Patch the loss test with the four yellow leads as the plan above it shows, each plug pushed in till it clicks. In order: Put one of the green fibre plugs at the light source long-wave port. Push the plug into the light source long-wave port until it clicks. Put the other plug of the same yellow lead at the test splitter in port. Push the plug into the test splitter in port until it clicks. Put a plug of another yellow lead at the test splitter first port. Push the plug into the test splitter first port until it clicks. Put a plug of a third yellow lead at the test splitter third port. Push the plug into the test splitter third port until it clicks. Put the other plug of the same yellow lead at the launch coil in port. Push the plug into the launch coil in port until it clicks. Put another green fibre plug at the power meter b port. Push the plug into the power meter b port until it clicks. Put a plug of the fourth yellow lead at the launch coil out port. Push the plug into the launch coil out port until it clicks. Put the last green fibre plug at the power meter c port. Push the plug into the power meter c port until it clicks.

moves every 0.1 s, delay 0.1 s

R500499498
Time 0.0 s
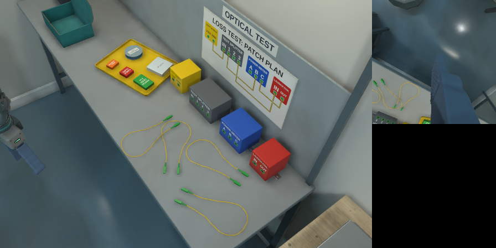C550 R372724401500600499419500558090e400623317

B503502500
B510505500
B520511500
B530517500
B539521500
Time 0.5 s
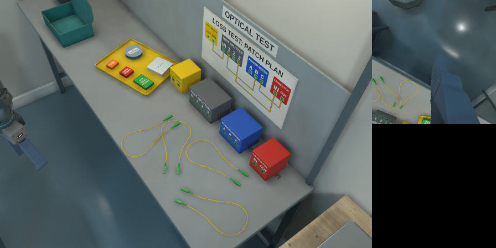C550 R373724405500600500419500558090e401624322

R501499501 B546525500
B552529500
B556531500
B558532501
B559532501
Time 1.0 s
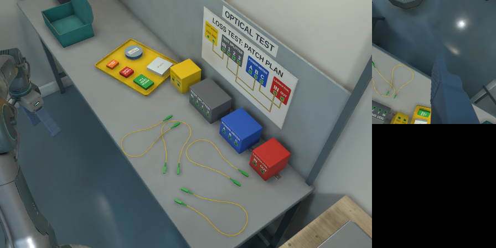C550 R377724438500600499419500558090e404624350

B557531500
B554529500
B549527500
B542523500
B534519500
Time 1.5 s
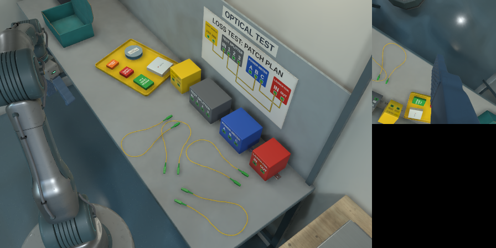C550 R381724470500600499418500558090e409623383

B525514500
R500498497 B515508500
hold
hold
hold
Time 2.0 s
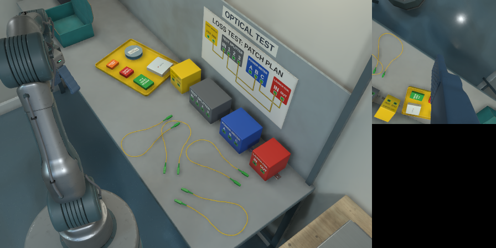C550 R382724480500600499418500558090e410623396

hold
hold
hold
hold
R505502500500496497500
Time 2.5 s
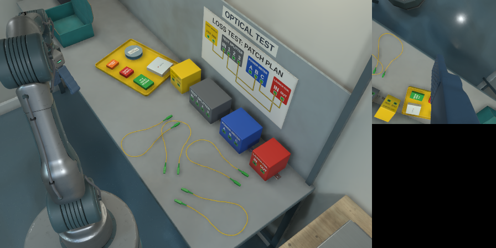C550 R382724480500600499418500558090e410624396

R511507502500492493500
R516512504500489490500
R519514505499486489500
R521514505498485488500
R521514505498485488500
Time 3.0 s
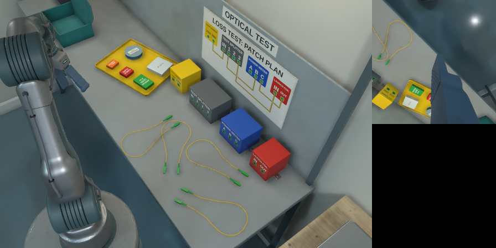C550 R389730483514599499410513541090e408625400

R521514505498486488500
R521514505498486488500
R521514505497485488500
R520514505496485488500
R520514506496486488500
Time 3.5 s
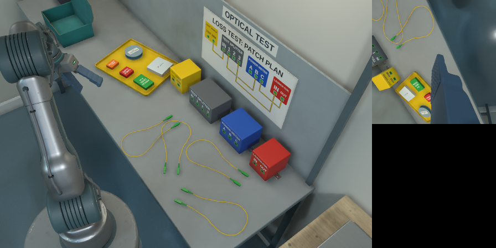C550 R400739487535594501407535514090e405629407

R520514506495486488500
R521514505494486488500
R521514505494486488500
R521514505494486489500
R520514505494486489500
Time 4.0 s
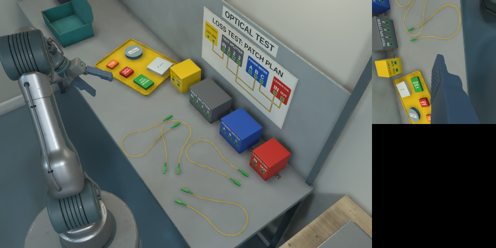C550 R411747491554584504417554486090e402635415

R520514505493486489500
R520514505492486489500
R520514505492486489500
R520513505492486489500
R519513505492487490500
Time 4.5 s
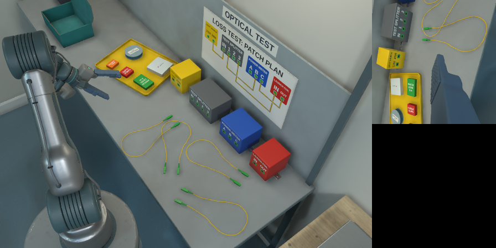C550 R422756494568572509437565457090e400641422

R519514505491487490460
R520514506491487490460
R520513505491487490460
R520513505490486491464
R519513505490486491500
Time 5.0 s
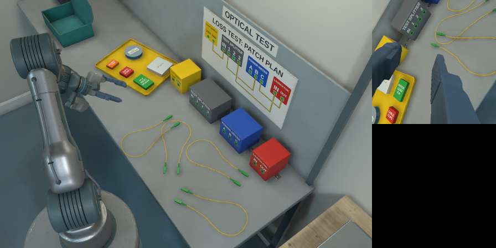C550 R433764498578561515463565434044e400648430

R520514505490487491500
R520514506490487491500
R520514505489487491500
R520514505489487491500
R520514505489487491500
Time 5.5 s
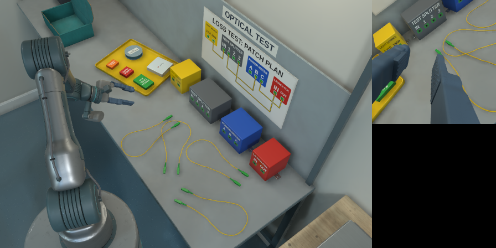C550 R443772502582551524492553416038e402656437

R520514505489487491500
R521514506489488492500
R521515506488488492500
R521515506488487492500
R522515506488487492500
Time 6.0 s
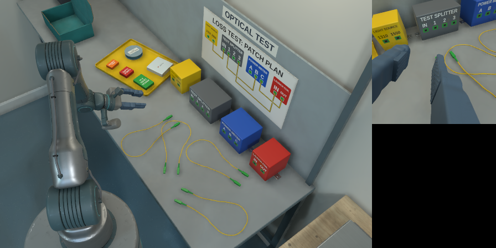C550 R453780505583545532517535408038e406664444

R523515506489487492500
R523516506489487492500
R523517506488487493500
R524518506488487493500
R525518507489487492500
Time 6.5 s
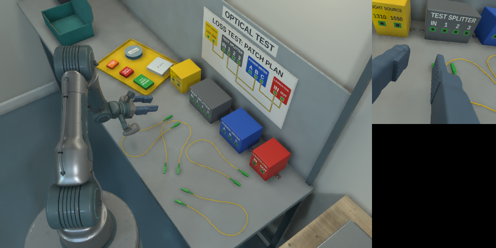C550 R467790510580541544545507411038e415672450

R524519507489488492500
R521518506491490494500
R518515504493491495500
R511508501496495497500
hold
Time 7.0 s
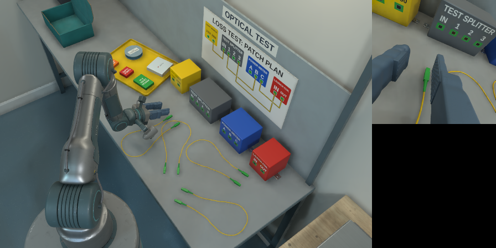C550 R478800513576540552561486422038e427681454

R499498499
hold
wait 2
R501498498
R501497498
R501497498
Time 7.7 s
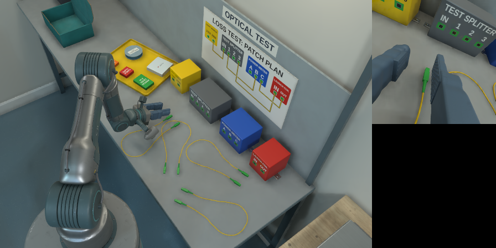C550 R478800514575540552561486422038e427682454

hold
hold
hold
R505510499500498500477
R509521499500496500500
R508521499
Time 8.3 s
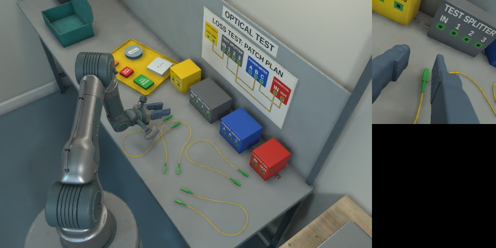C550 R479802513575540552562486423038e428683454

R503514499
R500507499
R500503498
hold
hold
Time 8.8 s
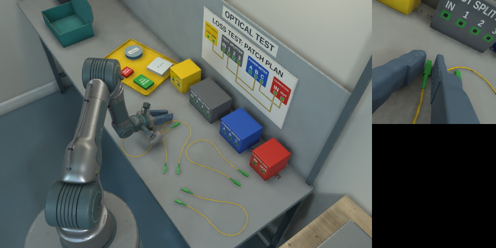C550 R481809513574540555564486424014e431690456

R500501499499500500485
hold
hold
hold
hold
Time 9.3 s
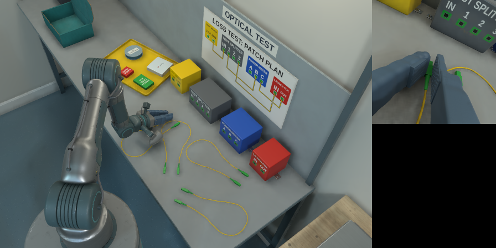C550 R481809514574540554564486424008e431690456

hold
R500487501501500500500
R500472506502501499500
R499459516503502498500
R498459525503502496500
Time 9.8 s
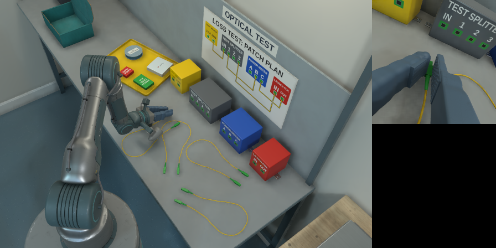C550 R481804515574539555563486424008e430686455

R497472538503503495500
R497488547503504495500
R496498550503505495500
R497502547502505496500
R497509536502503498500
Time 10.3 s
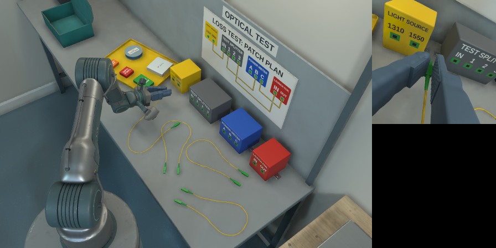C550 R479793539581529550556485418008e425689457

R498515523502502499500
R499511510
hold
R500499498
hold
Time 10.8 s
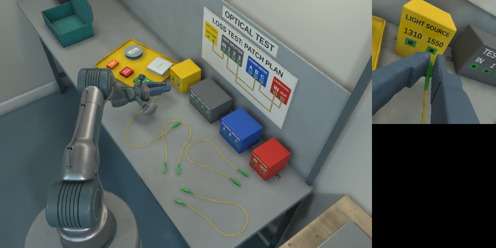C550 R478798548583527548553486416008e423703459

hold
hold
R510501504499501499500
R519503509
R521502510500501499500
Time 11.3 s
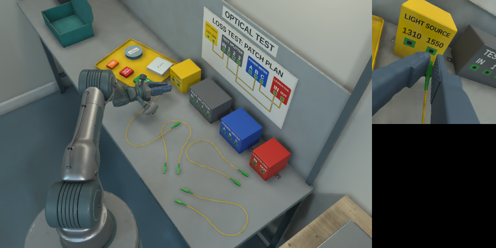C550 R481799550584527547552484416008e424704460

R516499508
R511498506
R508498504
R505498502
R503497501
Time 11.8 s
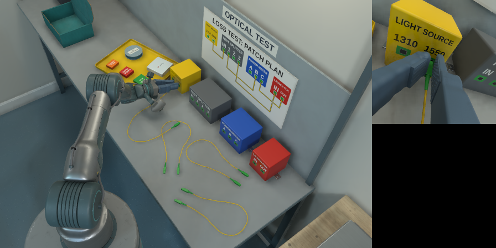C550 R487800554584526547552484416008e428710460

R502495501501499499500
R502494501501498497500
R502494501501497497500
R502493501501497497500
R503494501502498497500
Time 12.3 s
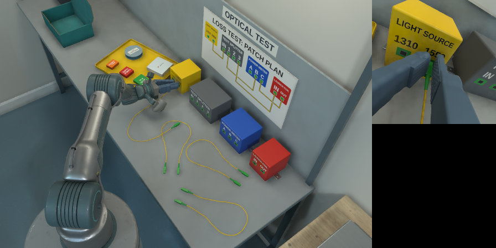C550 R488799554583524550554483418008e429710460

R504495502502500498500
R504497502
R503497501
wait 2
R501498500
R500499499500500500510
hold
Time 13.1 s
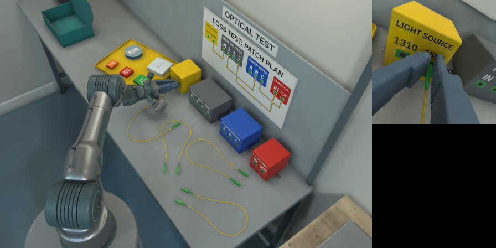C550 R488799555584522550554483418008e429711460

hold
hold
R500498498500500501500
R500500497498500505500
R500503495496501510500
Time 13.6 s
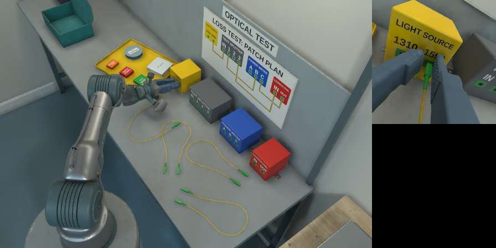C550 R488799555584523550554483418018e429711460

R499505495494502514500
R498508495492502517500
R498508495492501518500
R498508495494500519500
R497508496495500519500
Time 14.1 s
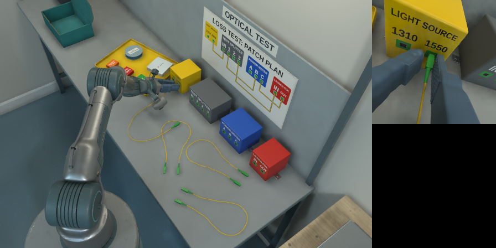C550 R487803553576548544556487418018e432701459

R497508496496499518500
R498506496498499515500
R498504496499499511500
R498501499500500506500
R499499500
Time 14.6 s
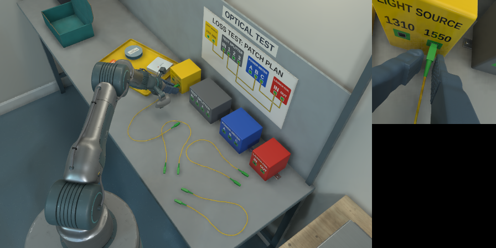C550 R486807552559569541559498419018e437695457

R499499500
hold
R500498498
R500498498500500500482
hold
hold
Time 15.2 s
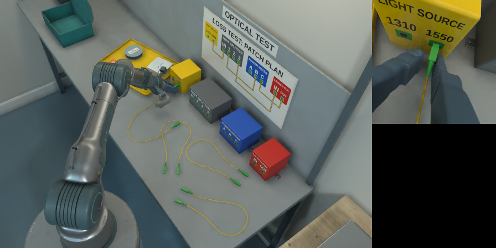C550 R485807553557571541559500419018e437695457

hold
hold
hold
hold
R500498498498500502500
R501497498497500505500
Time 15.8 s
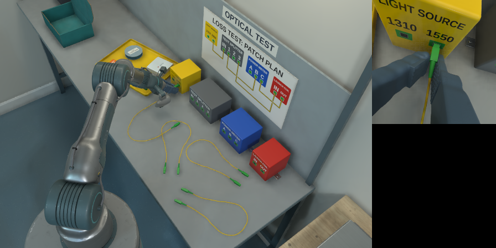C550 R485807553557571541559500419009e437695457

R503497500498500504500
R505498502
R508498504
R510498505
R509498505
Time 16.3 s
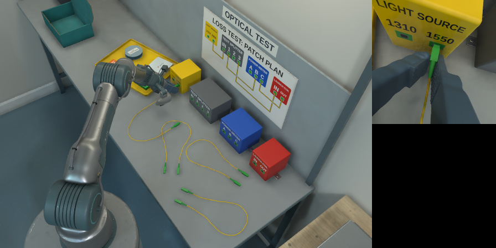C550 R486807553554575539559500419008e439695457

hold
hold
hold
R507497503499500501500
R508497503
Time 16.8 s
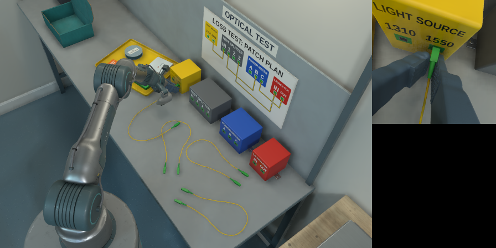C550 R486807554553575538559500419008e439696457

hold
hold
R504498501500499500500
R501498499499499500510
R500498499499499500508
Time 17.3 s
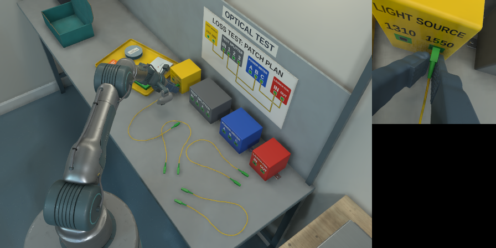C550 R486807554552577538559499419008e440696457

hold
hold
hold
R499494497500500500500
R498489494
R492480491500500498500
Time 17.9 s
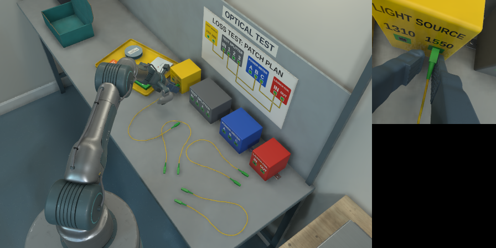C550 R486807553552577537560499420017e440695457

R486473488501499495500
R477469484502498492500
R472471481503497490500
R474476483504497491500
R481483487504497493500
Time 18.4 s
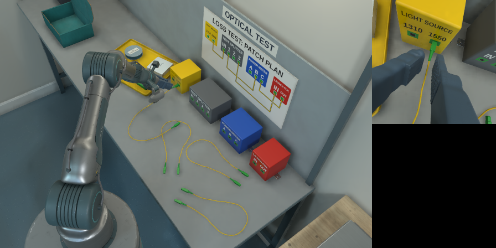C550 R477794547558570541562495422017e432680453

R491490492503498496500
R497496496
hold
hold
R505501486499501496500
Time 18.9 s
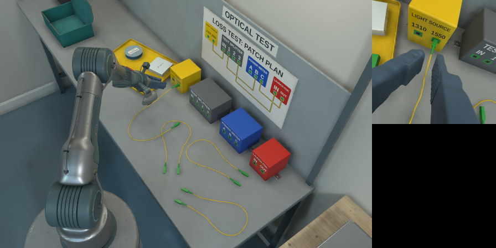C550 R472789544562564546564494423017e428675451

R510504472499502492500
R514504461501502490500
R516502455502501489521
R517501452503500489500
R517501452504499490500
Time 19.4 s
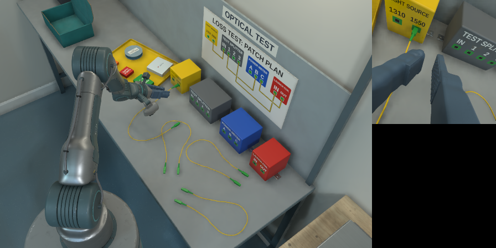C550 R478791529570555545561486422017e428673450

R517502453505498492500
R516504455505497494500
R513511462505497496500
R511517471504498498500
R507521481
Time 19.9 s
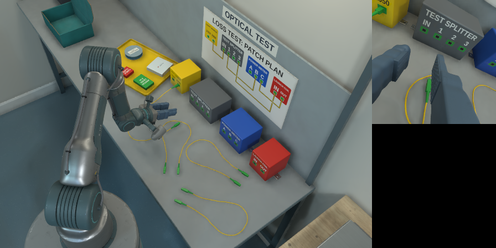C550 R486794505574541553563485424038e435674450

R505521487500499500500
R502513493
hold
hold
R503506504500499500477
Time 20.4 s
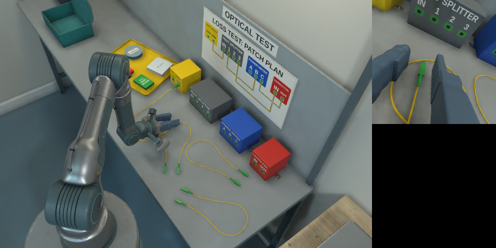C550 R489803500573540555564486425038e438681453

R506514509500498500500
R505515507
R502510502
R500505499
R500502498
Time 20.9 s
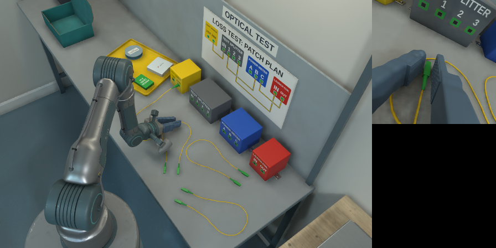C550 R490808503573540556565485426015e440687454

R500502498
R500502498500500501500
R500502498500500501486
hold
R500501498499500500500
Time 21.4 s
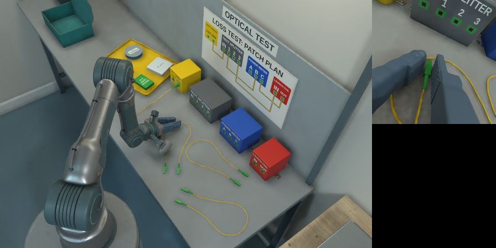C550 R490809503572540556565487426014e441688454

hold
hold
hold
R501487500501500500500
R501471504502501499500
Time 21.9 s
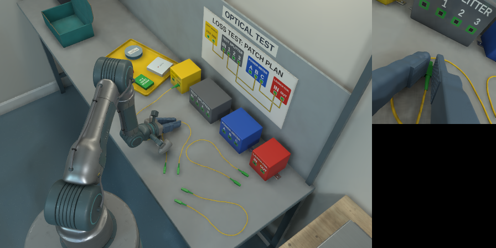C550 R490809503572540556565486426008e441688455

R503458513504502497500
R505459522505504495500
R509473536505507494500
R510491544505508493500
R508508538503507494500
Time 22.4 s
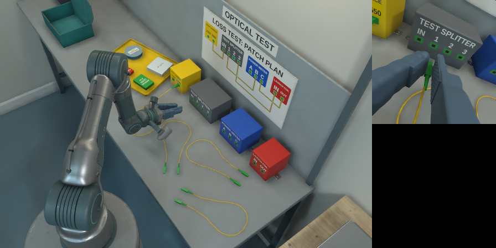C550 R492792513578532554560487421009e437680452

R505517524502505497500
R502512510
hold
R500499498
hold
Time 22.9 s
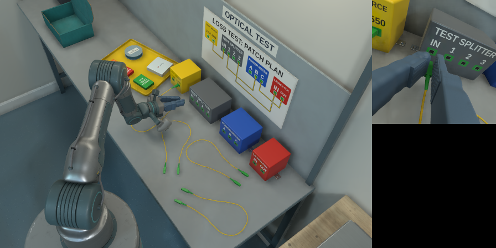C550 R495798526583526549553487416008e435692457

hold
hold
R509501504500501499500
R518503508
R520503509499501500500
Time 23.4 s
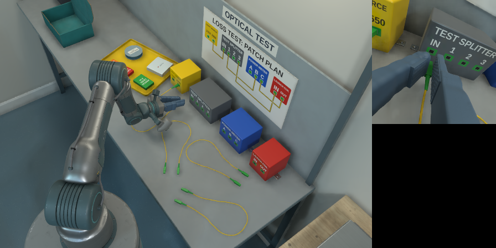C550 R496798526584525548553486416008e436694457

R516500508
R510498506500500500500
R507498504
R505497502
R504497501
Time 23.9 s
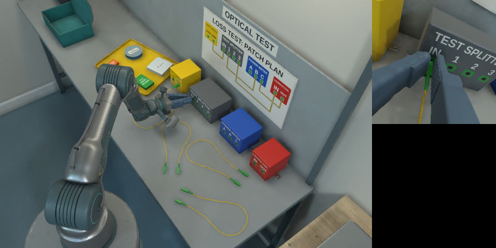C550 R503799531584526547552486416008e440697457

R502496500501499499500
R502495500501498498500
R502494500501497497500
R502493501501498497500
R503495501
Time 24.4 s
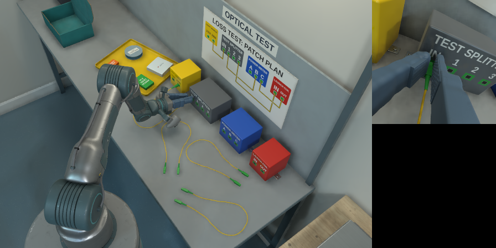C550 R504799531583524550554485417008e441697457

R504497502502501498500
hold
hold
hold
R501498500
R500499499500500500510
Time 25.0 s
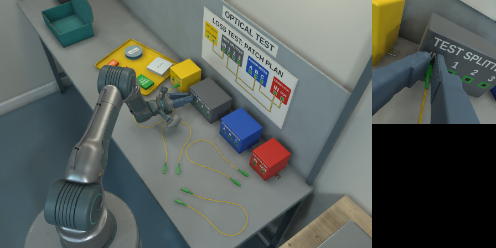C550 R505798532584522550553485417008e442698457

hold
hold
R500498499
hold
R500500497498500504500
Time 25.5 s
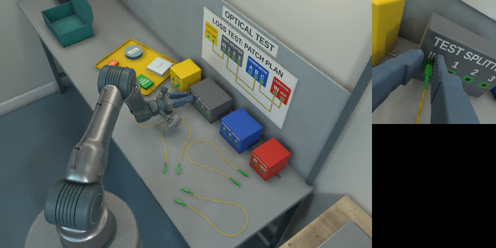C550 R505798532584522550553485417018e441698457

R500502495496501509500
R500504495494501512500
R499506496492501514500
R498507496492501515500
R497507496493501516500
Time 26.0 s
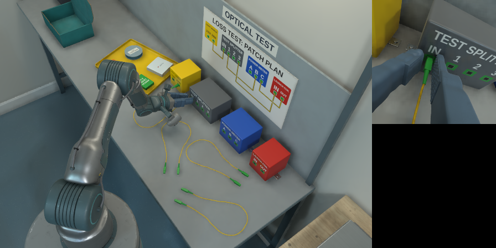C550 R504801531579542545555486418018e443691455

R497507496493501517500
R498506496494500517500
R498506496496499516500
R498506496497499515500
R498504497499499513500
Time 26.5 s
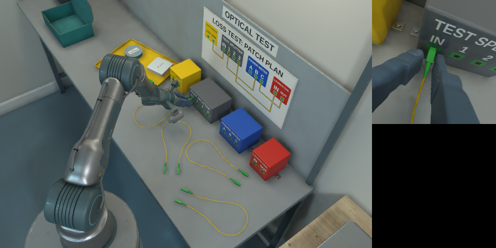C550 R502805529563567539558494418018e447683451

R498502497500499509500
R498501498499500505500
R498499500
R499499501500500500500
hold
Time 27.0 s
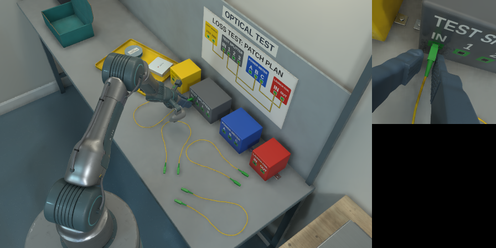C550 R501807529555574539558499419018e449681450

hold
R500498498500500500482
hold
hold
hold
hold
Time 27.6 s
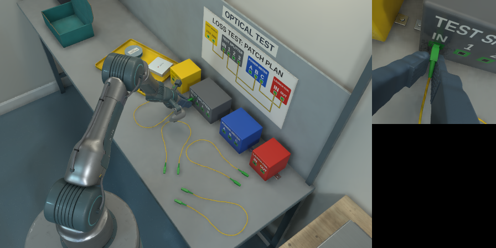C550 R501807529555574539558499419009e449681450

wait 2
R501498499500500501500
R502498500
R504498501500500501500
R507498503
R509499504500500500500
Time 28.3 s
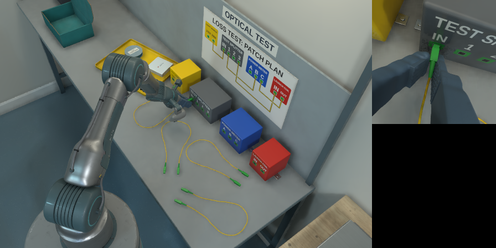C550 R501806530554575539559500419009e450681450

R509499505
R507498503
R507498503
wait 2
R503498501500500500500
R500498499499500500510
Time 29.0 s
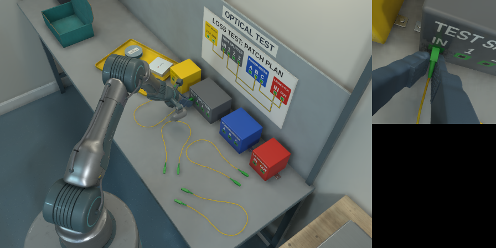C550 R502807530554575538559500419008e450682450

R500498499499499500508
R500498499500499500500
hold
hold
R499495496
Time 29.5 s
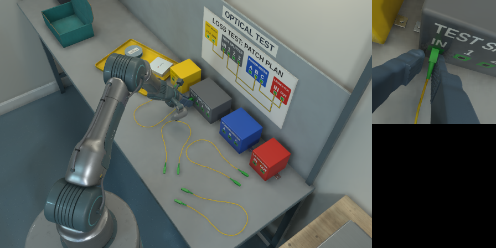C550 R503807531553576538559499419017e450681450

R498490494
R494481491501500498500
R487474489501500496500
R478471484502498493500
R472471481504497491500
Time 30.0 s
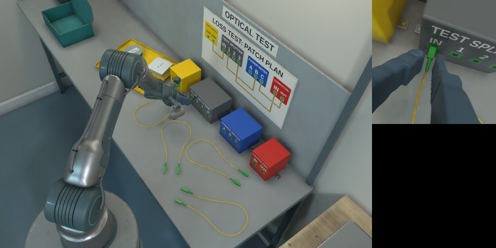C550 R499800528555574539559498420017e448674448

R473476482505496493500
R479482487504497495500
R490490492502498497500
hold
hold
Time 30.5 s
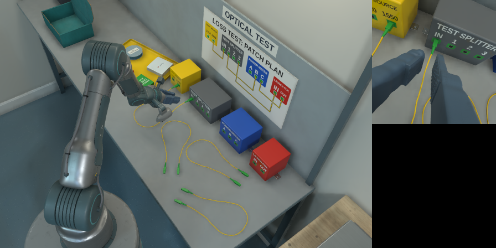C550 R488789520561564547564496423017e439664444

hold
R494500485500506500500
R488502471499511501500
R486502463499515500500
R490502461499518500500
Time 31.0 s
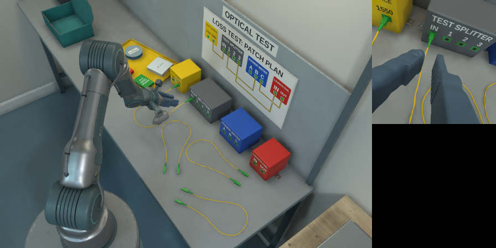C550 R486790515564565542558496418017e437663443

R494503463499520499500
R498502466500520499500
R501501469500520499500
R502500471500520499500
R502500472501520498500
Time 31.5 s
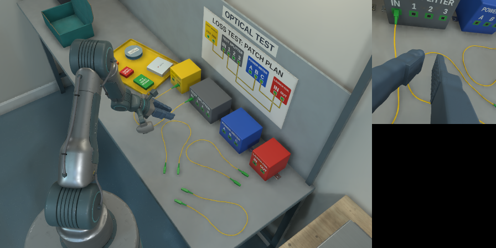C550 R483791498574564520530495405017e430663444

R502500473501520498500
R502500474500520498500
R502500475500519498521
R502500477500519497500
R502499477500519497500
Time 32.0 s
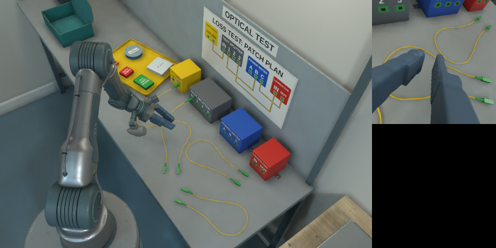C550 R484791483579561490491496401017e429666447

R502500478500519498500
R502499478500519498500
R502500479499519497500
R501500480499519497500
R502499481499520498500
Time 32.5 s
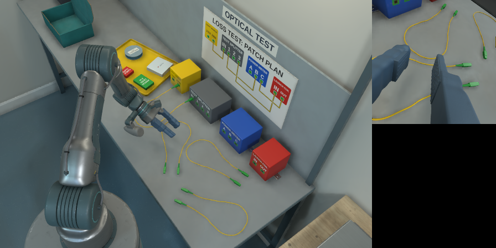C550 R485792473574557465460497409038e432672449

R502499481499520498500
R502500481499519498500
R501500481499519498500
R501499482498519499500
R502499483498519500500
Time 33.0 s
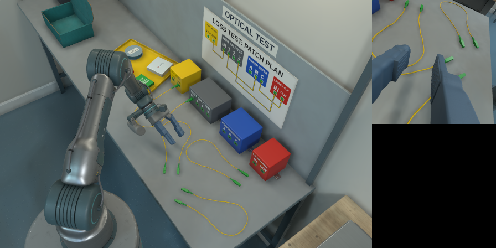C550 R486792463557553437427497431038e439678451

R502500483498519500500
R501500483498519500500
R501501483497519501500
R501502483497519501500
R501504483496518502500
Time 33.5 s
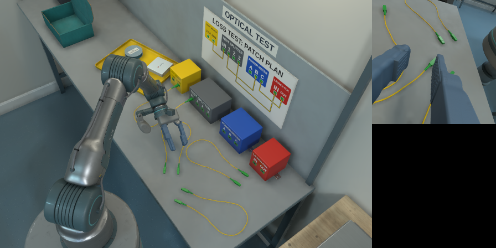C550 R487793455531550419408495461038e450684451

R501507483496518503500
R501511483495518503500
R500515484495518503500
R500517486496515503500
R500515488497512503500
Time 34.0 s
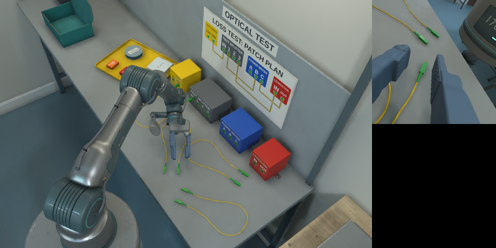C550 R487797447503544410401489491038e463695450

R499508492498507502500
hold
hold
hold
hold
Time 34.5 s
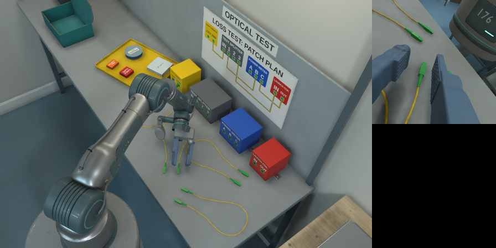C550 R487802443488540409401486507038e468701449

hold
R500500500
hold
hold
hold
R501505492500500500477
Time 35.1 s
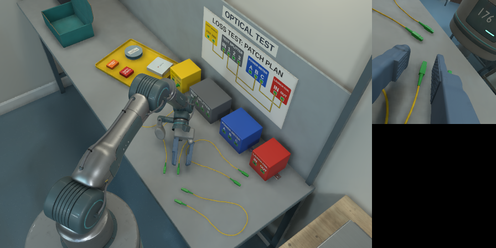C550 R487803444488540409401486507038e467702449

R502512487
R502513489
R500510495
R500506498
R500502499
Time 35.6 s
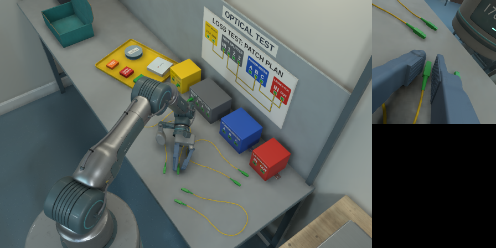C550 R488808440488540409401486507015e469705449

R500501500
R500501500500500500493
R500501500501500500493
R500501500501500500493
R499501500501500500491
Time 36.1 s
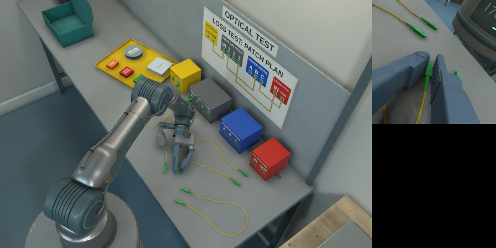C550 R488808440488540409401486507009e469706449

hold
hold
hold
hold
R500493504502496499500
R501485508504491497500
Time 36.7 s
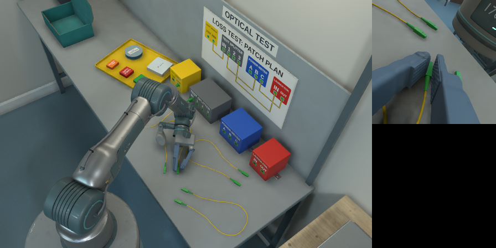C550 R488808440489540409401486506008e469706449

R501476512505486496500
R502472514505483497500
R502474516506482497500
R503479517506482497500
R503484517505482497500
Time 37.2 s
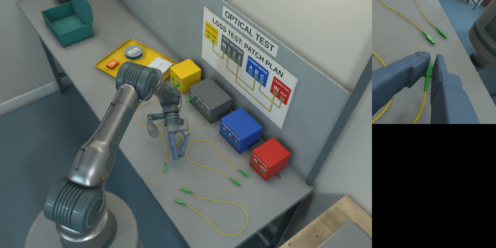C550 R489798447513548413402492481008e459690450

R503488517504482498500
R503492518504481498500
R504495518504481499500
R504497518503481499500
R504498519503481500500
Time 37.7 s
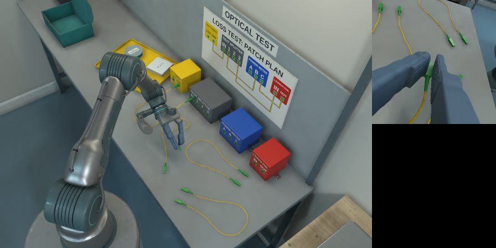C550 R491792458545554429416498445008e447680450

R504498520503481500500
R504498520503481501500
R504498520502481500500
R504499520501481500500
R503499521500481499500
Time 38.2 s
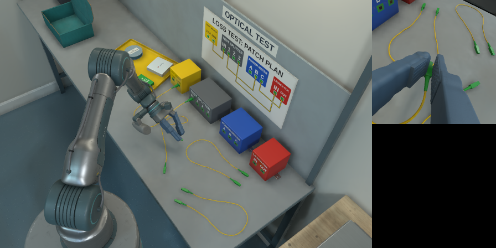C550 R493792469566556451440501420008e440675450

R504498522500481499500
R504498522499481498500
R504499522498481497500
R504499521498481496500
R504499521497482496500
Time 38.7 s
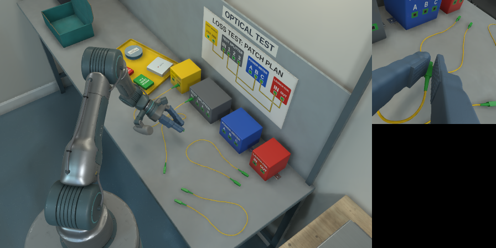C550 R494792482581553476472500404008e435674450

R504498522497482495500
R504498522497482494500
R504499521497483492500
R504499521497483492500
R504498522497483492500
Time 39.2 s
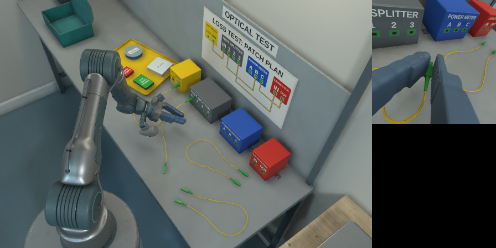C550 R496792494590543501504495400008e433677452

R504498522497483491500
R504499523498483491500
R505500524498482492500
R505502524499482492500
R505505524499483492500
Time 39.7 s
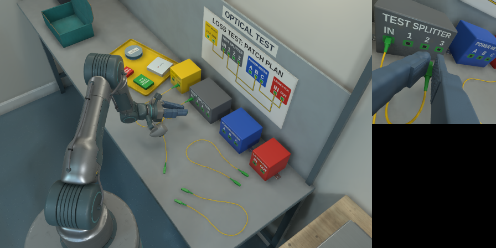C550 R499793507591530529533487407008e434684454

R504510522499485493500
R503512518500487495500
R502508510
hold
R500498499500500500500
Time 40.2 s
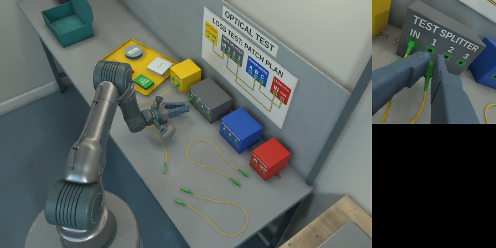C550 R500798517586522547551483416008e439693456

hold
hold
hold
R501498498
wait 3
R510500505501499500500
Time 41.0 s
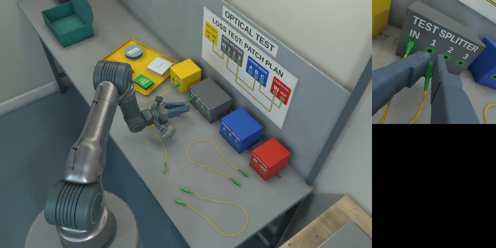C550 R500798517586522547551482416008e439693456

R519502510
R521502511500499500500
R516500509
R511498507
R507498504
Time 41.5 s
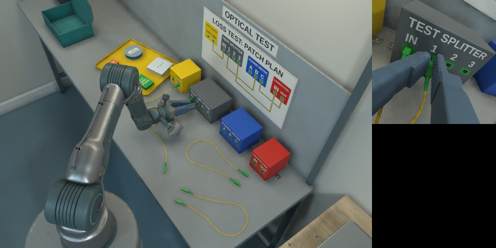C550 R508799521585522548552483416008e444696456

R505498502
R504498501500499500500
R503496501500498500500
R503494500500498500500
R502493501500497499500
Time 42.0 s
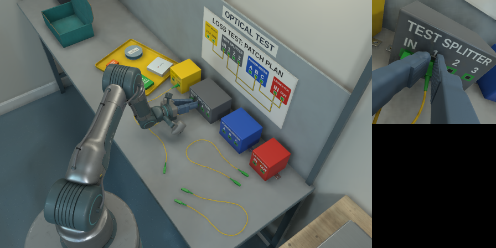C550 R510799523584523549553482417008e446696455

R503492501500497499500
R504494502501499499500
R505496502
R503499501501501499500
hold
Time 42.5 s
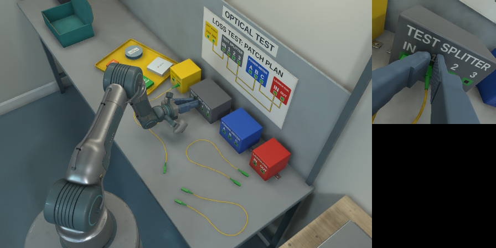C550 R510797524583522552556482419008e447695455

hold
R502499500
R501499499500499500510
hold
hold
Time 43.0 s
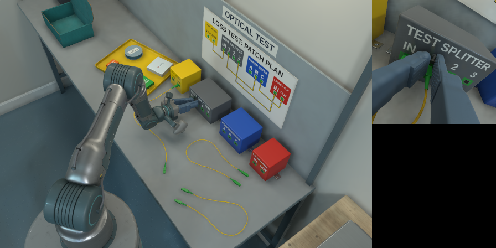C550 R510798524583522552556482419014e447695455

R501498499
R501499498500501501500
R501500497498501505500
R500503495496501509500
R500505494493502513500
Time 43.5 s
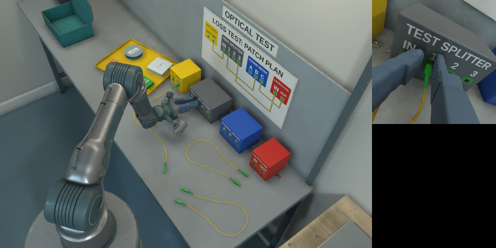C550 R510798523582526551556483419018e447693455

R499506495491503515500
R497506496491503516500
R497507496492503517500
R497506496494502518500
R497506495495501518500
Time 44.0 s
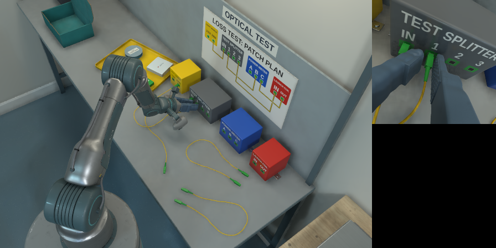C550 R509802521573555541556486419018e449683451

R497506495496500518500
R498506496498500517500
R498504497499500514500
R498502497499500510500
R498500499500500505500
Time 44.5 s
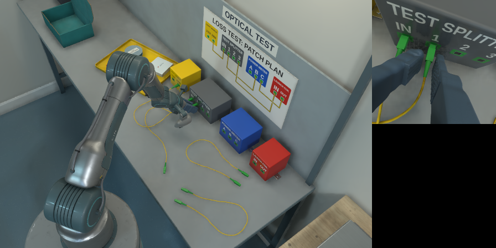C550 R508806520554575537558499419018e454677447

R498500500
R499499500
hold
hold
R500499498500500500482
hold
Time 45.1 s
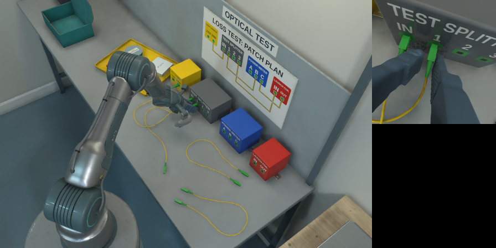C550 R507806521552577537558500419018e454676446

hold
hold
hold
hold
hold
R501499499501500499500
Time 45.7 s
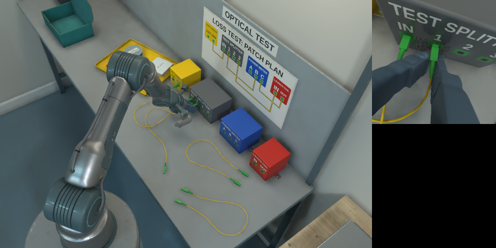C550 R507806521552577537558500419009e454676446

R503499501502500498500
R505499502
R507498503
R509498504
R510498505501500499500
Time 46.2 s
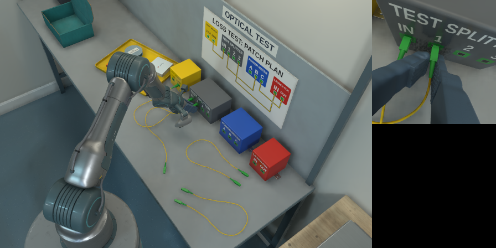C550 R507806521553575539559500419009e455677447

R509498503
hold
hold
R504498501500501500500
R501498499499500500510
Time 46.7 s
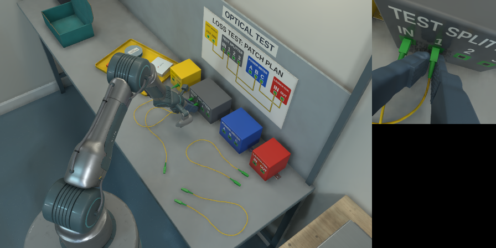C550 R508807522553575539559500419008e455678447

R501498499499500500508
R501498499500500500500
hold
R500498498
R499495496
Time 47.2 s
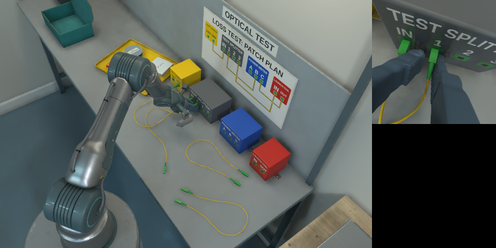C550 R508806522553576538559499419017e455678447

R498491494
R493482492501500498500
R487474489502499496500
R477470485503498493500
R472471481503497492500
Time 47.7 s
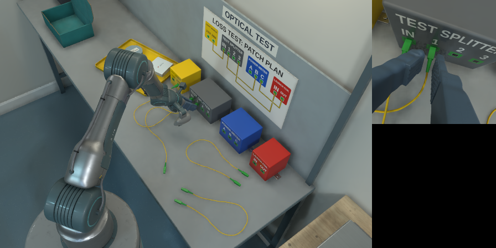C550 R505800519555573540560499420017e452671444

R473476483504497493500
R480482487504497494500
R489490492503498497500
hold
hold
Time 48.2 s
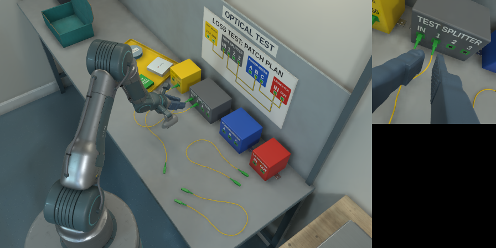C550 R494789512561564547563497423017e444661441

R500499499
hold
hold
hold
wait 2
R510501485499505499500
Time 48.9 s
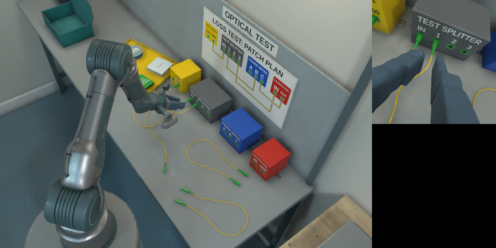C550 R494789512560564547563497423017e444661441

R521503471498511499500
R530504461497514499500
R534503456497516498500
R535501454497518497500
R535500454497519497500
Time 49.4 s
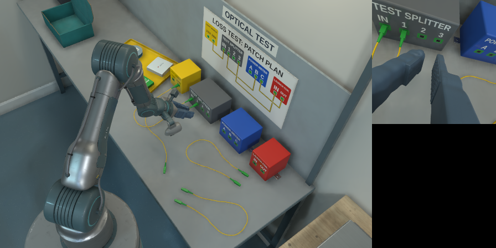C550 R503790500568564535551494414017e448661440

R535500453497519497500
R535501453498520497509
R534501455498520496500
R533500457498519495500
R532499458498519494500
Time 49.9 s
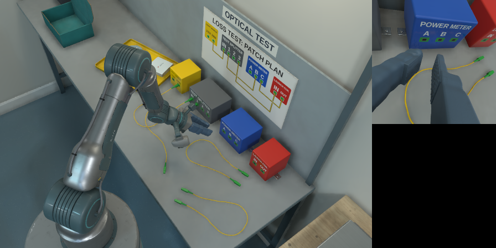C550 R524792474579561504514487402026e457664438

R531500459498519493500
R529500462498519492500
R527500463498519492500
R527501464498519493500
R526503465499519493500
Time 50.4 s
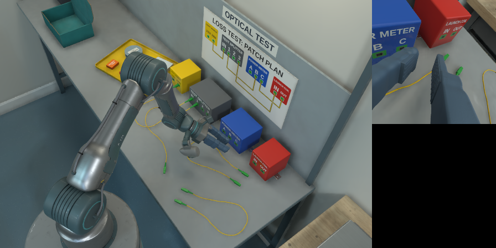C550 R541792454582551474479484404026e468671438

R523510468499517494500
R520515472498515495500
R516519478498512496500
R512520484499508497500
R506512491500504498500
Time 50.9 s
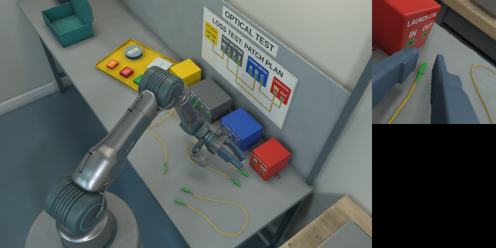C550 R553799439575542449450485415026e479686437

R501503497500501499500
hold
hold
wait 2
R499499500
hold
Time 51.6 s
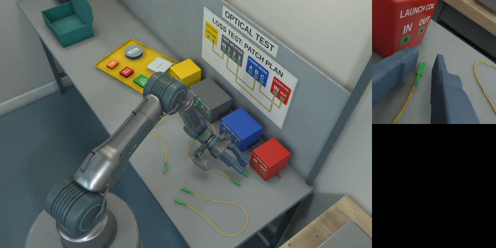C550 R555802437574540446446486417026e481690438

hold
hold
R505506499500498500492
R511513498500497500500
R509514498
R503510499
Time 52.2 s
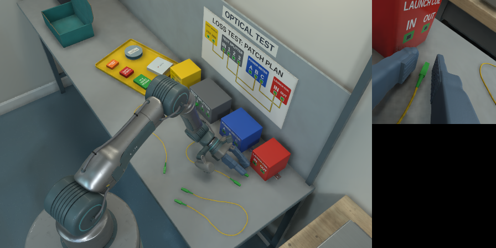C550 R558806436575540447448486416026e483693437

R499506500
R499502500
hold
R499500499500499500500
R499500499500499500483
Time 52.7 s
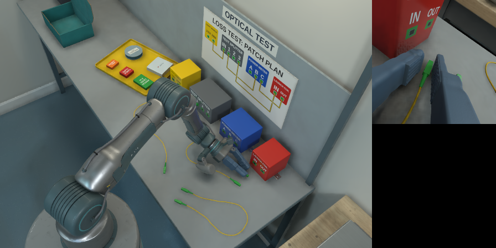C550 R558808437575540448449486415018e483696438

hold
hold
hold
hold
hold
R495487505500497501500
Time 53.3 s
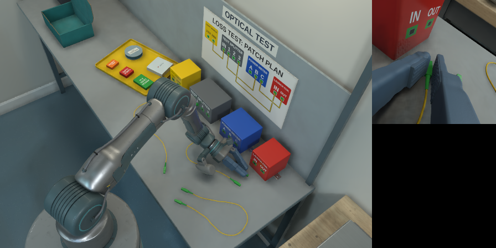C550 R558809436576540448449486415008e483696438

R490474511501493503500
R484464519502490504500
R481464524502487505500
R478473529501485506500
R477484531501484507500
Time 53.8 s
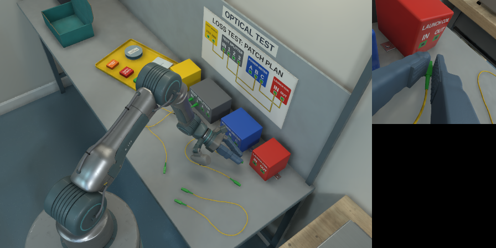C550 R551795446581546463466485407008e477680437

R477492533500483507500
R476496534500483507500
R474499535500482506500
R473499536500482503500
R473499537499482500500
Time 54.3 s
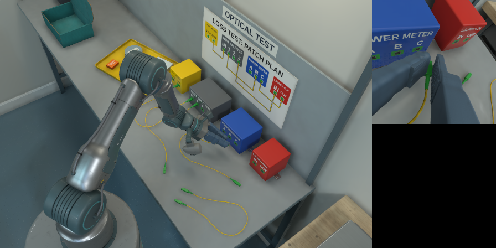C550 R538792464582556489499483402008e466669437

R473499538499482497500
R474499536500483493500
R475498534501483491500
R476499533502484490500
R477500532504485490500
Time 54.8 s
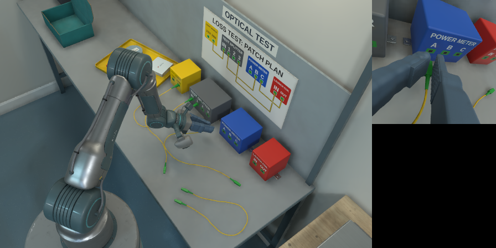C550 R524792483587547516528480406008e456670443

R477502531505485490500
R478505530505485491500
R481510525505487493500
R486512519505491496500
R493508510503495498500
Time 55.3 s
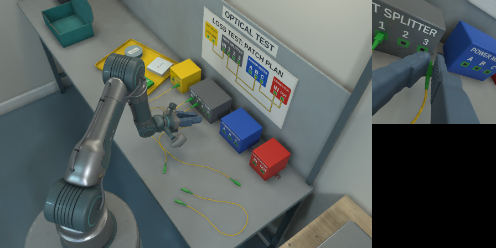C550 R513795498586532539546482413008e450681450

R498502502
hold
hold
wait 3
R501498498
hold
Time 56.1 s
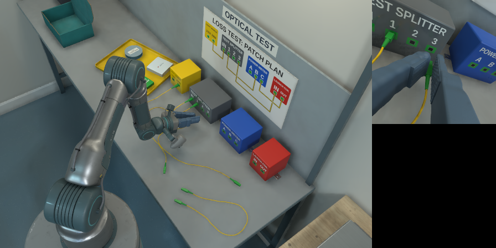C550 R511798501585530543549483415008e450685451

hold
R500499499
hold
R505500502
R514502507499499499500
R519502509
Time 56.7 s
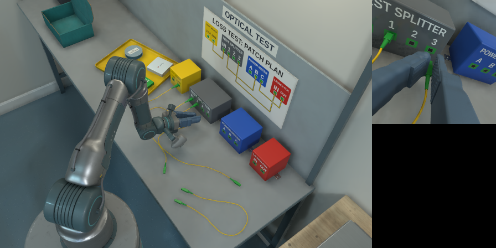C550 R513798501585530543549483415008e450685451

R518500509
R513499507
R509499505
R506498503
R504498501
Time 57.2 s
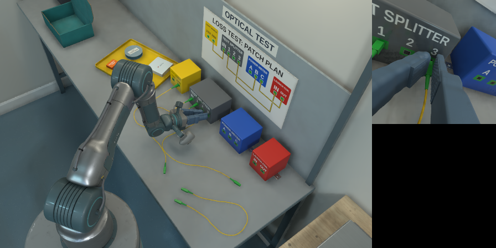C550 R520799506585530544550482415008e455688451

R502497501501499499500
R502495501502498497500
R502495501502497495500
R502494501503497494500
R502495501503498495500
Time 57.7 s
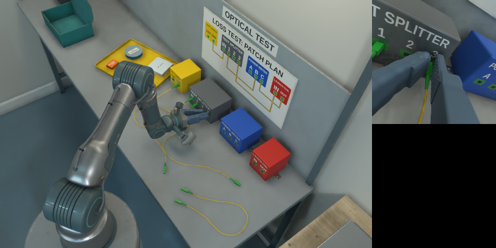C550 R521798507584525547552481417008e456689451

R503497501502500497500
R504498501502501498500
R503498500501501499500
R502498500
hold
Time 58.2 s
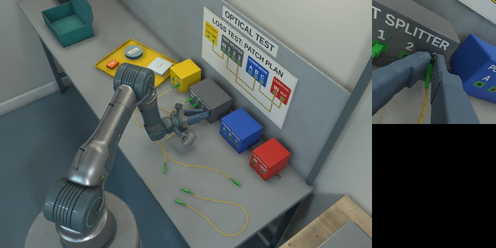C550 R521798507585521548552481416008e457692451

hold
R501499500
R501499499500500500510
R500499499
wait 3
R500500497499500504500
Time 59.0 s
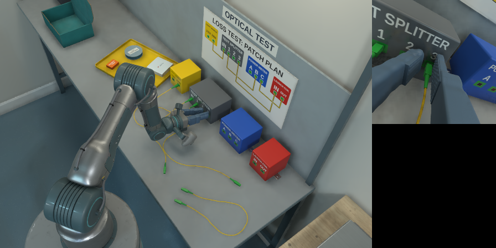C550 R521798507585521548551481416018e457692451

R500503495497500509500
R500504495495500513500
R499506496493500516500
R498506496493501517500
R497506496493501518500
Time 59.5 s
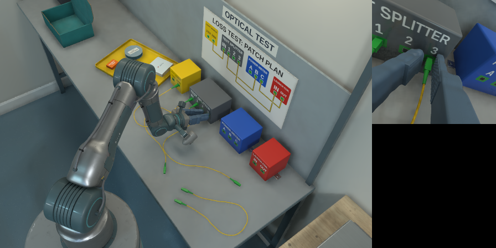C550 R521800506580539545554484418018e458684448

R497507496494500518500
R498506496495500518500
R498506496496500517500
R497505497497500516500
R498504497498500513500
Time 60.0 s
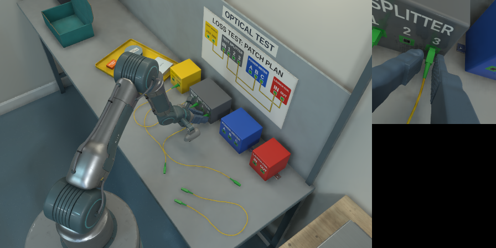C550 R519804504564566539557493418018e461674443

R498502498499499510500
R498501499
R498499501
R498499501
hold
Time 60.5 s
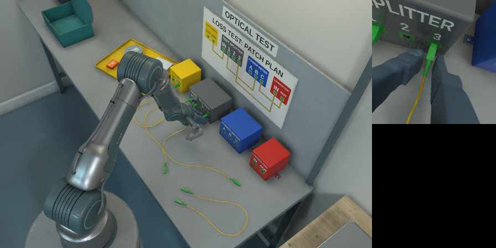C550 R518806504553576538558500419018e464672440

hold
R500499499500500500482
hold
hold
hold
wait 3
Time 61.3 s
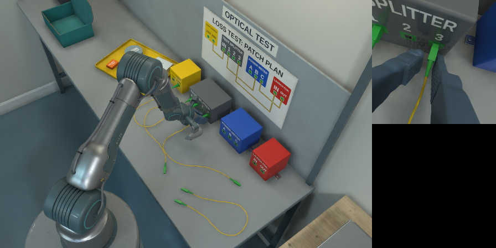C550 R518806505553576538558500419017e463672440

hold
hold
hold
R502498500
R504498502501500499500
R507499504
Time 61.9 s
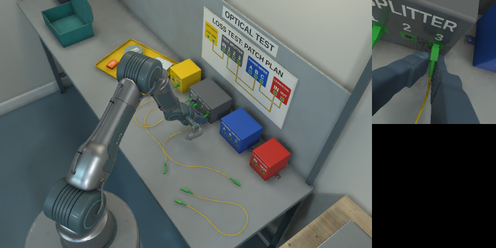C550 R518806505553576538558500419009e464672440

R510498506
R510498506
hold
hold
R504498501
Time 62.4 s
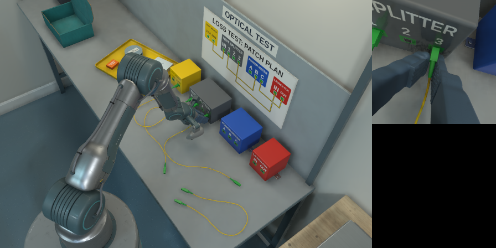C550 R519806506553575538558500419008e464673441

R501499499499500500510
R500499499499500500508
hold
hold
R499498498
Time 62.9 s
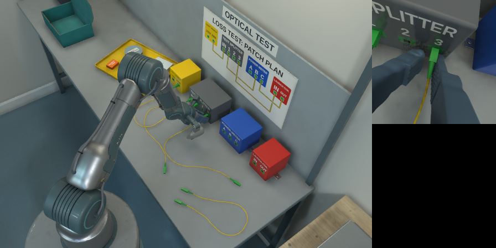C550 R520807506553576538558499419017e464673441

R499495496
R498490494501500499500
R493482492501500498500
R486474490502499496500
R477470485503498494500
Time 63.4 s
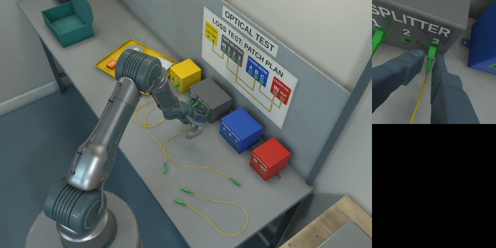C550 R518801504555574539559499419017e463669439

R472471481504497492500
R473476483504497492500
R479482487504497494500
R489490493
R497496497
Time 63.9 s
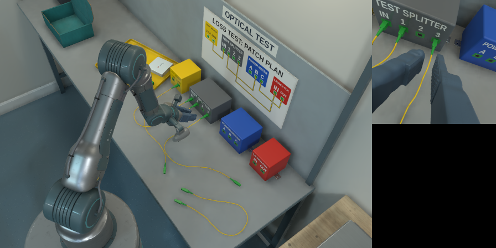C550 R505789496561564547563497422017e454658435

hold
hold
R506501487499505499500
R513503475499511499500
R519503466498515499500
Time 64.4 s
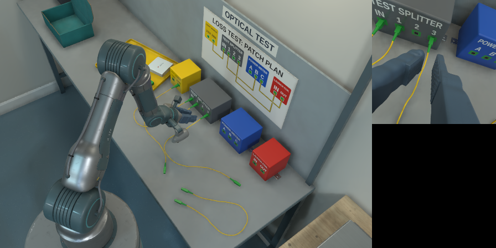C550 R507790492564564543559496419017e453657435

R522502462497517498500
R523502459497518497500
R522501459497519497500
R521501460497519497500
R521500461497519497521
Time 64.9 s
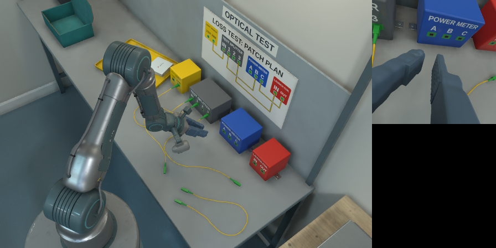C550 R518791475575563521534491406017e457659435

R520501462497519497500
R519500465498519496500
R518500466498519495500
R517500467498519494500
R517499469498518494500
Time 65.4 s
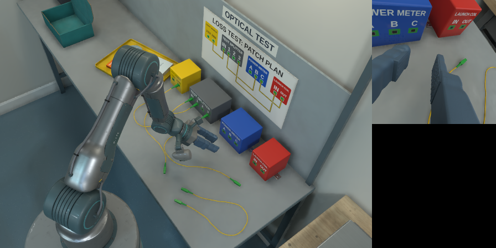C550 R529792454581557488496486401038e462663435

R516499470498518494500
R515500471498518494500
R514501473498518494500
R514502473498518494500
R514504473498518494500
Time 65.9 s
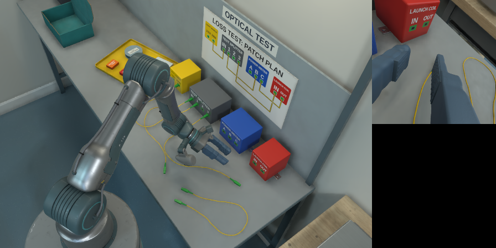C550 R538792439578548459462484409038e469671437

R513509475498517495500
R512514477499516496500
R510518481499513497500
R507519485499510498500
R503512492499506499500
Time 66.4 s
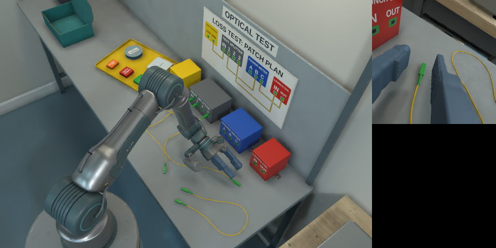C550 R545800428566541437436486424038e478684437

R501503497
hold
R499499500
R499499500
hold
R499499500
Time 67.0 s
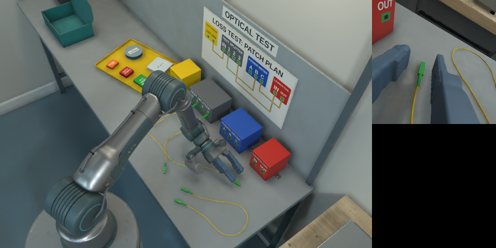C550 R545802427564540434434486427038e480689438

R498499500
hold
R499498500
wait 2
R506506497500498500477
R512513495501496499500
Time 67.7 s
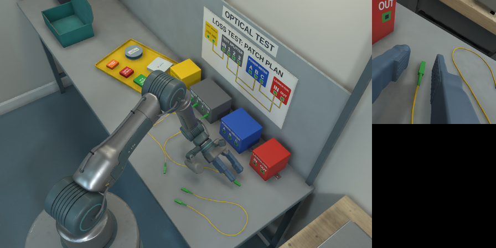C550 R545802427564540434434486426038e480689438

R510514495
R504511497500499500500
R500506499
R499503499
hold
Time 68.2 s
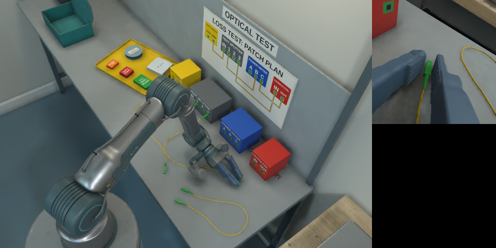C550 R549808426566540437436486424015e483694437

hold
R499500499500500500486
hold
hold
hold
hold
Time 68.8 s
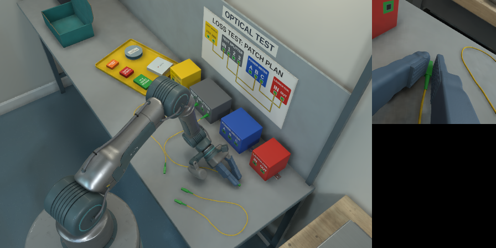C550 R549809426567540437436487424009e483694437

hold
hold
hold
R492493510500495501500
R485486522499490503500
R480480531499486503500
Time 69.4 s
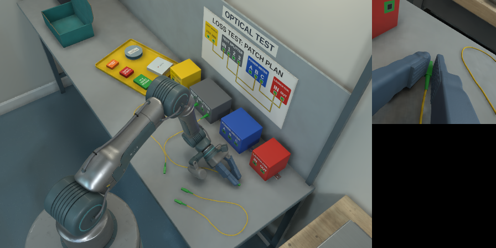C550 R548808427568540439438486422008e482693438

R479481533499484504500
R479485533498483505500
R481490531498482505500
R482493530498482505500
R481494530498483505500
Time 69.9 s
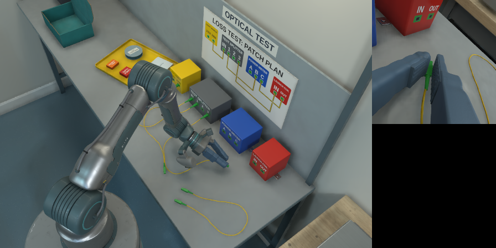C550 R538800442579544457462480410008e469681442

R481493531498483505500
R481494531498482505500
R481493531498482505500
R480493532498482505500
R479493533498482504500
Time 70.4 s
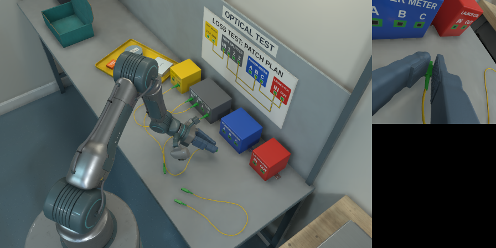C550 R528798459585550482495474404008e459673443

R479493534498482504500
R479493534499482504500
R479493535499482504500
R479492536499482504500
R478492535499482503500
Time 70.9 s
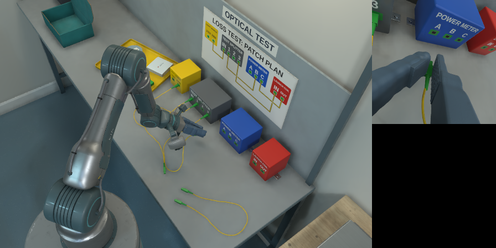C550 R516794480581557511532471410008e452667442

R480493532499483503500
R482494529499485502500
R487495522499489501500
R491496515500492501500
R495497507500495501500
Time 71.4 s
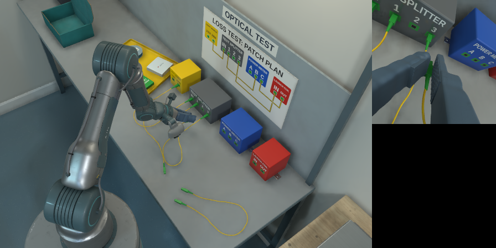C550 R505791496573561531557471423008e447663441

hold
hold
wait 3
R501498498
hold
hold
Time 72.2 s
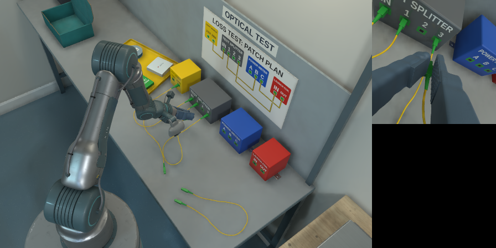C550 R504791498571562534561471426008e447662441

R500499498
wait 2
B499499500
B494494500
B488487500
B481479500
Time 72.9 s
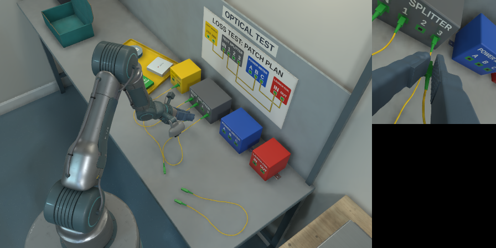C550 R505791496571562534560471426008e447662440

B474472500
B468466500
B463461500
B460456500
B456453499
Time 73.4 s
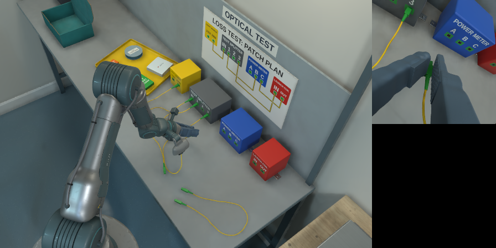C550 R509791473571562534560471426008e452662419

B454451499
B453449500
B453449500
B454450500
B456453500
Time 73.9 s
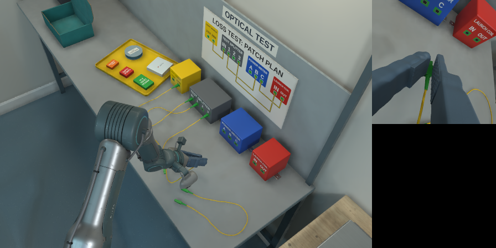C550 R517791437571562534560471426008e459662383

B459456500
B463460499
B468465499
B473471500
B479478500
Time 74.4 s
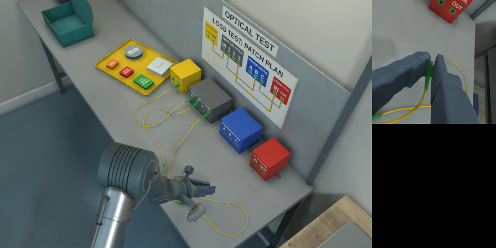C550 R523791410571562534560471426008e465663353

B486486500
B494493500
hold
hold
hold
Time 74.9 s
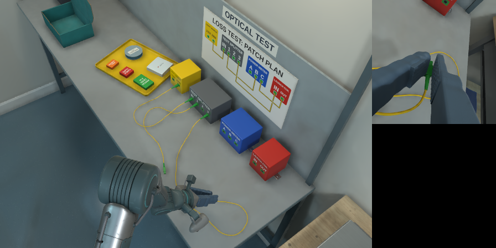C550 R524791401571562534560471426008e467663344

hold
hold
hold
R512499512503501498500
R524499525506501495500
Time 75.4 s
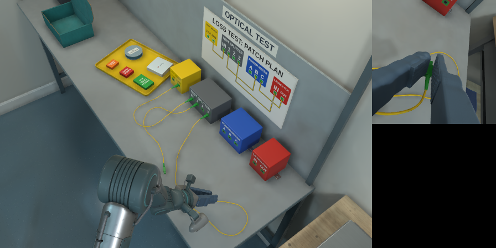C550 R525791401571561534560471425008e467662344

R533500535509501493500
R536500539511501492500
R538499541511501492500
R538498541512501491500
R536499540512501491500
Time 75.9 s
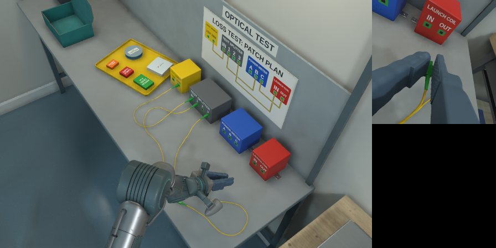C550 R543792422579546540554477419008e474677350

R533502537512501491500
R525510527509500493500
R516516516506500495500
R507511507
hold
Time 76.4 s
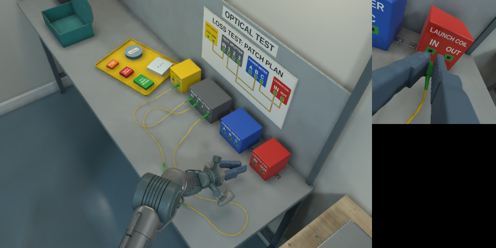C550 R556797437584530545550484415008e479700355

R500498499501499500500
hold
R500499499
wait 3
R499498499
hold
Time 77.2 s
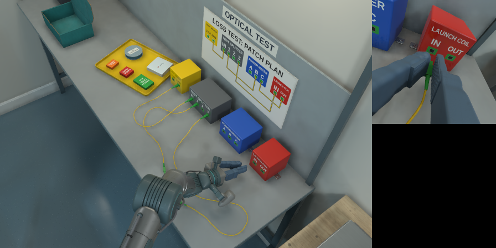C550 R556798438584529546551485415008e480702355

hold
hold
R510501503
R519503507
R521503508500499501500
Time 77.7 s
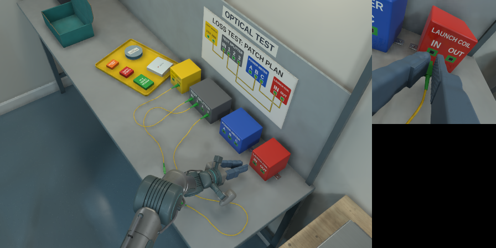C550 R557798439584529545551485415008e480703355

R517500507
R511498505
R507498503
R505498502
R504497501
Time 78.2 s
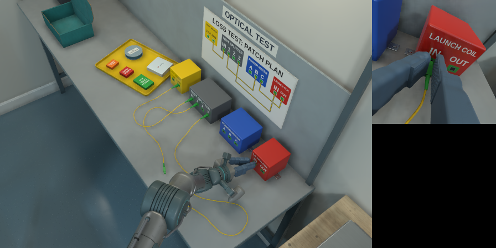C550 R565799443584529546552485416008e484708354

R502496500501499498500
R502494500502498496500
R502493500503498495500
R502493501503498495500
R503495501
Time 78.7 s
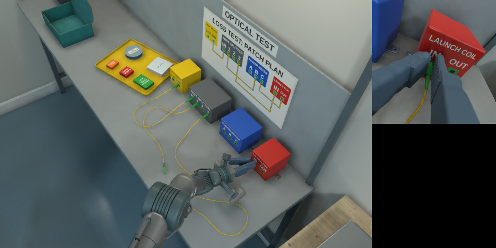C550 R566798443584525549553484417008e485710354

R504497501502500498500
hold
hold
R501498500
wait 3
R500498499500500500510
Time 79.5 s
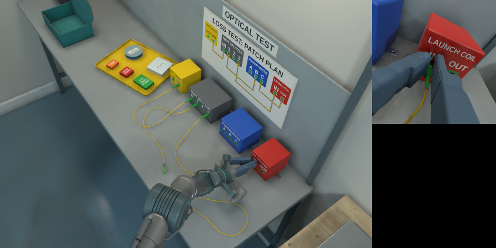C550 R566798444584522550553484417008e485712354

hold
hold
hold
R500498498500500501500
R500500496498501504500
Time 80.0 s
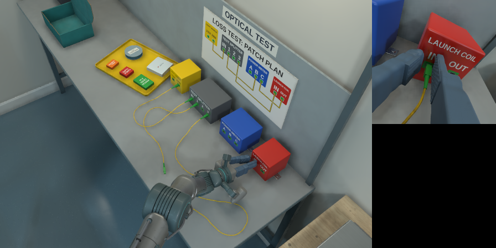C550 R567798444584522550553484417018e485712354

R500503495495503508500
R499505495491505512500
R498506495489507514500
R497505496489506515500
R496507496491504517500
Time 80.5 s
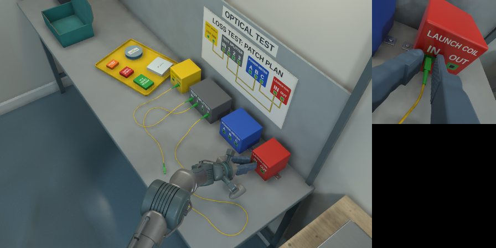C550 R566801442582543538549482415018e484707354

R497507495493501519500
R497507495495499520500
R496506495498498519500
R496506496501497518500
R497504496502497514500
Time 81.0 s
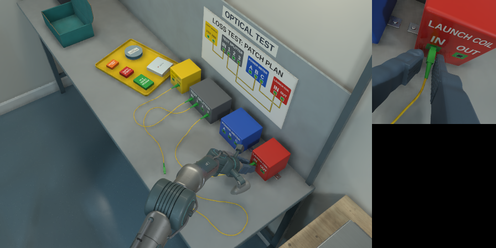C550 R564805441562571533554491416018e487702352

R498502497502497509500
R497502498
R497500499
R497499499500500501500
hold
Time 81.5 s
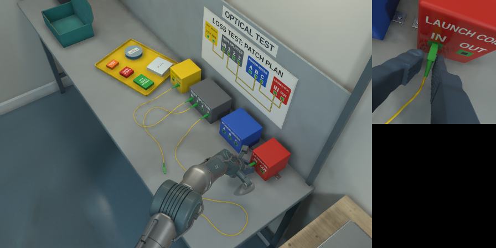C550 R563806441553577537558499418018e491700350

hold
R499499498500500500482
hold
hold
hold
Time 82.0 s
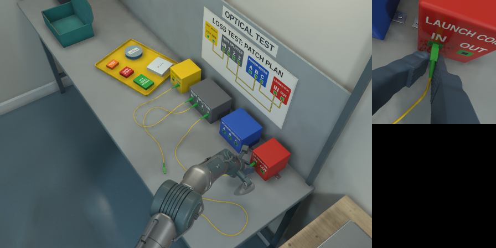C550 R563806441552577537558500418009e491700350

hold
R500499499501500499500
R500499499502500498500
R503499501501500498500
R505499502
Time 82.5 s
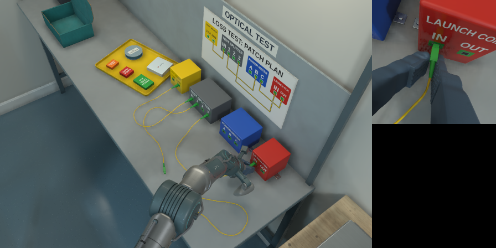C550 R563807442554575538558500418009e491700350

R506498503
R507498504
R506498503
hold
hold
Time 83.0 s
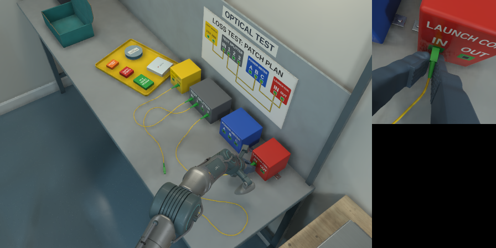C550 R565807443554576537558499418008e491703350

R502498500
R500498499500500500510
R500498498499500500508
hold
hold
R499497498
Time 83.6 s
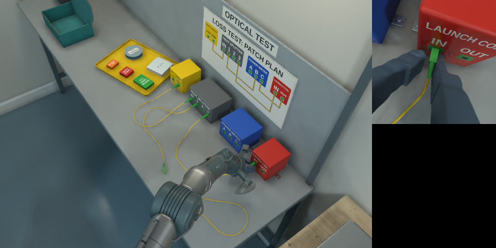C550 R565807443554576537558499418017e491703350

R498492496
R496487493
R489478489500500499500
R481471486499499497500
R475469484499498496500
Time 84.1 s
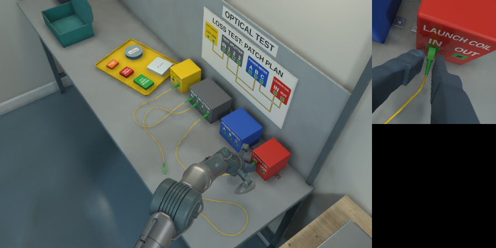C550 R563802441554576537558498418017e490695349

R473474482500498495500
R476480484501499496500
R481485488501499498500
R491491492501499499500
R497496496
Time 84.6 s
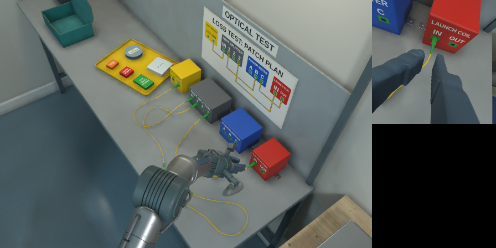C550 R551790433558571539560495420017e483676346

hold
hold
R490499487499505501500
R480500476498511502500
R475500473499516501500
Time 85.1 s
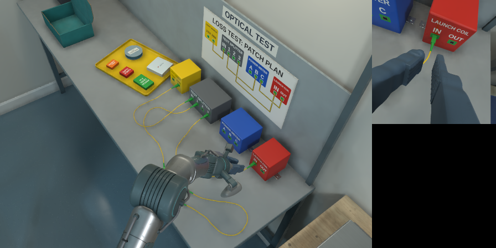C550 R550789432558571539560495420017e482674345

R476501474500518500500
R477501475500519499500
R478500475501520499500
R478500475501521498500
R478500476500520497500
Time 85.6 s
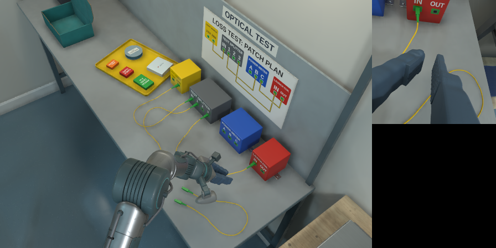C550 R538790419567572519533494406017e472670347

R478501476500520497500
R479501476500520497500
R479500476500520496500
R480500476500519496500
R481500477500518496500
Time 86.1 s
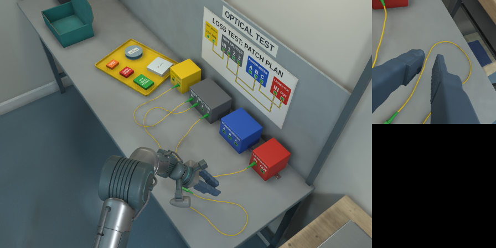C550 R526790405574567491493495400017e463673351

R482500479500517496500
R486500484500513496500
R491500490500509497500
R497499494
hold
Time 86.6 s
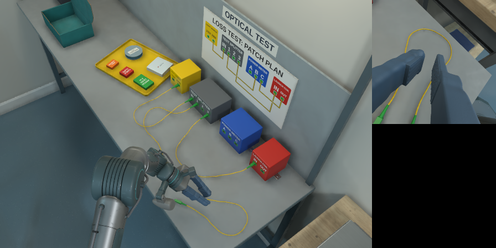C550 R517791396574562472467497406017e458677354

hold
hold
R500499499
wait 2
R501499498
hold
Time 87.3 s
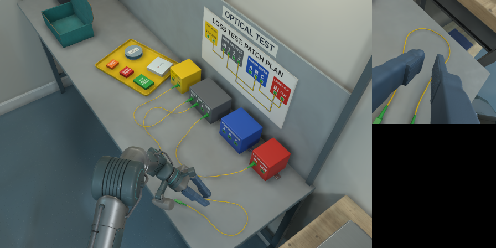C550 R517791396573562471466496406017e458677354

hold
R500499499
hold
B502502500
B507507500
B515514500
B523522500
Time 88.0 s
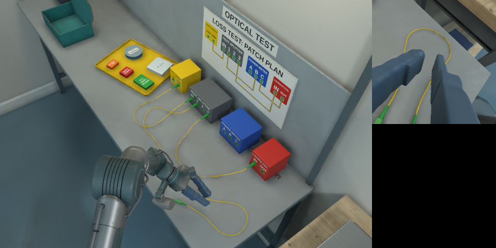C550 R517791397573562471466497406017e458677356

B530530500
B537536501
B542540501
B545543501
B547546500
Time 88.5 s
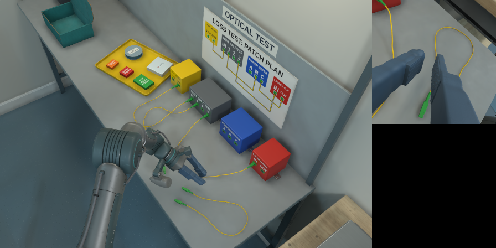C550 R514791421573562472466496406017e455678379

B549548500
B548547501
B546545501
B543542500
B539538500
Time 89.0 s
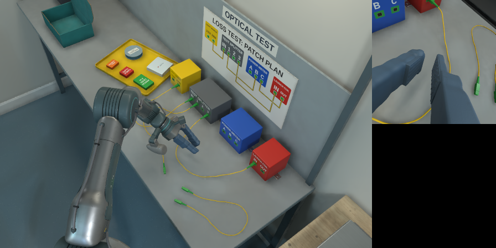C550 R508791456573562471467496406017e449677414

B533532501
B526525501
B519518500
B511511500
hold
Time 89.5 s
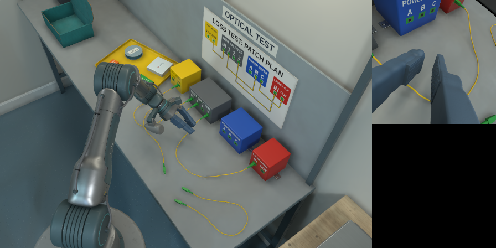C550 R505791479573562471467496406017e446677436

hold
hold
hold
hold
hold
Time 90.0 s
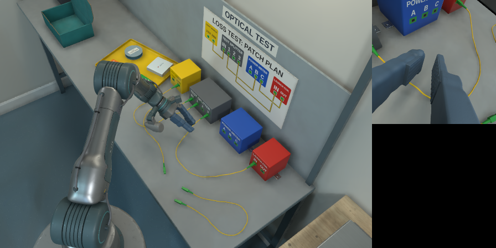C550 R504791480573562472467496406017e446677438

hold
R494500492500505500500
R488501485500511499500
R483501480500515499500
R480501477499517499500
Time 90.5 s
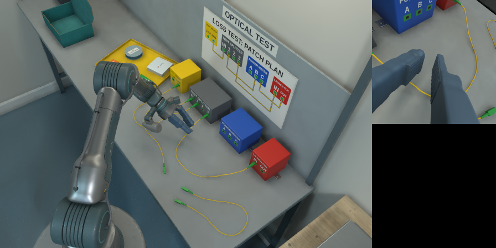C550 R503792478572561468462496408017e445678438

R479500475499519499500
R479500475499519499500
R480499476498519499500
R480499476497519500521
R481499477497519500500
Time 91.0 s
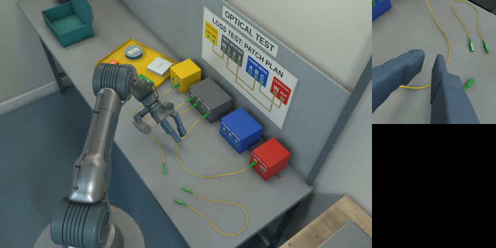C550 R491792465558559443432496427017e444681440

R482499477496519500500
R482499478495519500500
R483499479495518500500
R483500479494518500500
R484502480494518501500
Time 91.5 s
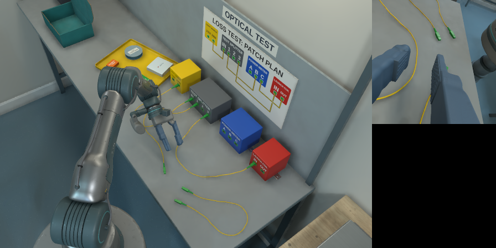C550 R481792454535553423411492455038e447686441

R484508481493517502500
R486514482492515502500
R489520486493512501500
R492521490495509501500
R495514493
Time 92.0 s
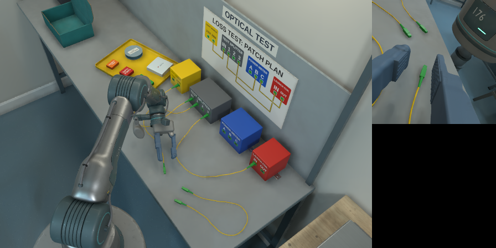C550 R473798445510542410402487483038e452697443

R499504496499501500500
hold
hold
R504506494501499500477
R508512489501498500500
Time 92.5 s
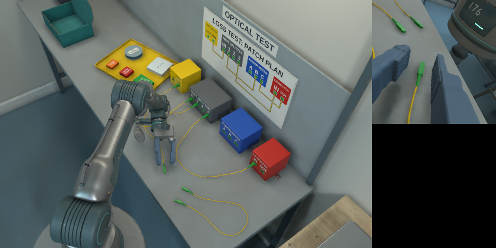C550 R472802443506540408402486487038e453702444

R506513490
R502510495
R500506498
R500502499
R500500499
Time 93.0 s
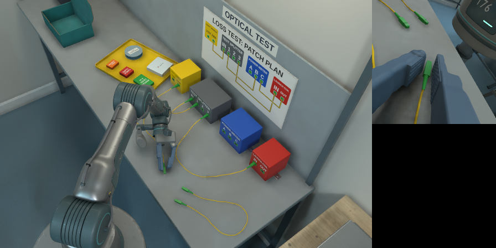C550 R474808440508540409402486486015e455705444

hold
R500499499500500500485
hold
hold
hold
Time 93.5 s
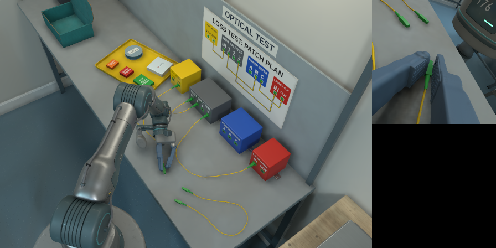C550 R474808441508540409402486486008e455706444

hold
hold
R504491500502495499500
R508483502504490498500
R510475504505486497500
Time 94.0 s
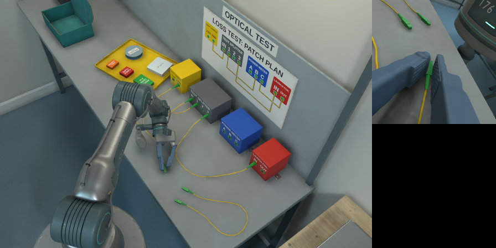C550 R476806441512542410403488481008e454704444

R512472504505483497500
R514474505505481497500
R515479506504481497500
R515485506503481498500
R515489506503481499500
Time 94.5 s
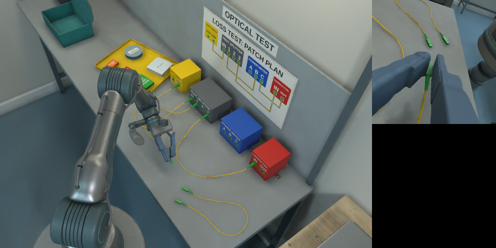C550 R482794444542548423413495450008e446686441

R516493506503481500500
R517495506502480500500
R517497507502480501500
R517498507501481502500
R518498507501481502500
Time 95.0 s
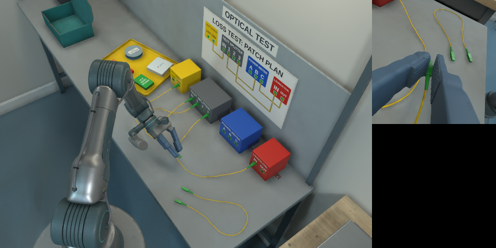C550 R491792449565551444437497423008e442676438

R518499507501481503500
R518499507500481503500
R520499507499481502500
R521498508498480500500
R521498509497480499500
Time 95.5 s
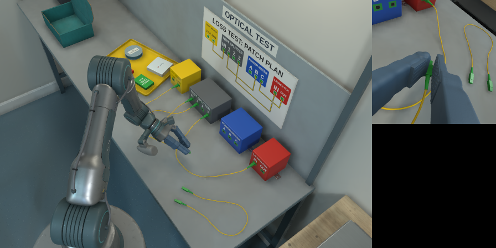C550 R501792453578554470468494406008e443670435

R521499509496481498500
R521499509496482497500
R521498509496482496500
R522498509496482494500
R522498508497482493500
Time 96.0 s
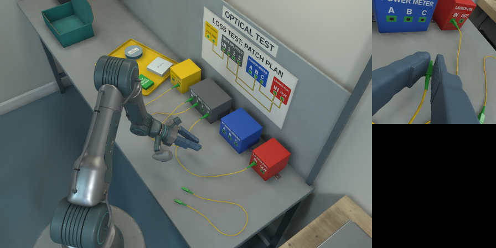C550 R511792458586550492498487401008e448669433

R522499508498482492500
R523498509499482491500
R524499510500482492500
R525501511501481493500
R526505510502482494500
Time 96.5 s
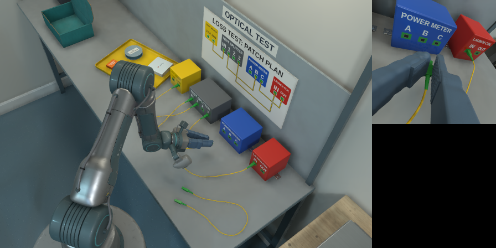C550 R525792464590537523531482407008e459674433

R523511509503484495500
R519514508504487497500
R510510504
R503503500
hold
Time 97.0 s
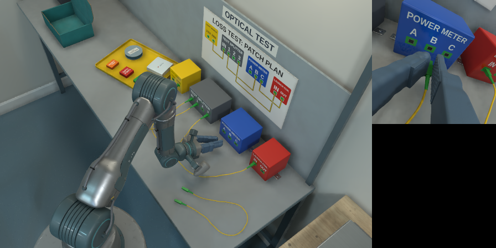C550 R534798469585530544550483415008e474683431

hold
R509499505501499500500
R517500510501498501500
R518501510
R514499509
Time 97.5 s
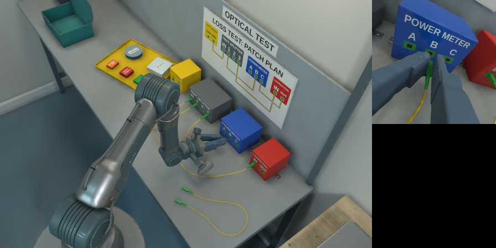C550 R539798472584530545551484415008e476684430

R510499506
R507498504
R504498502
R502497502501499500500
R501496501502498498500
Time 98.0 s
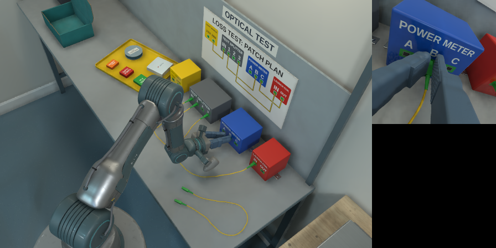C550 R543798475584531545551485416008e479685429

R501495502502498495500
R502495502503498494500
R502494502503497494500
R503495502503498495500
R504497503502500497500
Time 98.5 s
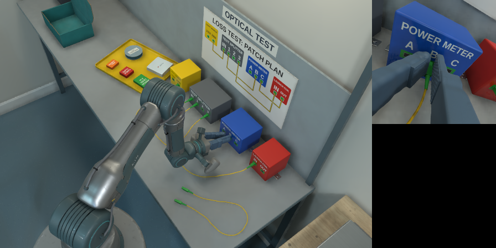C550 R543798475583524550554484417008e480688429

R505498503
hold
hold
R500498500500500500500
R495498496499500501500
R489498491
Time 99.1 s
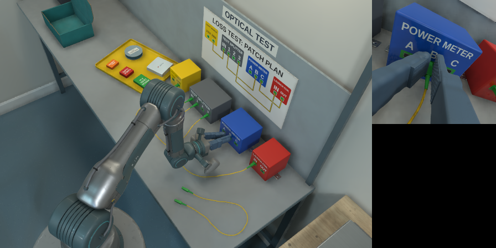C550 R543798475584522549553484417008e480689430

R483497487499500500500
R480497486
R481498487499501500500
R488498492
R495498497
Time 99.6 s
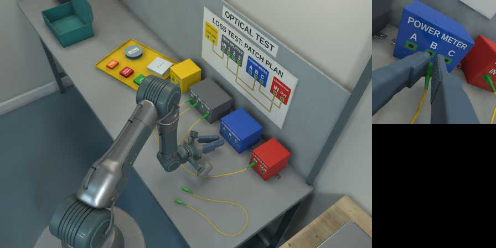C550 R536797470584524549553482417008e476686431

hold
hold
R509501505501500499500
R517502510
R519502511
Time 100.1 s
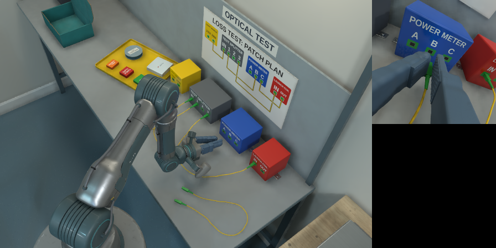C550 R535797469584523548553482417008e476687431

R515500509
R511499507
R507498504
R504497503
R503497502501499500500
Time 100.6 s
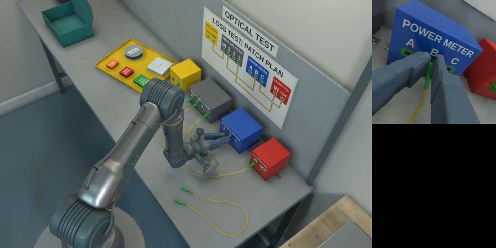C550 R543798474584523548553482417008e479689430

R502497501501498499500
R502495501501497499500
R503496502501499498500
R504497502
R502499501501501499500
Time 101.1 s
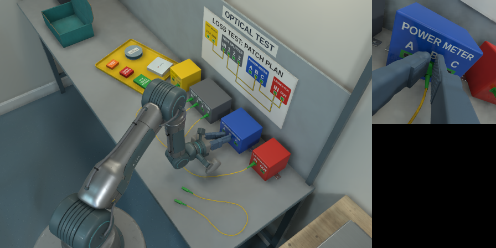C550 R543797475583522551555482418008e481689429

R501499500
hold
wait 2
R500499499500500500510
hold
hold
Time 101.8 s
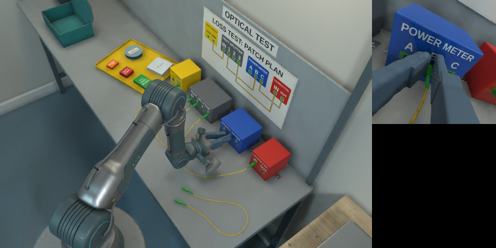C550 R544798475584521550554482418008e481689429

hold
hold
R499500497499500504500
R499502495497500509500
R499504495495501513500
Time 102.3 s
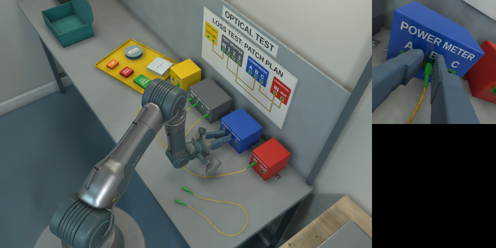C550 R544798475583525550555484418018e481688429

R498506496493501516500
R497507497493501517500
R497507497493501517500
R497507497493501518500
R497506497494500518500
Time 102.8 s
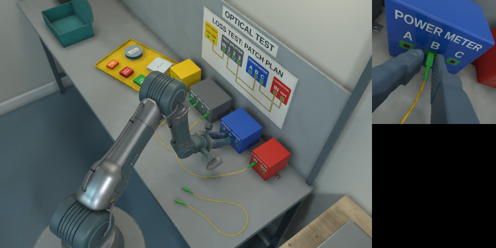C550 R543802473572553544557490418018e481677424

R496506496495500517500
R497506497496501516500
R498504498497501513500
R498503498497500509500
R497501499498500505500
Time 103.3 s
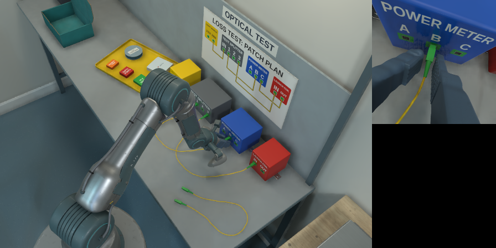C550 R541806472555574538557499418018e483669418

R497499501
hold
hold
hold
R500499499501500500482
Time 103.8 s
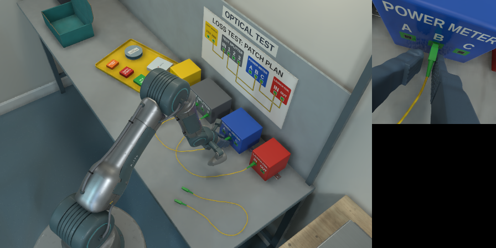C550 R540806473553577537557500418018e483669418

hold
hold
hold
hold
hold
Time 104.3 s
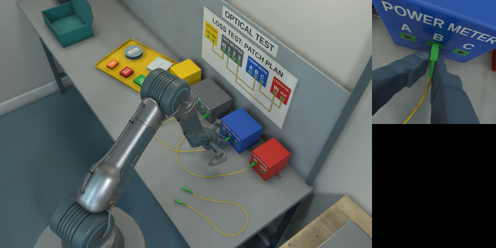C550 R541806473553576537557500418009e483669418

R501498500500500499500
R503499502501500498500
R506499504
R508498506501500499500
R509498506
hold
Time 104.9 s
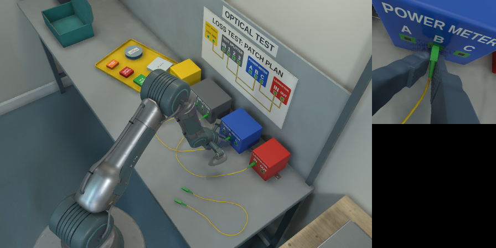C550 R541806474554575538558500418009e483670418

hold
R503498501
R500498499500500500510
R500498499499500500508
hold
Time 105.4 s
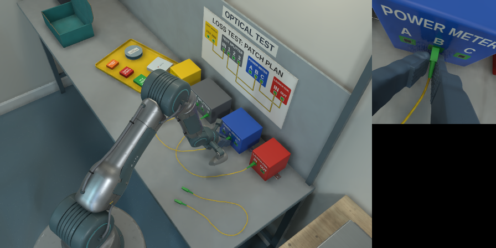C550 R542806474554575538558500418008e483670418

hold
R499498498
R498496497
R497491495501500499500
R493482493502500498500
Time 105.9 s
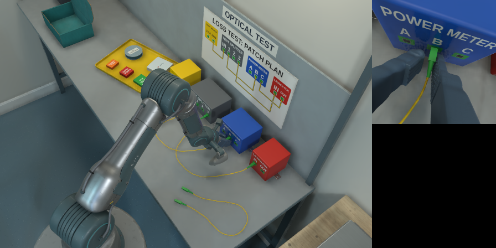C550 R542806474554576537558499418017e483669418

R486474490502499496500
R477470486503498494500
R471471482504498492500
R473476483505498493500
R479482487504499495500
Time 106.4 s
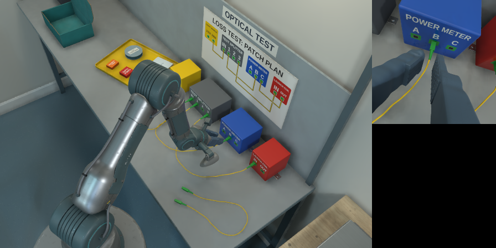C550 R531792466560567543560498420017e477658414

R488490493502499497500
hold
hold
hold
R498499496501506500500
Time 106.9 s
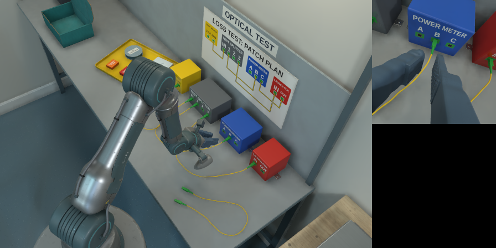C550 R527789464562564546561498421017e473655413

R495500493503512501500
R492500491503516501500
R492500490503518500500
R492500489504519500500
R493500489504519499500
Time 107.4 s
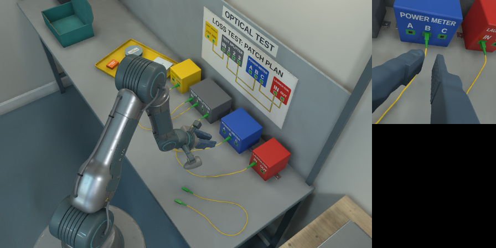C550 R525789460571563532539503408017e468656417

R493500489504519499500
R493500490504520499500
R493500490505520499500
R493500490505519499500
R494500489505519500500
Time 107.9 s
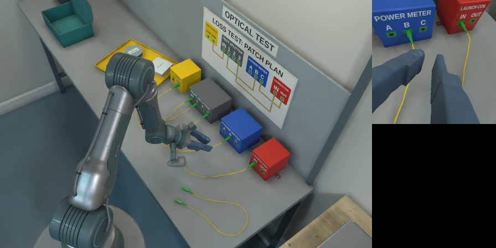C550 R521790455580560510504511401017e460659423

R495499490505519500500
R494499491505519500500
R494500491505519500500
R495500491505519500500
R495500491506518500500
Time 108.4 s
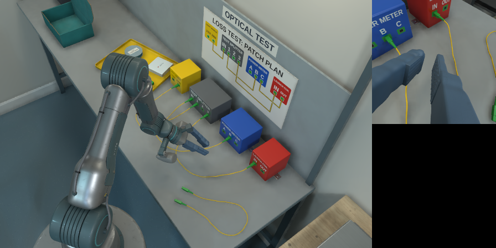C550 R518790450579560487470520407017e456661427

R495499491506518501500
R495499491506519501500
R496499491506519501500
R496500491506518502500
R496499492506518502500
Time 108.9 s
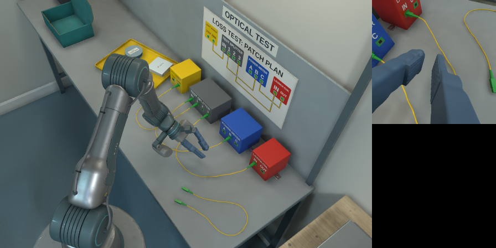C550 R515790446570563467440528425017e456663428

R496499493506519502521
R496500492505519503500
R496500492505518503500
R495499492506518503500
R496499493505517503500
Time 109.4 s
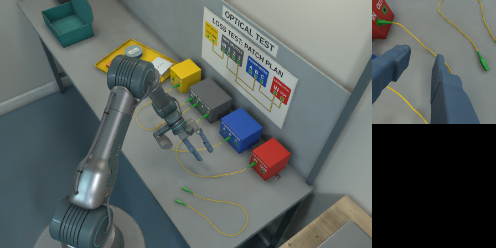C550 R513791443553570453417531453038e460664427

R498499495503511502500
hold
hold
R498499496502507502500
R496499493505515504500
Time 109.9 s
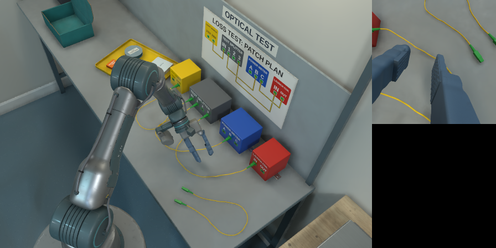C550 R512791442545573449411531466038e462664426

R497499492506519504500
R496499493505519504500
R496500493504519505500
R496500494505518505500
R496500493505518505500
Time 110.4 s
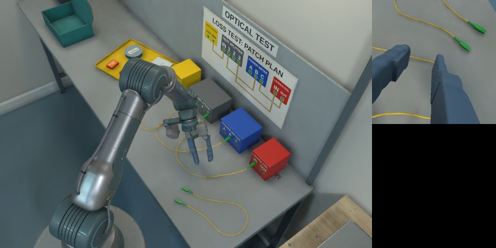C550 R510791439519581444403525502038e469663423

R496499493504518506500
R496499493504518506500
R496499493504518506500
R496499494504519506500
R496499494504518506500
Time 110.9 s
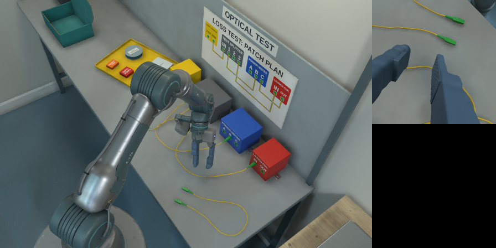C550 R508791436492585449408513536038e477663418

R495500493503518507500
R495499493503518507500
R496500494503518507500
R496499494503518507500
R495499494503518508500
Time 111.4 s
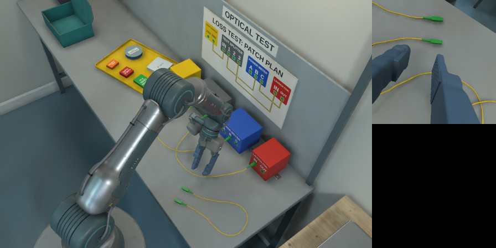C550 R506791433466585461424500565038e486663412

R495499494503518508500
R496500494503518508500
R496500494502517508500
R495500494502517508500
R495499495502517509500
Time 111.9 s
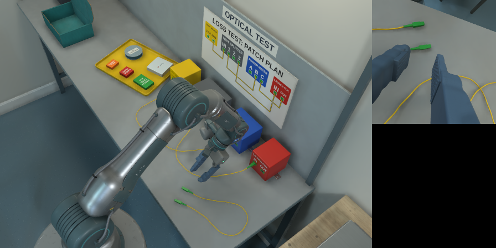C550 R504792430444580479451487586038e494665404

R496499495502518509500
R496499495502518509500
R495499495502517509500
R495499495502517509500
R495500495501517509500
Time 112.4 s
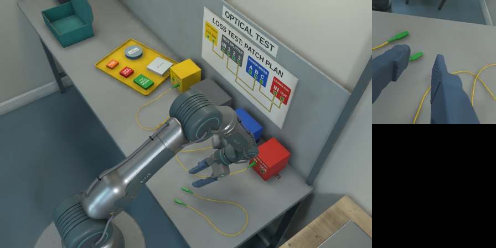C550 R503792428428570503484479596038e503667396

R495500495501517509500
R496500496501517510500
R495500495501517510500
R495502495501516510500
R496503496501516510500
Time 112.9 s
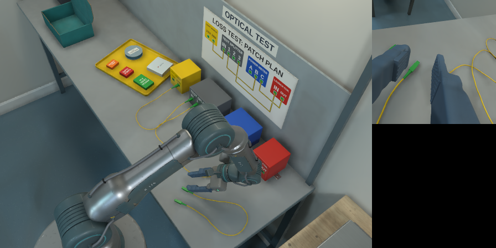C550 R501792425422556528519478596038e510671388

R496507496500516510500
R496510496500515510500
R496517497500511509500
R498522498500507506500
R498516499500504503500
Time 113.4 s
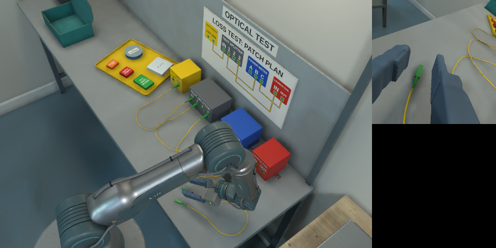C550 R500799423423542548546484588038e518680381

hold
hold
hold
R499499500
hold
R498499501
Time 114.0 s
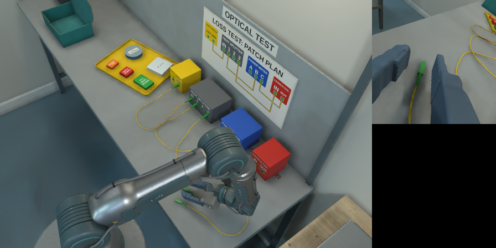C550 R500802423423541550548485586038e520685380

hold
hold
hold
R492505501499501501477
R487512502499503501500
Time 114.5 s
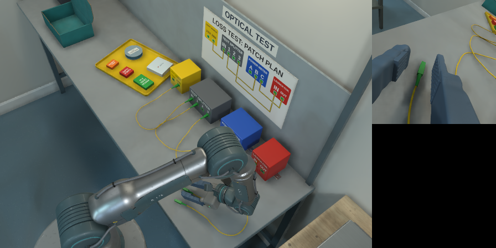C550 R499802424423541550548485586038e520685380

R489513501
R495510500
R498507500
R499504500
hold
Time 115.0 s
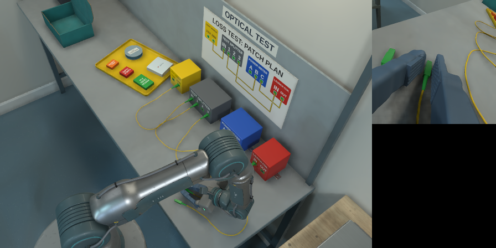C550 R496808424424540551550486585015e521690381

hold
R500501500500500500486
hold
R499501500500500499500
hold
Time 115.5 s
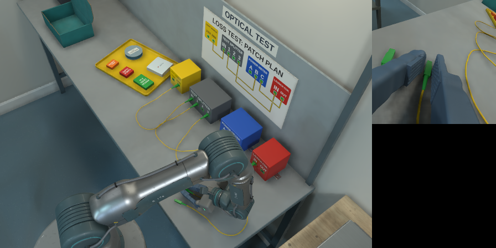C550 R496808424424540551551487585014e521690382

hold
hold
hold
hold
R509492494499505499500
R519484488498511498500
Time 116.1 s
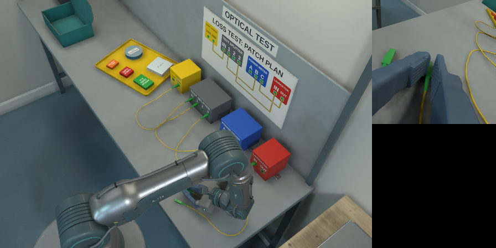C550 R496808424424540551550486585008e521690382

R526476482498515498500
R527474481497517498500
R527475482496518498500
R525477484495518499500
R525478484496518499500
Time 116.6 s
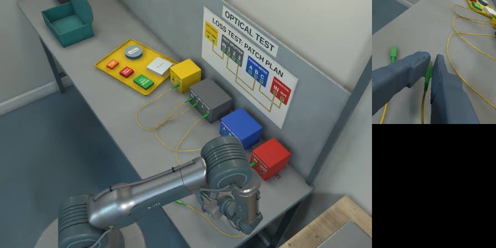C550 R511796415444546569574489567008e521676366

R526478483496519498500
R526477483496519498500
R527477483495518498500
R528476482496518497500
R528475482496518497500
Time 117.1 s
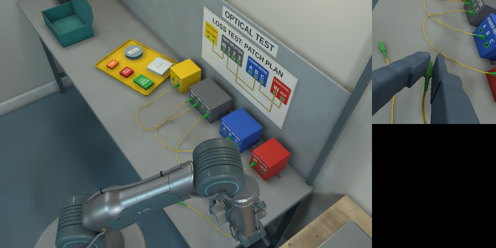C550 R526785406472554580592491539008e514661353

R529475481496518497500
R530475481496519497500
R531474481497519496500
R530473480497518496500
R530473480497517497500
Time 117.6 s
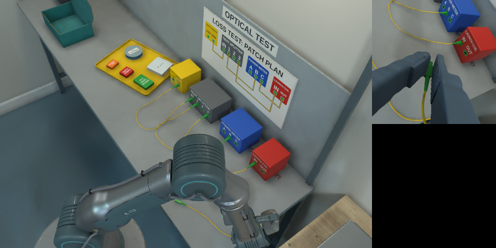C550 R543772396503560580599486506008e503647345

R528476482498516497500
R521481487499513497500
R514487491499509498500
R507493495
hold
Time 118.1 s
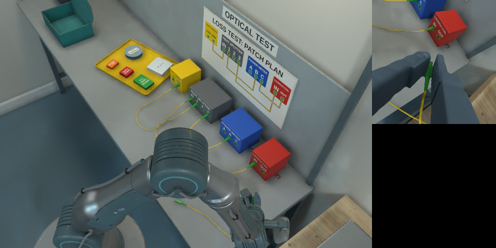C550 R555762389524562575597482484008e494638342

hold
hold
hold
R498498500
hold
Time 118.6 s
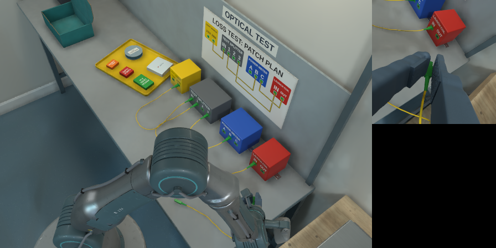C550 R555762388524562575597482484008e494638342

R497498500
hold
hold
hold
B501502500
B503509500
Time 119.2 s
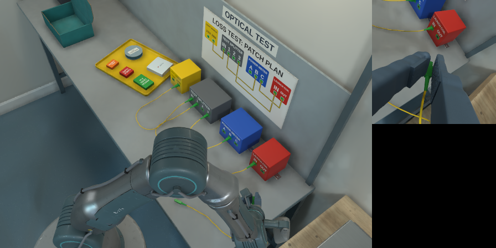C550 R555762388524562575597482484008e493638342

B506519500
B510529500
B513538500
B516546501
B518553501
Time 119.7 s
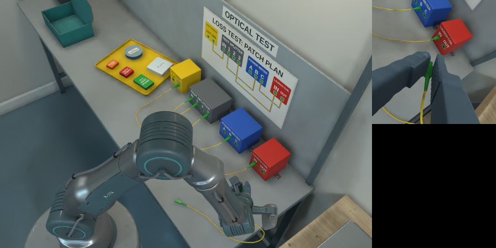C550 R546762401524562575597482484008e486638353

B520558500
B522562500
B523564501
B523565501
B522564500
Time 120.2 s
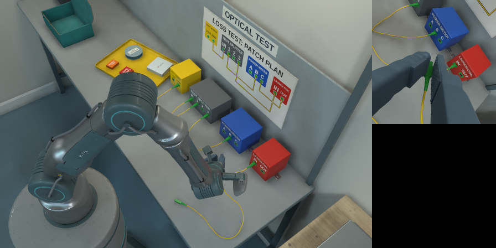C550 R526762429523562575597482484008e467638380

B521562500
B519557501
B518551501
B516544500
B513537500
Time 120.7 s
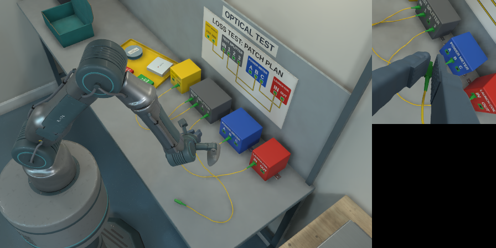C550 R507762455523562575597482484008e448638407

B509528500
B506518500
hold
hold
hold
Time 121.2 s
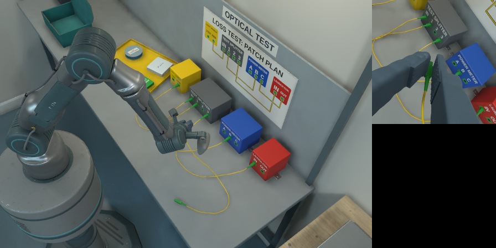C550 R501762465524562575597482484008e440638418

hold
hold
R511505493500506501500
R526512483501512502500
R537517476502516502500
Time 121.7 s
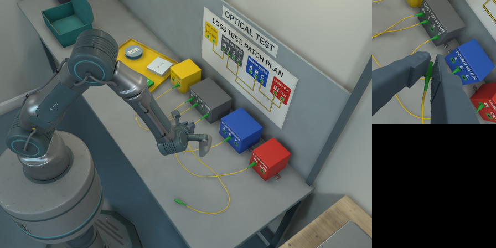C550 R505764462527562574596484479008e441639417

R542519474501518502500
R543520473502518501500
R543520473504518500500
R544520473506518498500
R544520473508518496500
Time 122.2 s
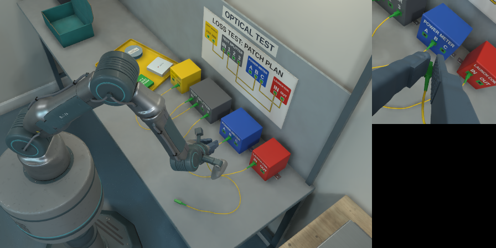C550 R528775449546559566586489450008e452650412

R542519474509517493500
R540517474509515491500
R537516476509514489500
R535516478508514487500
R534516479507514485500
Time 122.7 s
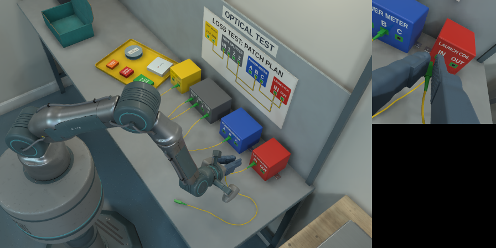C550 R550786436570541558567489427008e465670406

R532517480505513485500
R523521484503510489500
R513522490501507493500
R505514496
hold
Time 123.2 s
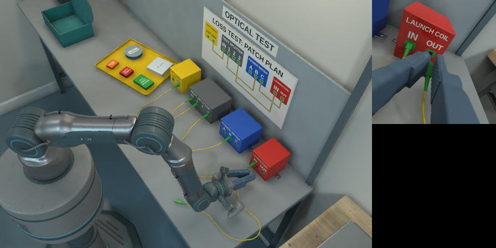C550 R563798428585523547551483416008e473692404

R499498500500500500500
hold
R500499500
R508501505501500501500
R515502510502499502500
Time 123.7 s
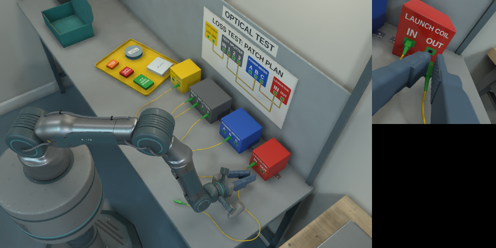C550 R563798429585523547551483415008e474694404

R517501511
R514499509501500500500
R509498507
R506498505
R504497503
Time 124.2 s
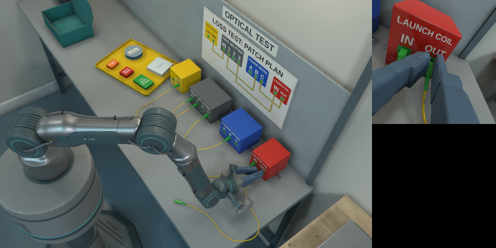C550 R571799434585523548552486416008e475698408

R502497502
R501496502500499500500
R500494502500498499500
R500493502500497498500
R501493502500497498500
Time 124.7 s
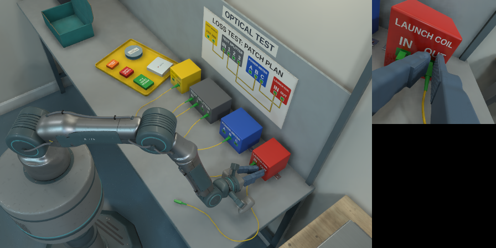C550 R572799434584523549553486416008e475698408

R502494503
R503496503501500498500
hold
hold
hold
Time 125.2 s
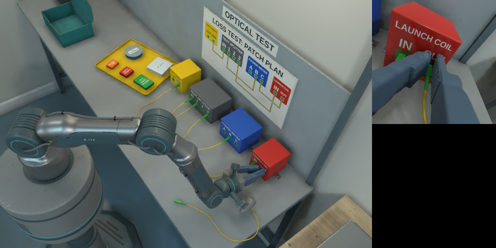C550 R573798435583522551554485417008e475698408

R500498501
R499499500500500500510
hold
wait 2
R499499500500500501500
R498501498499499505500
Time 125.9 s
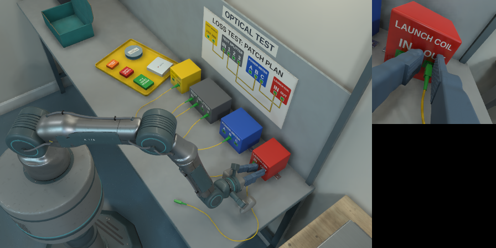C550 R573798435583522551554485417018e475698408

R498504496499498511500
R497506496498498515500
R496507497497497518500
R495507498496498519500
R495508497494499519500
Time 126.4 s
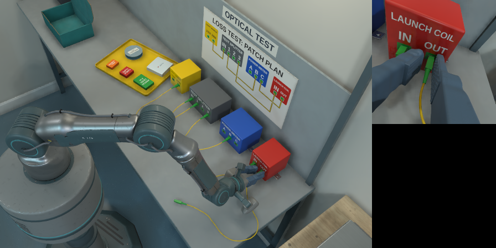C550 R572802433574543553560496420018e474693407

R495508497492500518500
R495507497491502516500
R496505498491502512500
R496504499493502508500
R496502500496501504500
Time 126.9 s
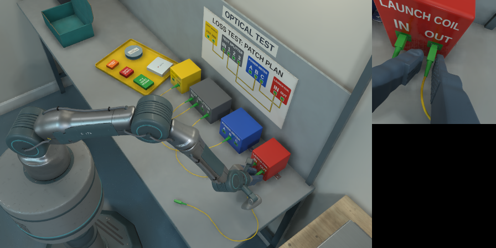C550 R570806432559568543558501419018e473687410

R497499501
hold
R498498501
R498498501500500500482
hold
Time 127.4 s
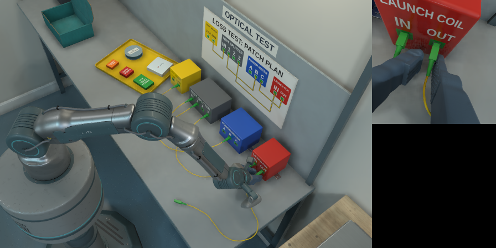C550 R570807432558570541558500418018e473686412

hold
hold
R498498500499500501500
R498497500497500504500
R499497501497500505500
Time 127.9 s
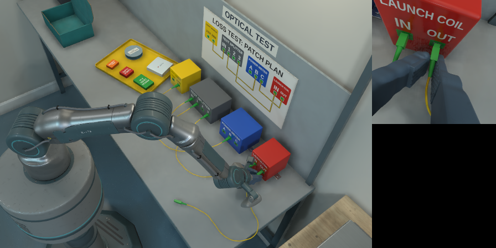C550 R570807432557571541558500418009e473685412

R502497503498500503500
R505498505
R508498507
R508498508500500499500
hold
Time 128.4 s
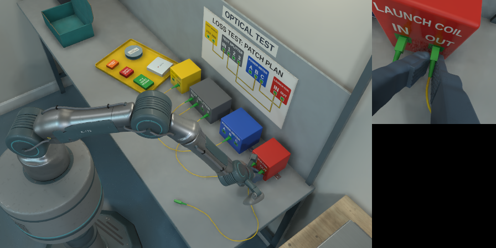C550 R571806433553575538558500418009e473686413

hold
R502498502
R499498500501501501510
R499498499500501501508
R499498500
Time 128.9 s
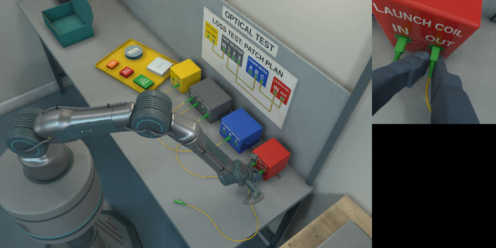C550 R571806433553576538557501418012e473685414

hold
hold
R497495497501500499500
R496490495
R492481493502501498500
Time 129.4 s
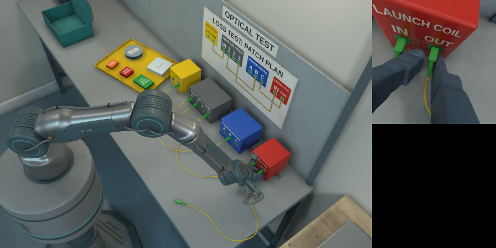C550 R570806432554575538557501418017e472685413

R486473491503501497500
R476470486505502496500
R470471482507503494500
R472475484506503494500
R479481488504503495500
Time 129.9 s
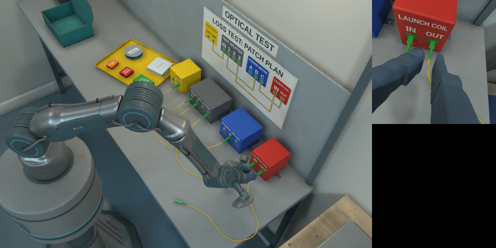C550 R560792425561568541553504416017e466672408

R488490494502501497500
hold
R498499500501500500500
hold
hold
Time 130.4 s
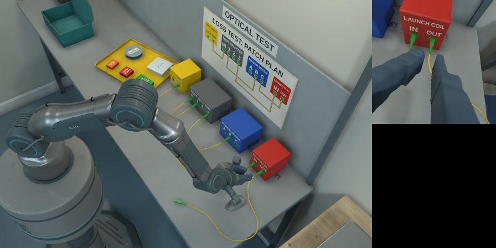C550 R556789423564564542552504415017e463667405

R488500496499495499500
R476502492498489499500
R469502489498484498500
R468501490498482497500
R470501492498481497500
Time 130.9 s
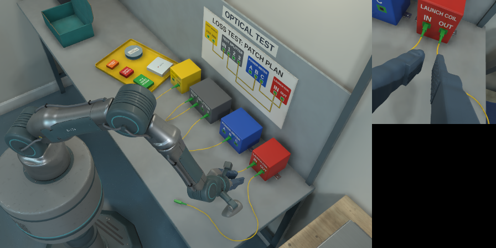C550 R547790419557564551566501425017e462666400

R473501495499481496500
R476501496499481496500
R478500497499480496500
R479499497499480496500
R479499498499481496500
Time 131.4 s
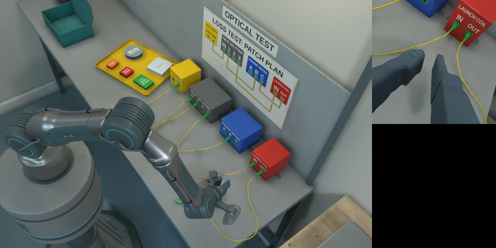C550 R535791417543562566586494450017e461669391

R479500498499481496500
R480500497499481496500
R481500497500481496500
R482499497500481496521
R481499498500481497500
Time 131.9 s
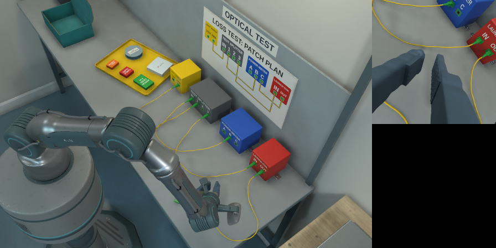C550 R524791415520560578598486486017e461673386

R482499498500481497500
R483499498501481497500
R483499498501481497500
R483499498501481498500
R483499498501480499500
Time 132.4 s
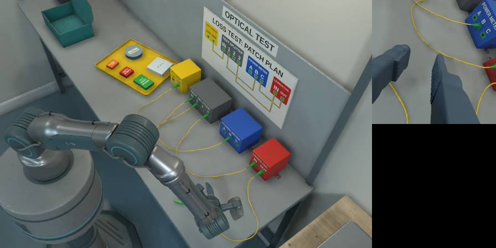C550 R516791414495559581596480521038e463678385

R484499498501480499500
R485499498501481499500
R484499498501481500500
R484499498501480501500
R485499499501480501500
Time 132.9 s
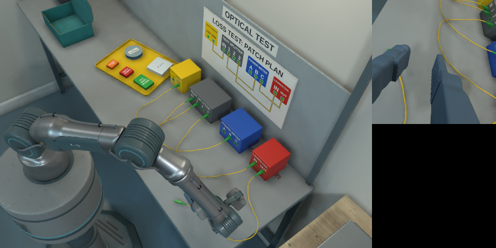C550 R508791413467557575582478553038e466684387

R485500499501481502500
R485500498501481503500
R485501497501481504500
R485502498501481505500
R484505499501481506500
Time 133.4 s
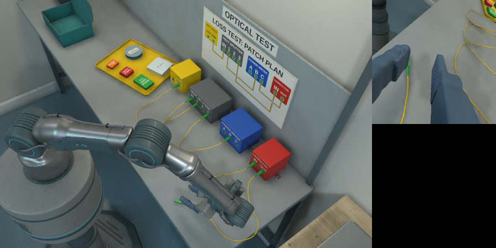C550 R500792412439554559559480578038e471692393

R484510499501482507500
R485515498501483507500
R486518497501485507500
R488517498500488506500
R492510499500493504500
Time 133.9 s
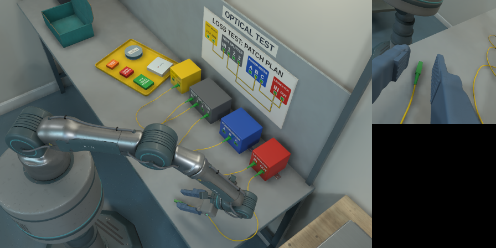C550 R493800411418544537534485593038e475706400

hold
hold
hold
R492506500500502500477
R487513500500503501500
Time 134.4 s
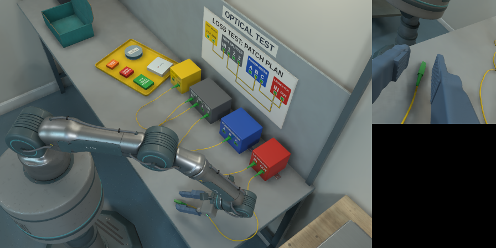C550 R492802411416542534531485594038e476711402

R489514500
R495511500
R498507500
R498504500
hold
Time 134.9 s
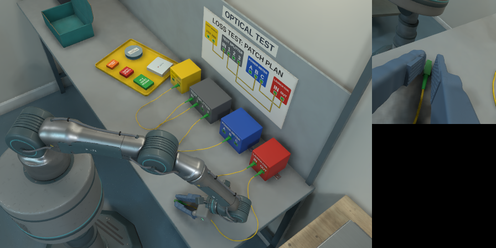C550 R488808411416540536533486593015e476714401

R499501500500500500486
hold
hold
hold
hold
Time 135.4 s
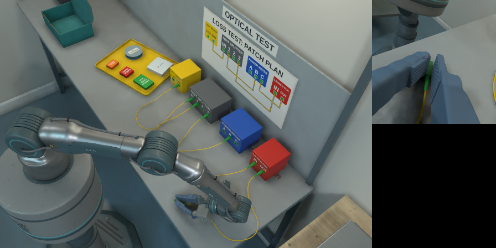C550 R488808411416540536534486593008e476715401

hold
R501493503500504497500
R504485506501509494500
R507476507502514493500
R508472509503516492500
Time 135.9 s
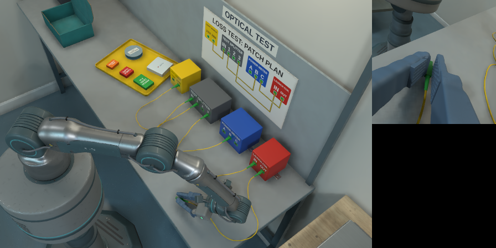C550 R490805412421544544541483590008e476710400

R510473510502518492500
R510477511502518493500
R510483511502518494500
R510488511502519495500
R511492511501519496500
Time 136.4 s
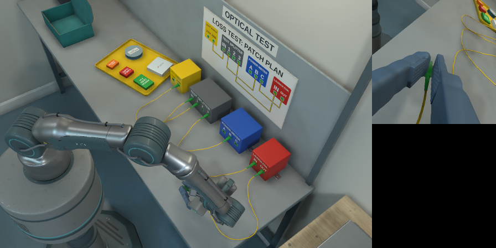C550 R496793418446550568565474571008e470690393

R511495511500519497500
R511497512500519498500
R511498512500520498500
R512498512499520499500
R512498512498519500500
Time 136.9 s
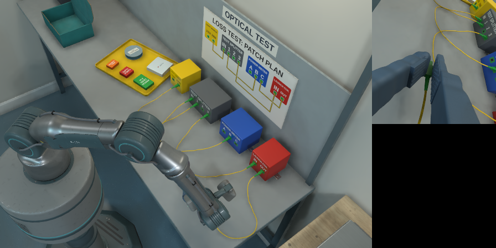C550 R502792425475552582585471544008e466681390

R512498513498519500500
R512499514499519501500
R513499514500519502500
R514498514501519502500
R514498514502519502500
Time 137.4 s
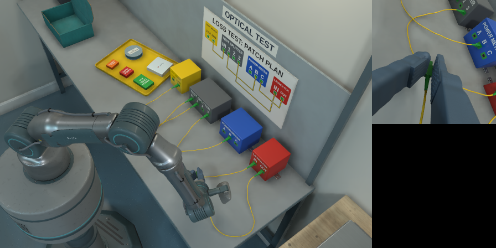C550 R510792432504553585596474512008e464674392

R514498514503519503500
R514498515504519503500
R514498515505518503500
R514498515506518502500
R515498515507518502500
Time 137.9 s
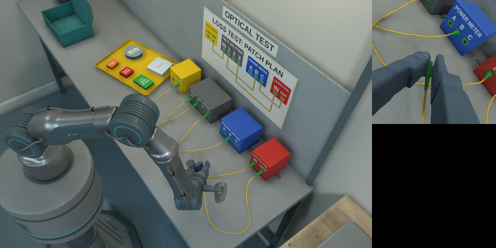C550 R518792440530549582595481477008e464671396

R515498515508518501500
R515498515508517500500
R515498516508517500500
R516498517509518499500
R517498517508518497500
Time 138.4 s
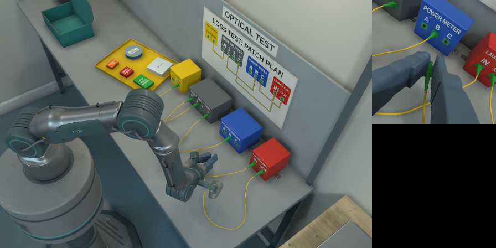C550 R527792448554539574583488446008e467674403

R518499517506518496500
R519501518504519496500
R519505519503519495500
R516510517502516495500
R513513513501513495500
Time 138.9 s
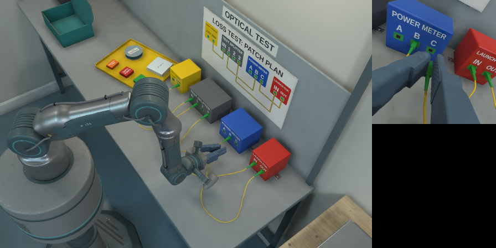C550 R537794458578529555560489421008e471680420

R507509507
hold
hold
R498498500500500500500
hold
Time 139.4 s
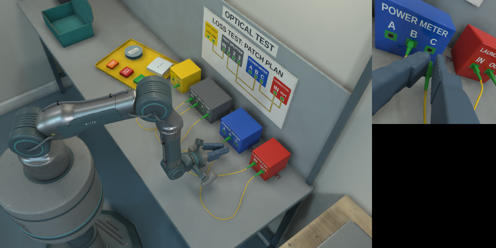C550 R539798461584526548552487416008e473686429

hold
hold
R499498499
hold
R500498499
hold
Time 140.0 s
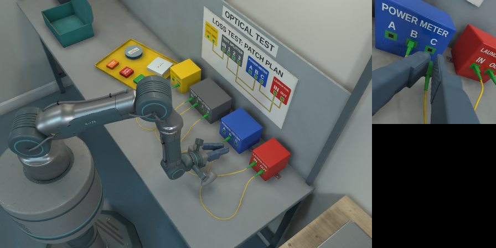C550 R539798461584526548552487416008e473686429

hold
hold
R507501506499501499500
R515503512498502498500
R516502513
R513500511
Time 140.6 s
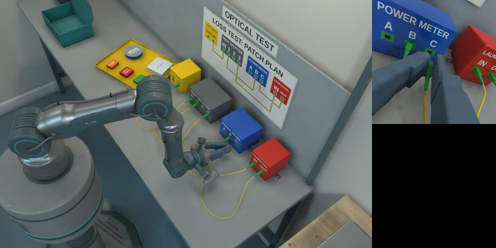C550 R543799463585525547551486415008e473688431

R509498507
R506497505
R504497503
R503497502
R501496501500499499500
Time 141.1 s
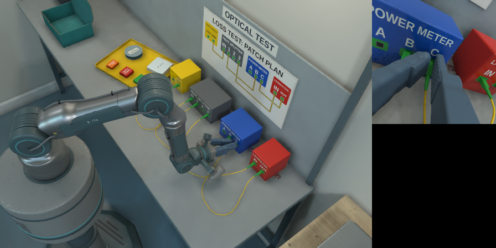C550 R548799467585525546551485415008e473689434

R500494501500498498500
R500493501501497497500
R501493502501497496500
R502495502501499497500
R503497503501501498500
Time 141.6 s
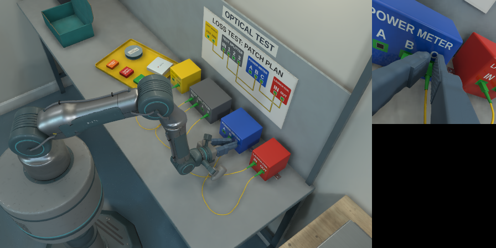C550 R549798467584523549553484417008e473689433

hold
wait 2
R499498500
R499499499500500500510
R498499499
hold
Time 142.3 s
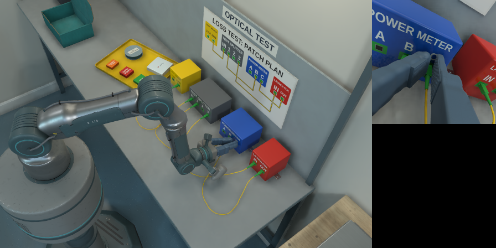C550 R549798468584522549553484417008e474690434

hold
hold
R498500498499500504500
R498502497498500509500
R498504497498499513500
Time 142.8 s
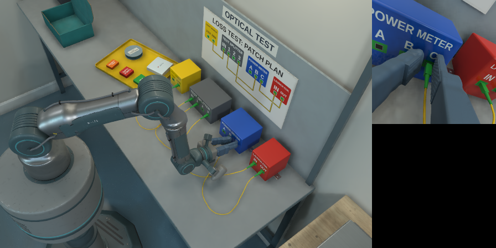C550 R549798467584524549553485417018e473689433

R497506497498498516500
R497506497498498517500
R496506497497498517500
R496506498495498517500
R496506498493499517500
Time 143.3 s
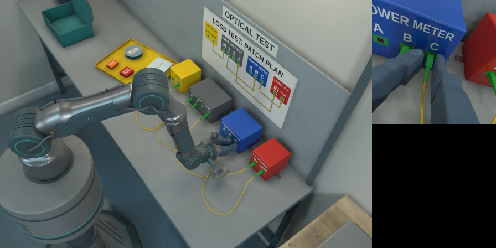C550 R548802466572548549558497418018e470680431

R495506498491500515500
R495506498491501513500
R496505498493501510500
R498502498494501507500
R497500500
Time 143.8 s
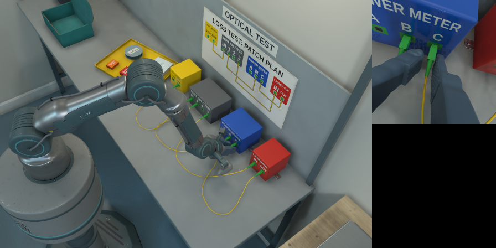C550 R546806465557571541558500419018e467674433

R497499502
hold
hold
R499498500500500500482
hold
hold
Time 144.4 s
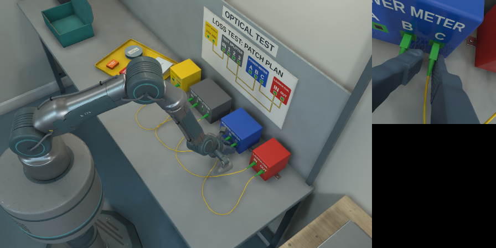C550 R546807465555574539558499418018e467673434

hold
hold
hold
hold
R501498502499500501500
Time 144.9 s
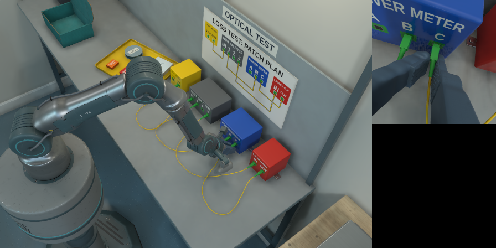C550 R546806465555574539558500418009e467673434

R503498503
R506498506
R508498507
R507498507
hold
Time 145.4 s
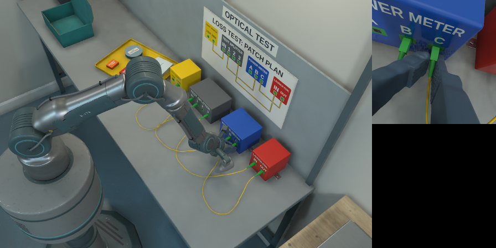C550 R547806466554575538558499418008e467673435

hold
R502498502500500500500
R499498499500501501510
R498498499500501501508
hold
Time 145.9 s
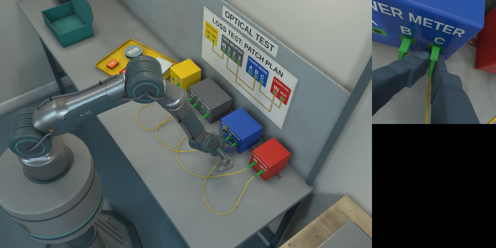C550 R547806466554576537557500418013e467673435

hold
R498497499
R497493497501500499500
R495487494501500499521
R487478489502501498500
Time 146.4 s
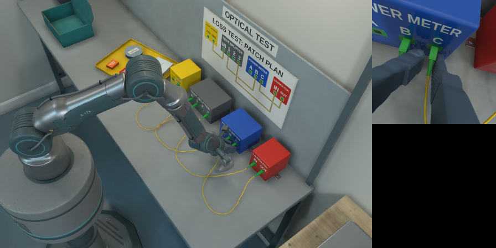C550 R546805465554575538557500418017e466672435

R478469484503502498500
R468467479503502498500
R462469474503503499500
R459471472504504499500
R459470472504504498500
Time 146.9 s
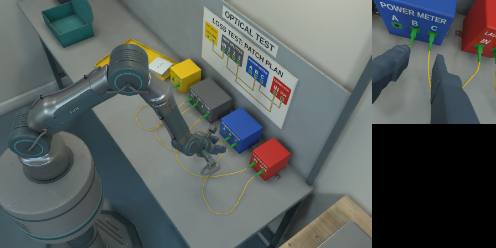C550 R532790454558572539553503415038e458657428

R459470472503505498500
R459471472503505497500
R460471473502506496500
R463473474502506497500
R470478480501505497500
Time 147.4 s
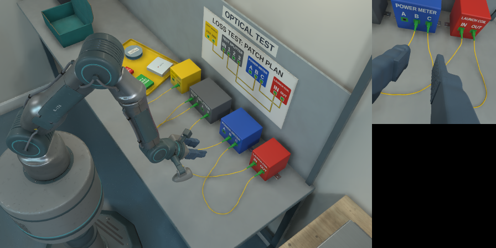C550 R511774439566566536545505411038e444641418

R479485486500503498500
R489492493500502499500
hold
hold
hold
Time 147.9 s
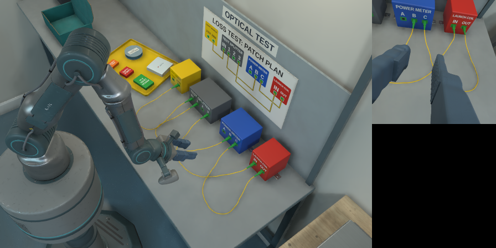C550 R504769434569564534540505409038e436635415

hold
hold
hold
hold
hold
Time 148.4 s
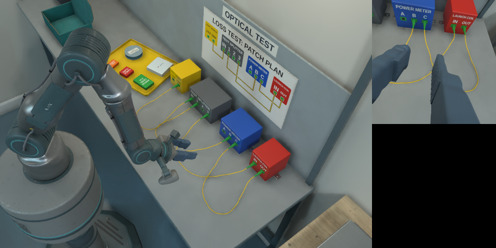C550 R504769434569564534540505409038e436635415

hold
hold
hold
hold
hold
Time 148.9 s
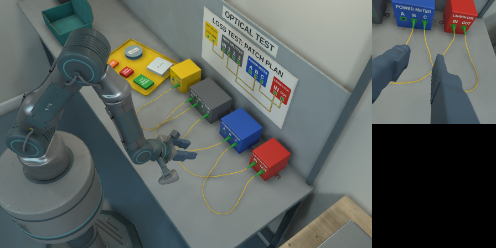C550 R504769434569564534540505409038e436635415

done
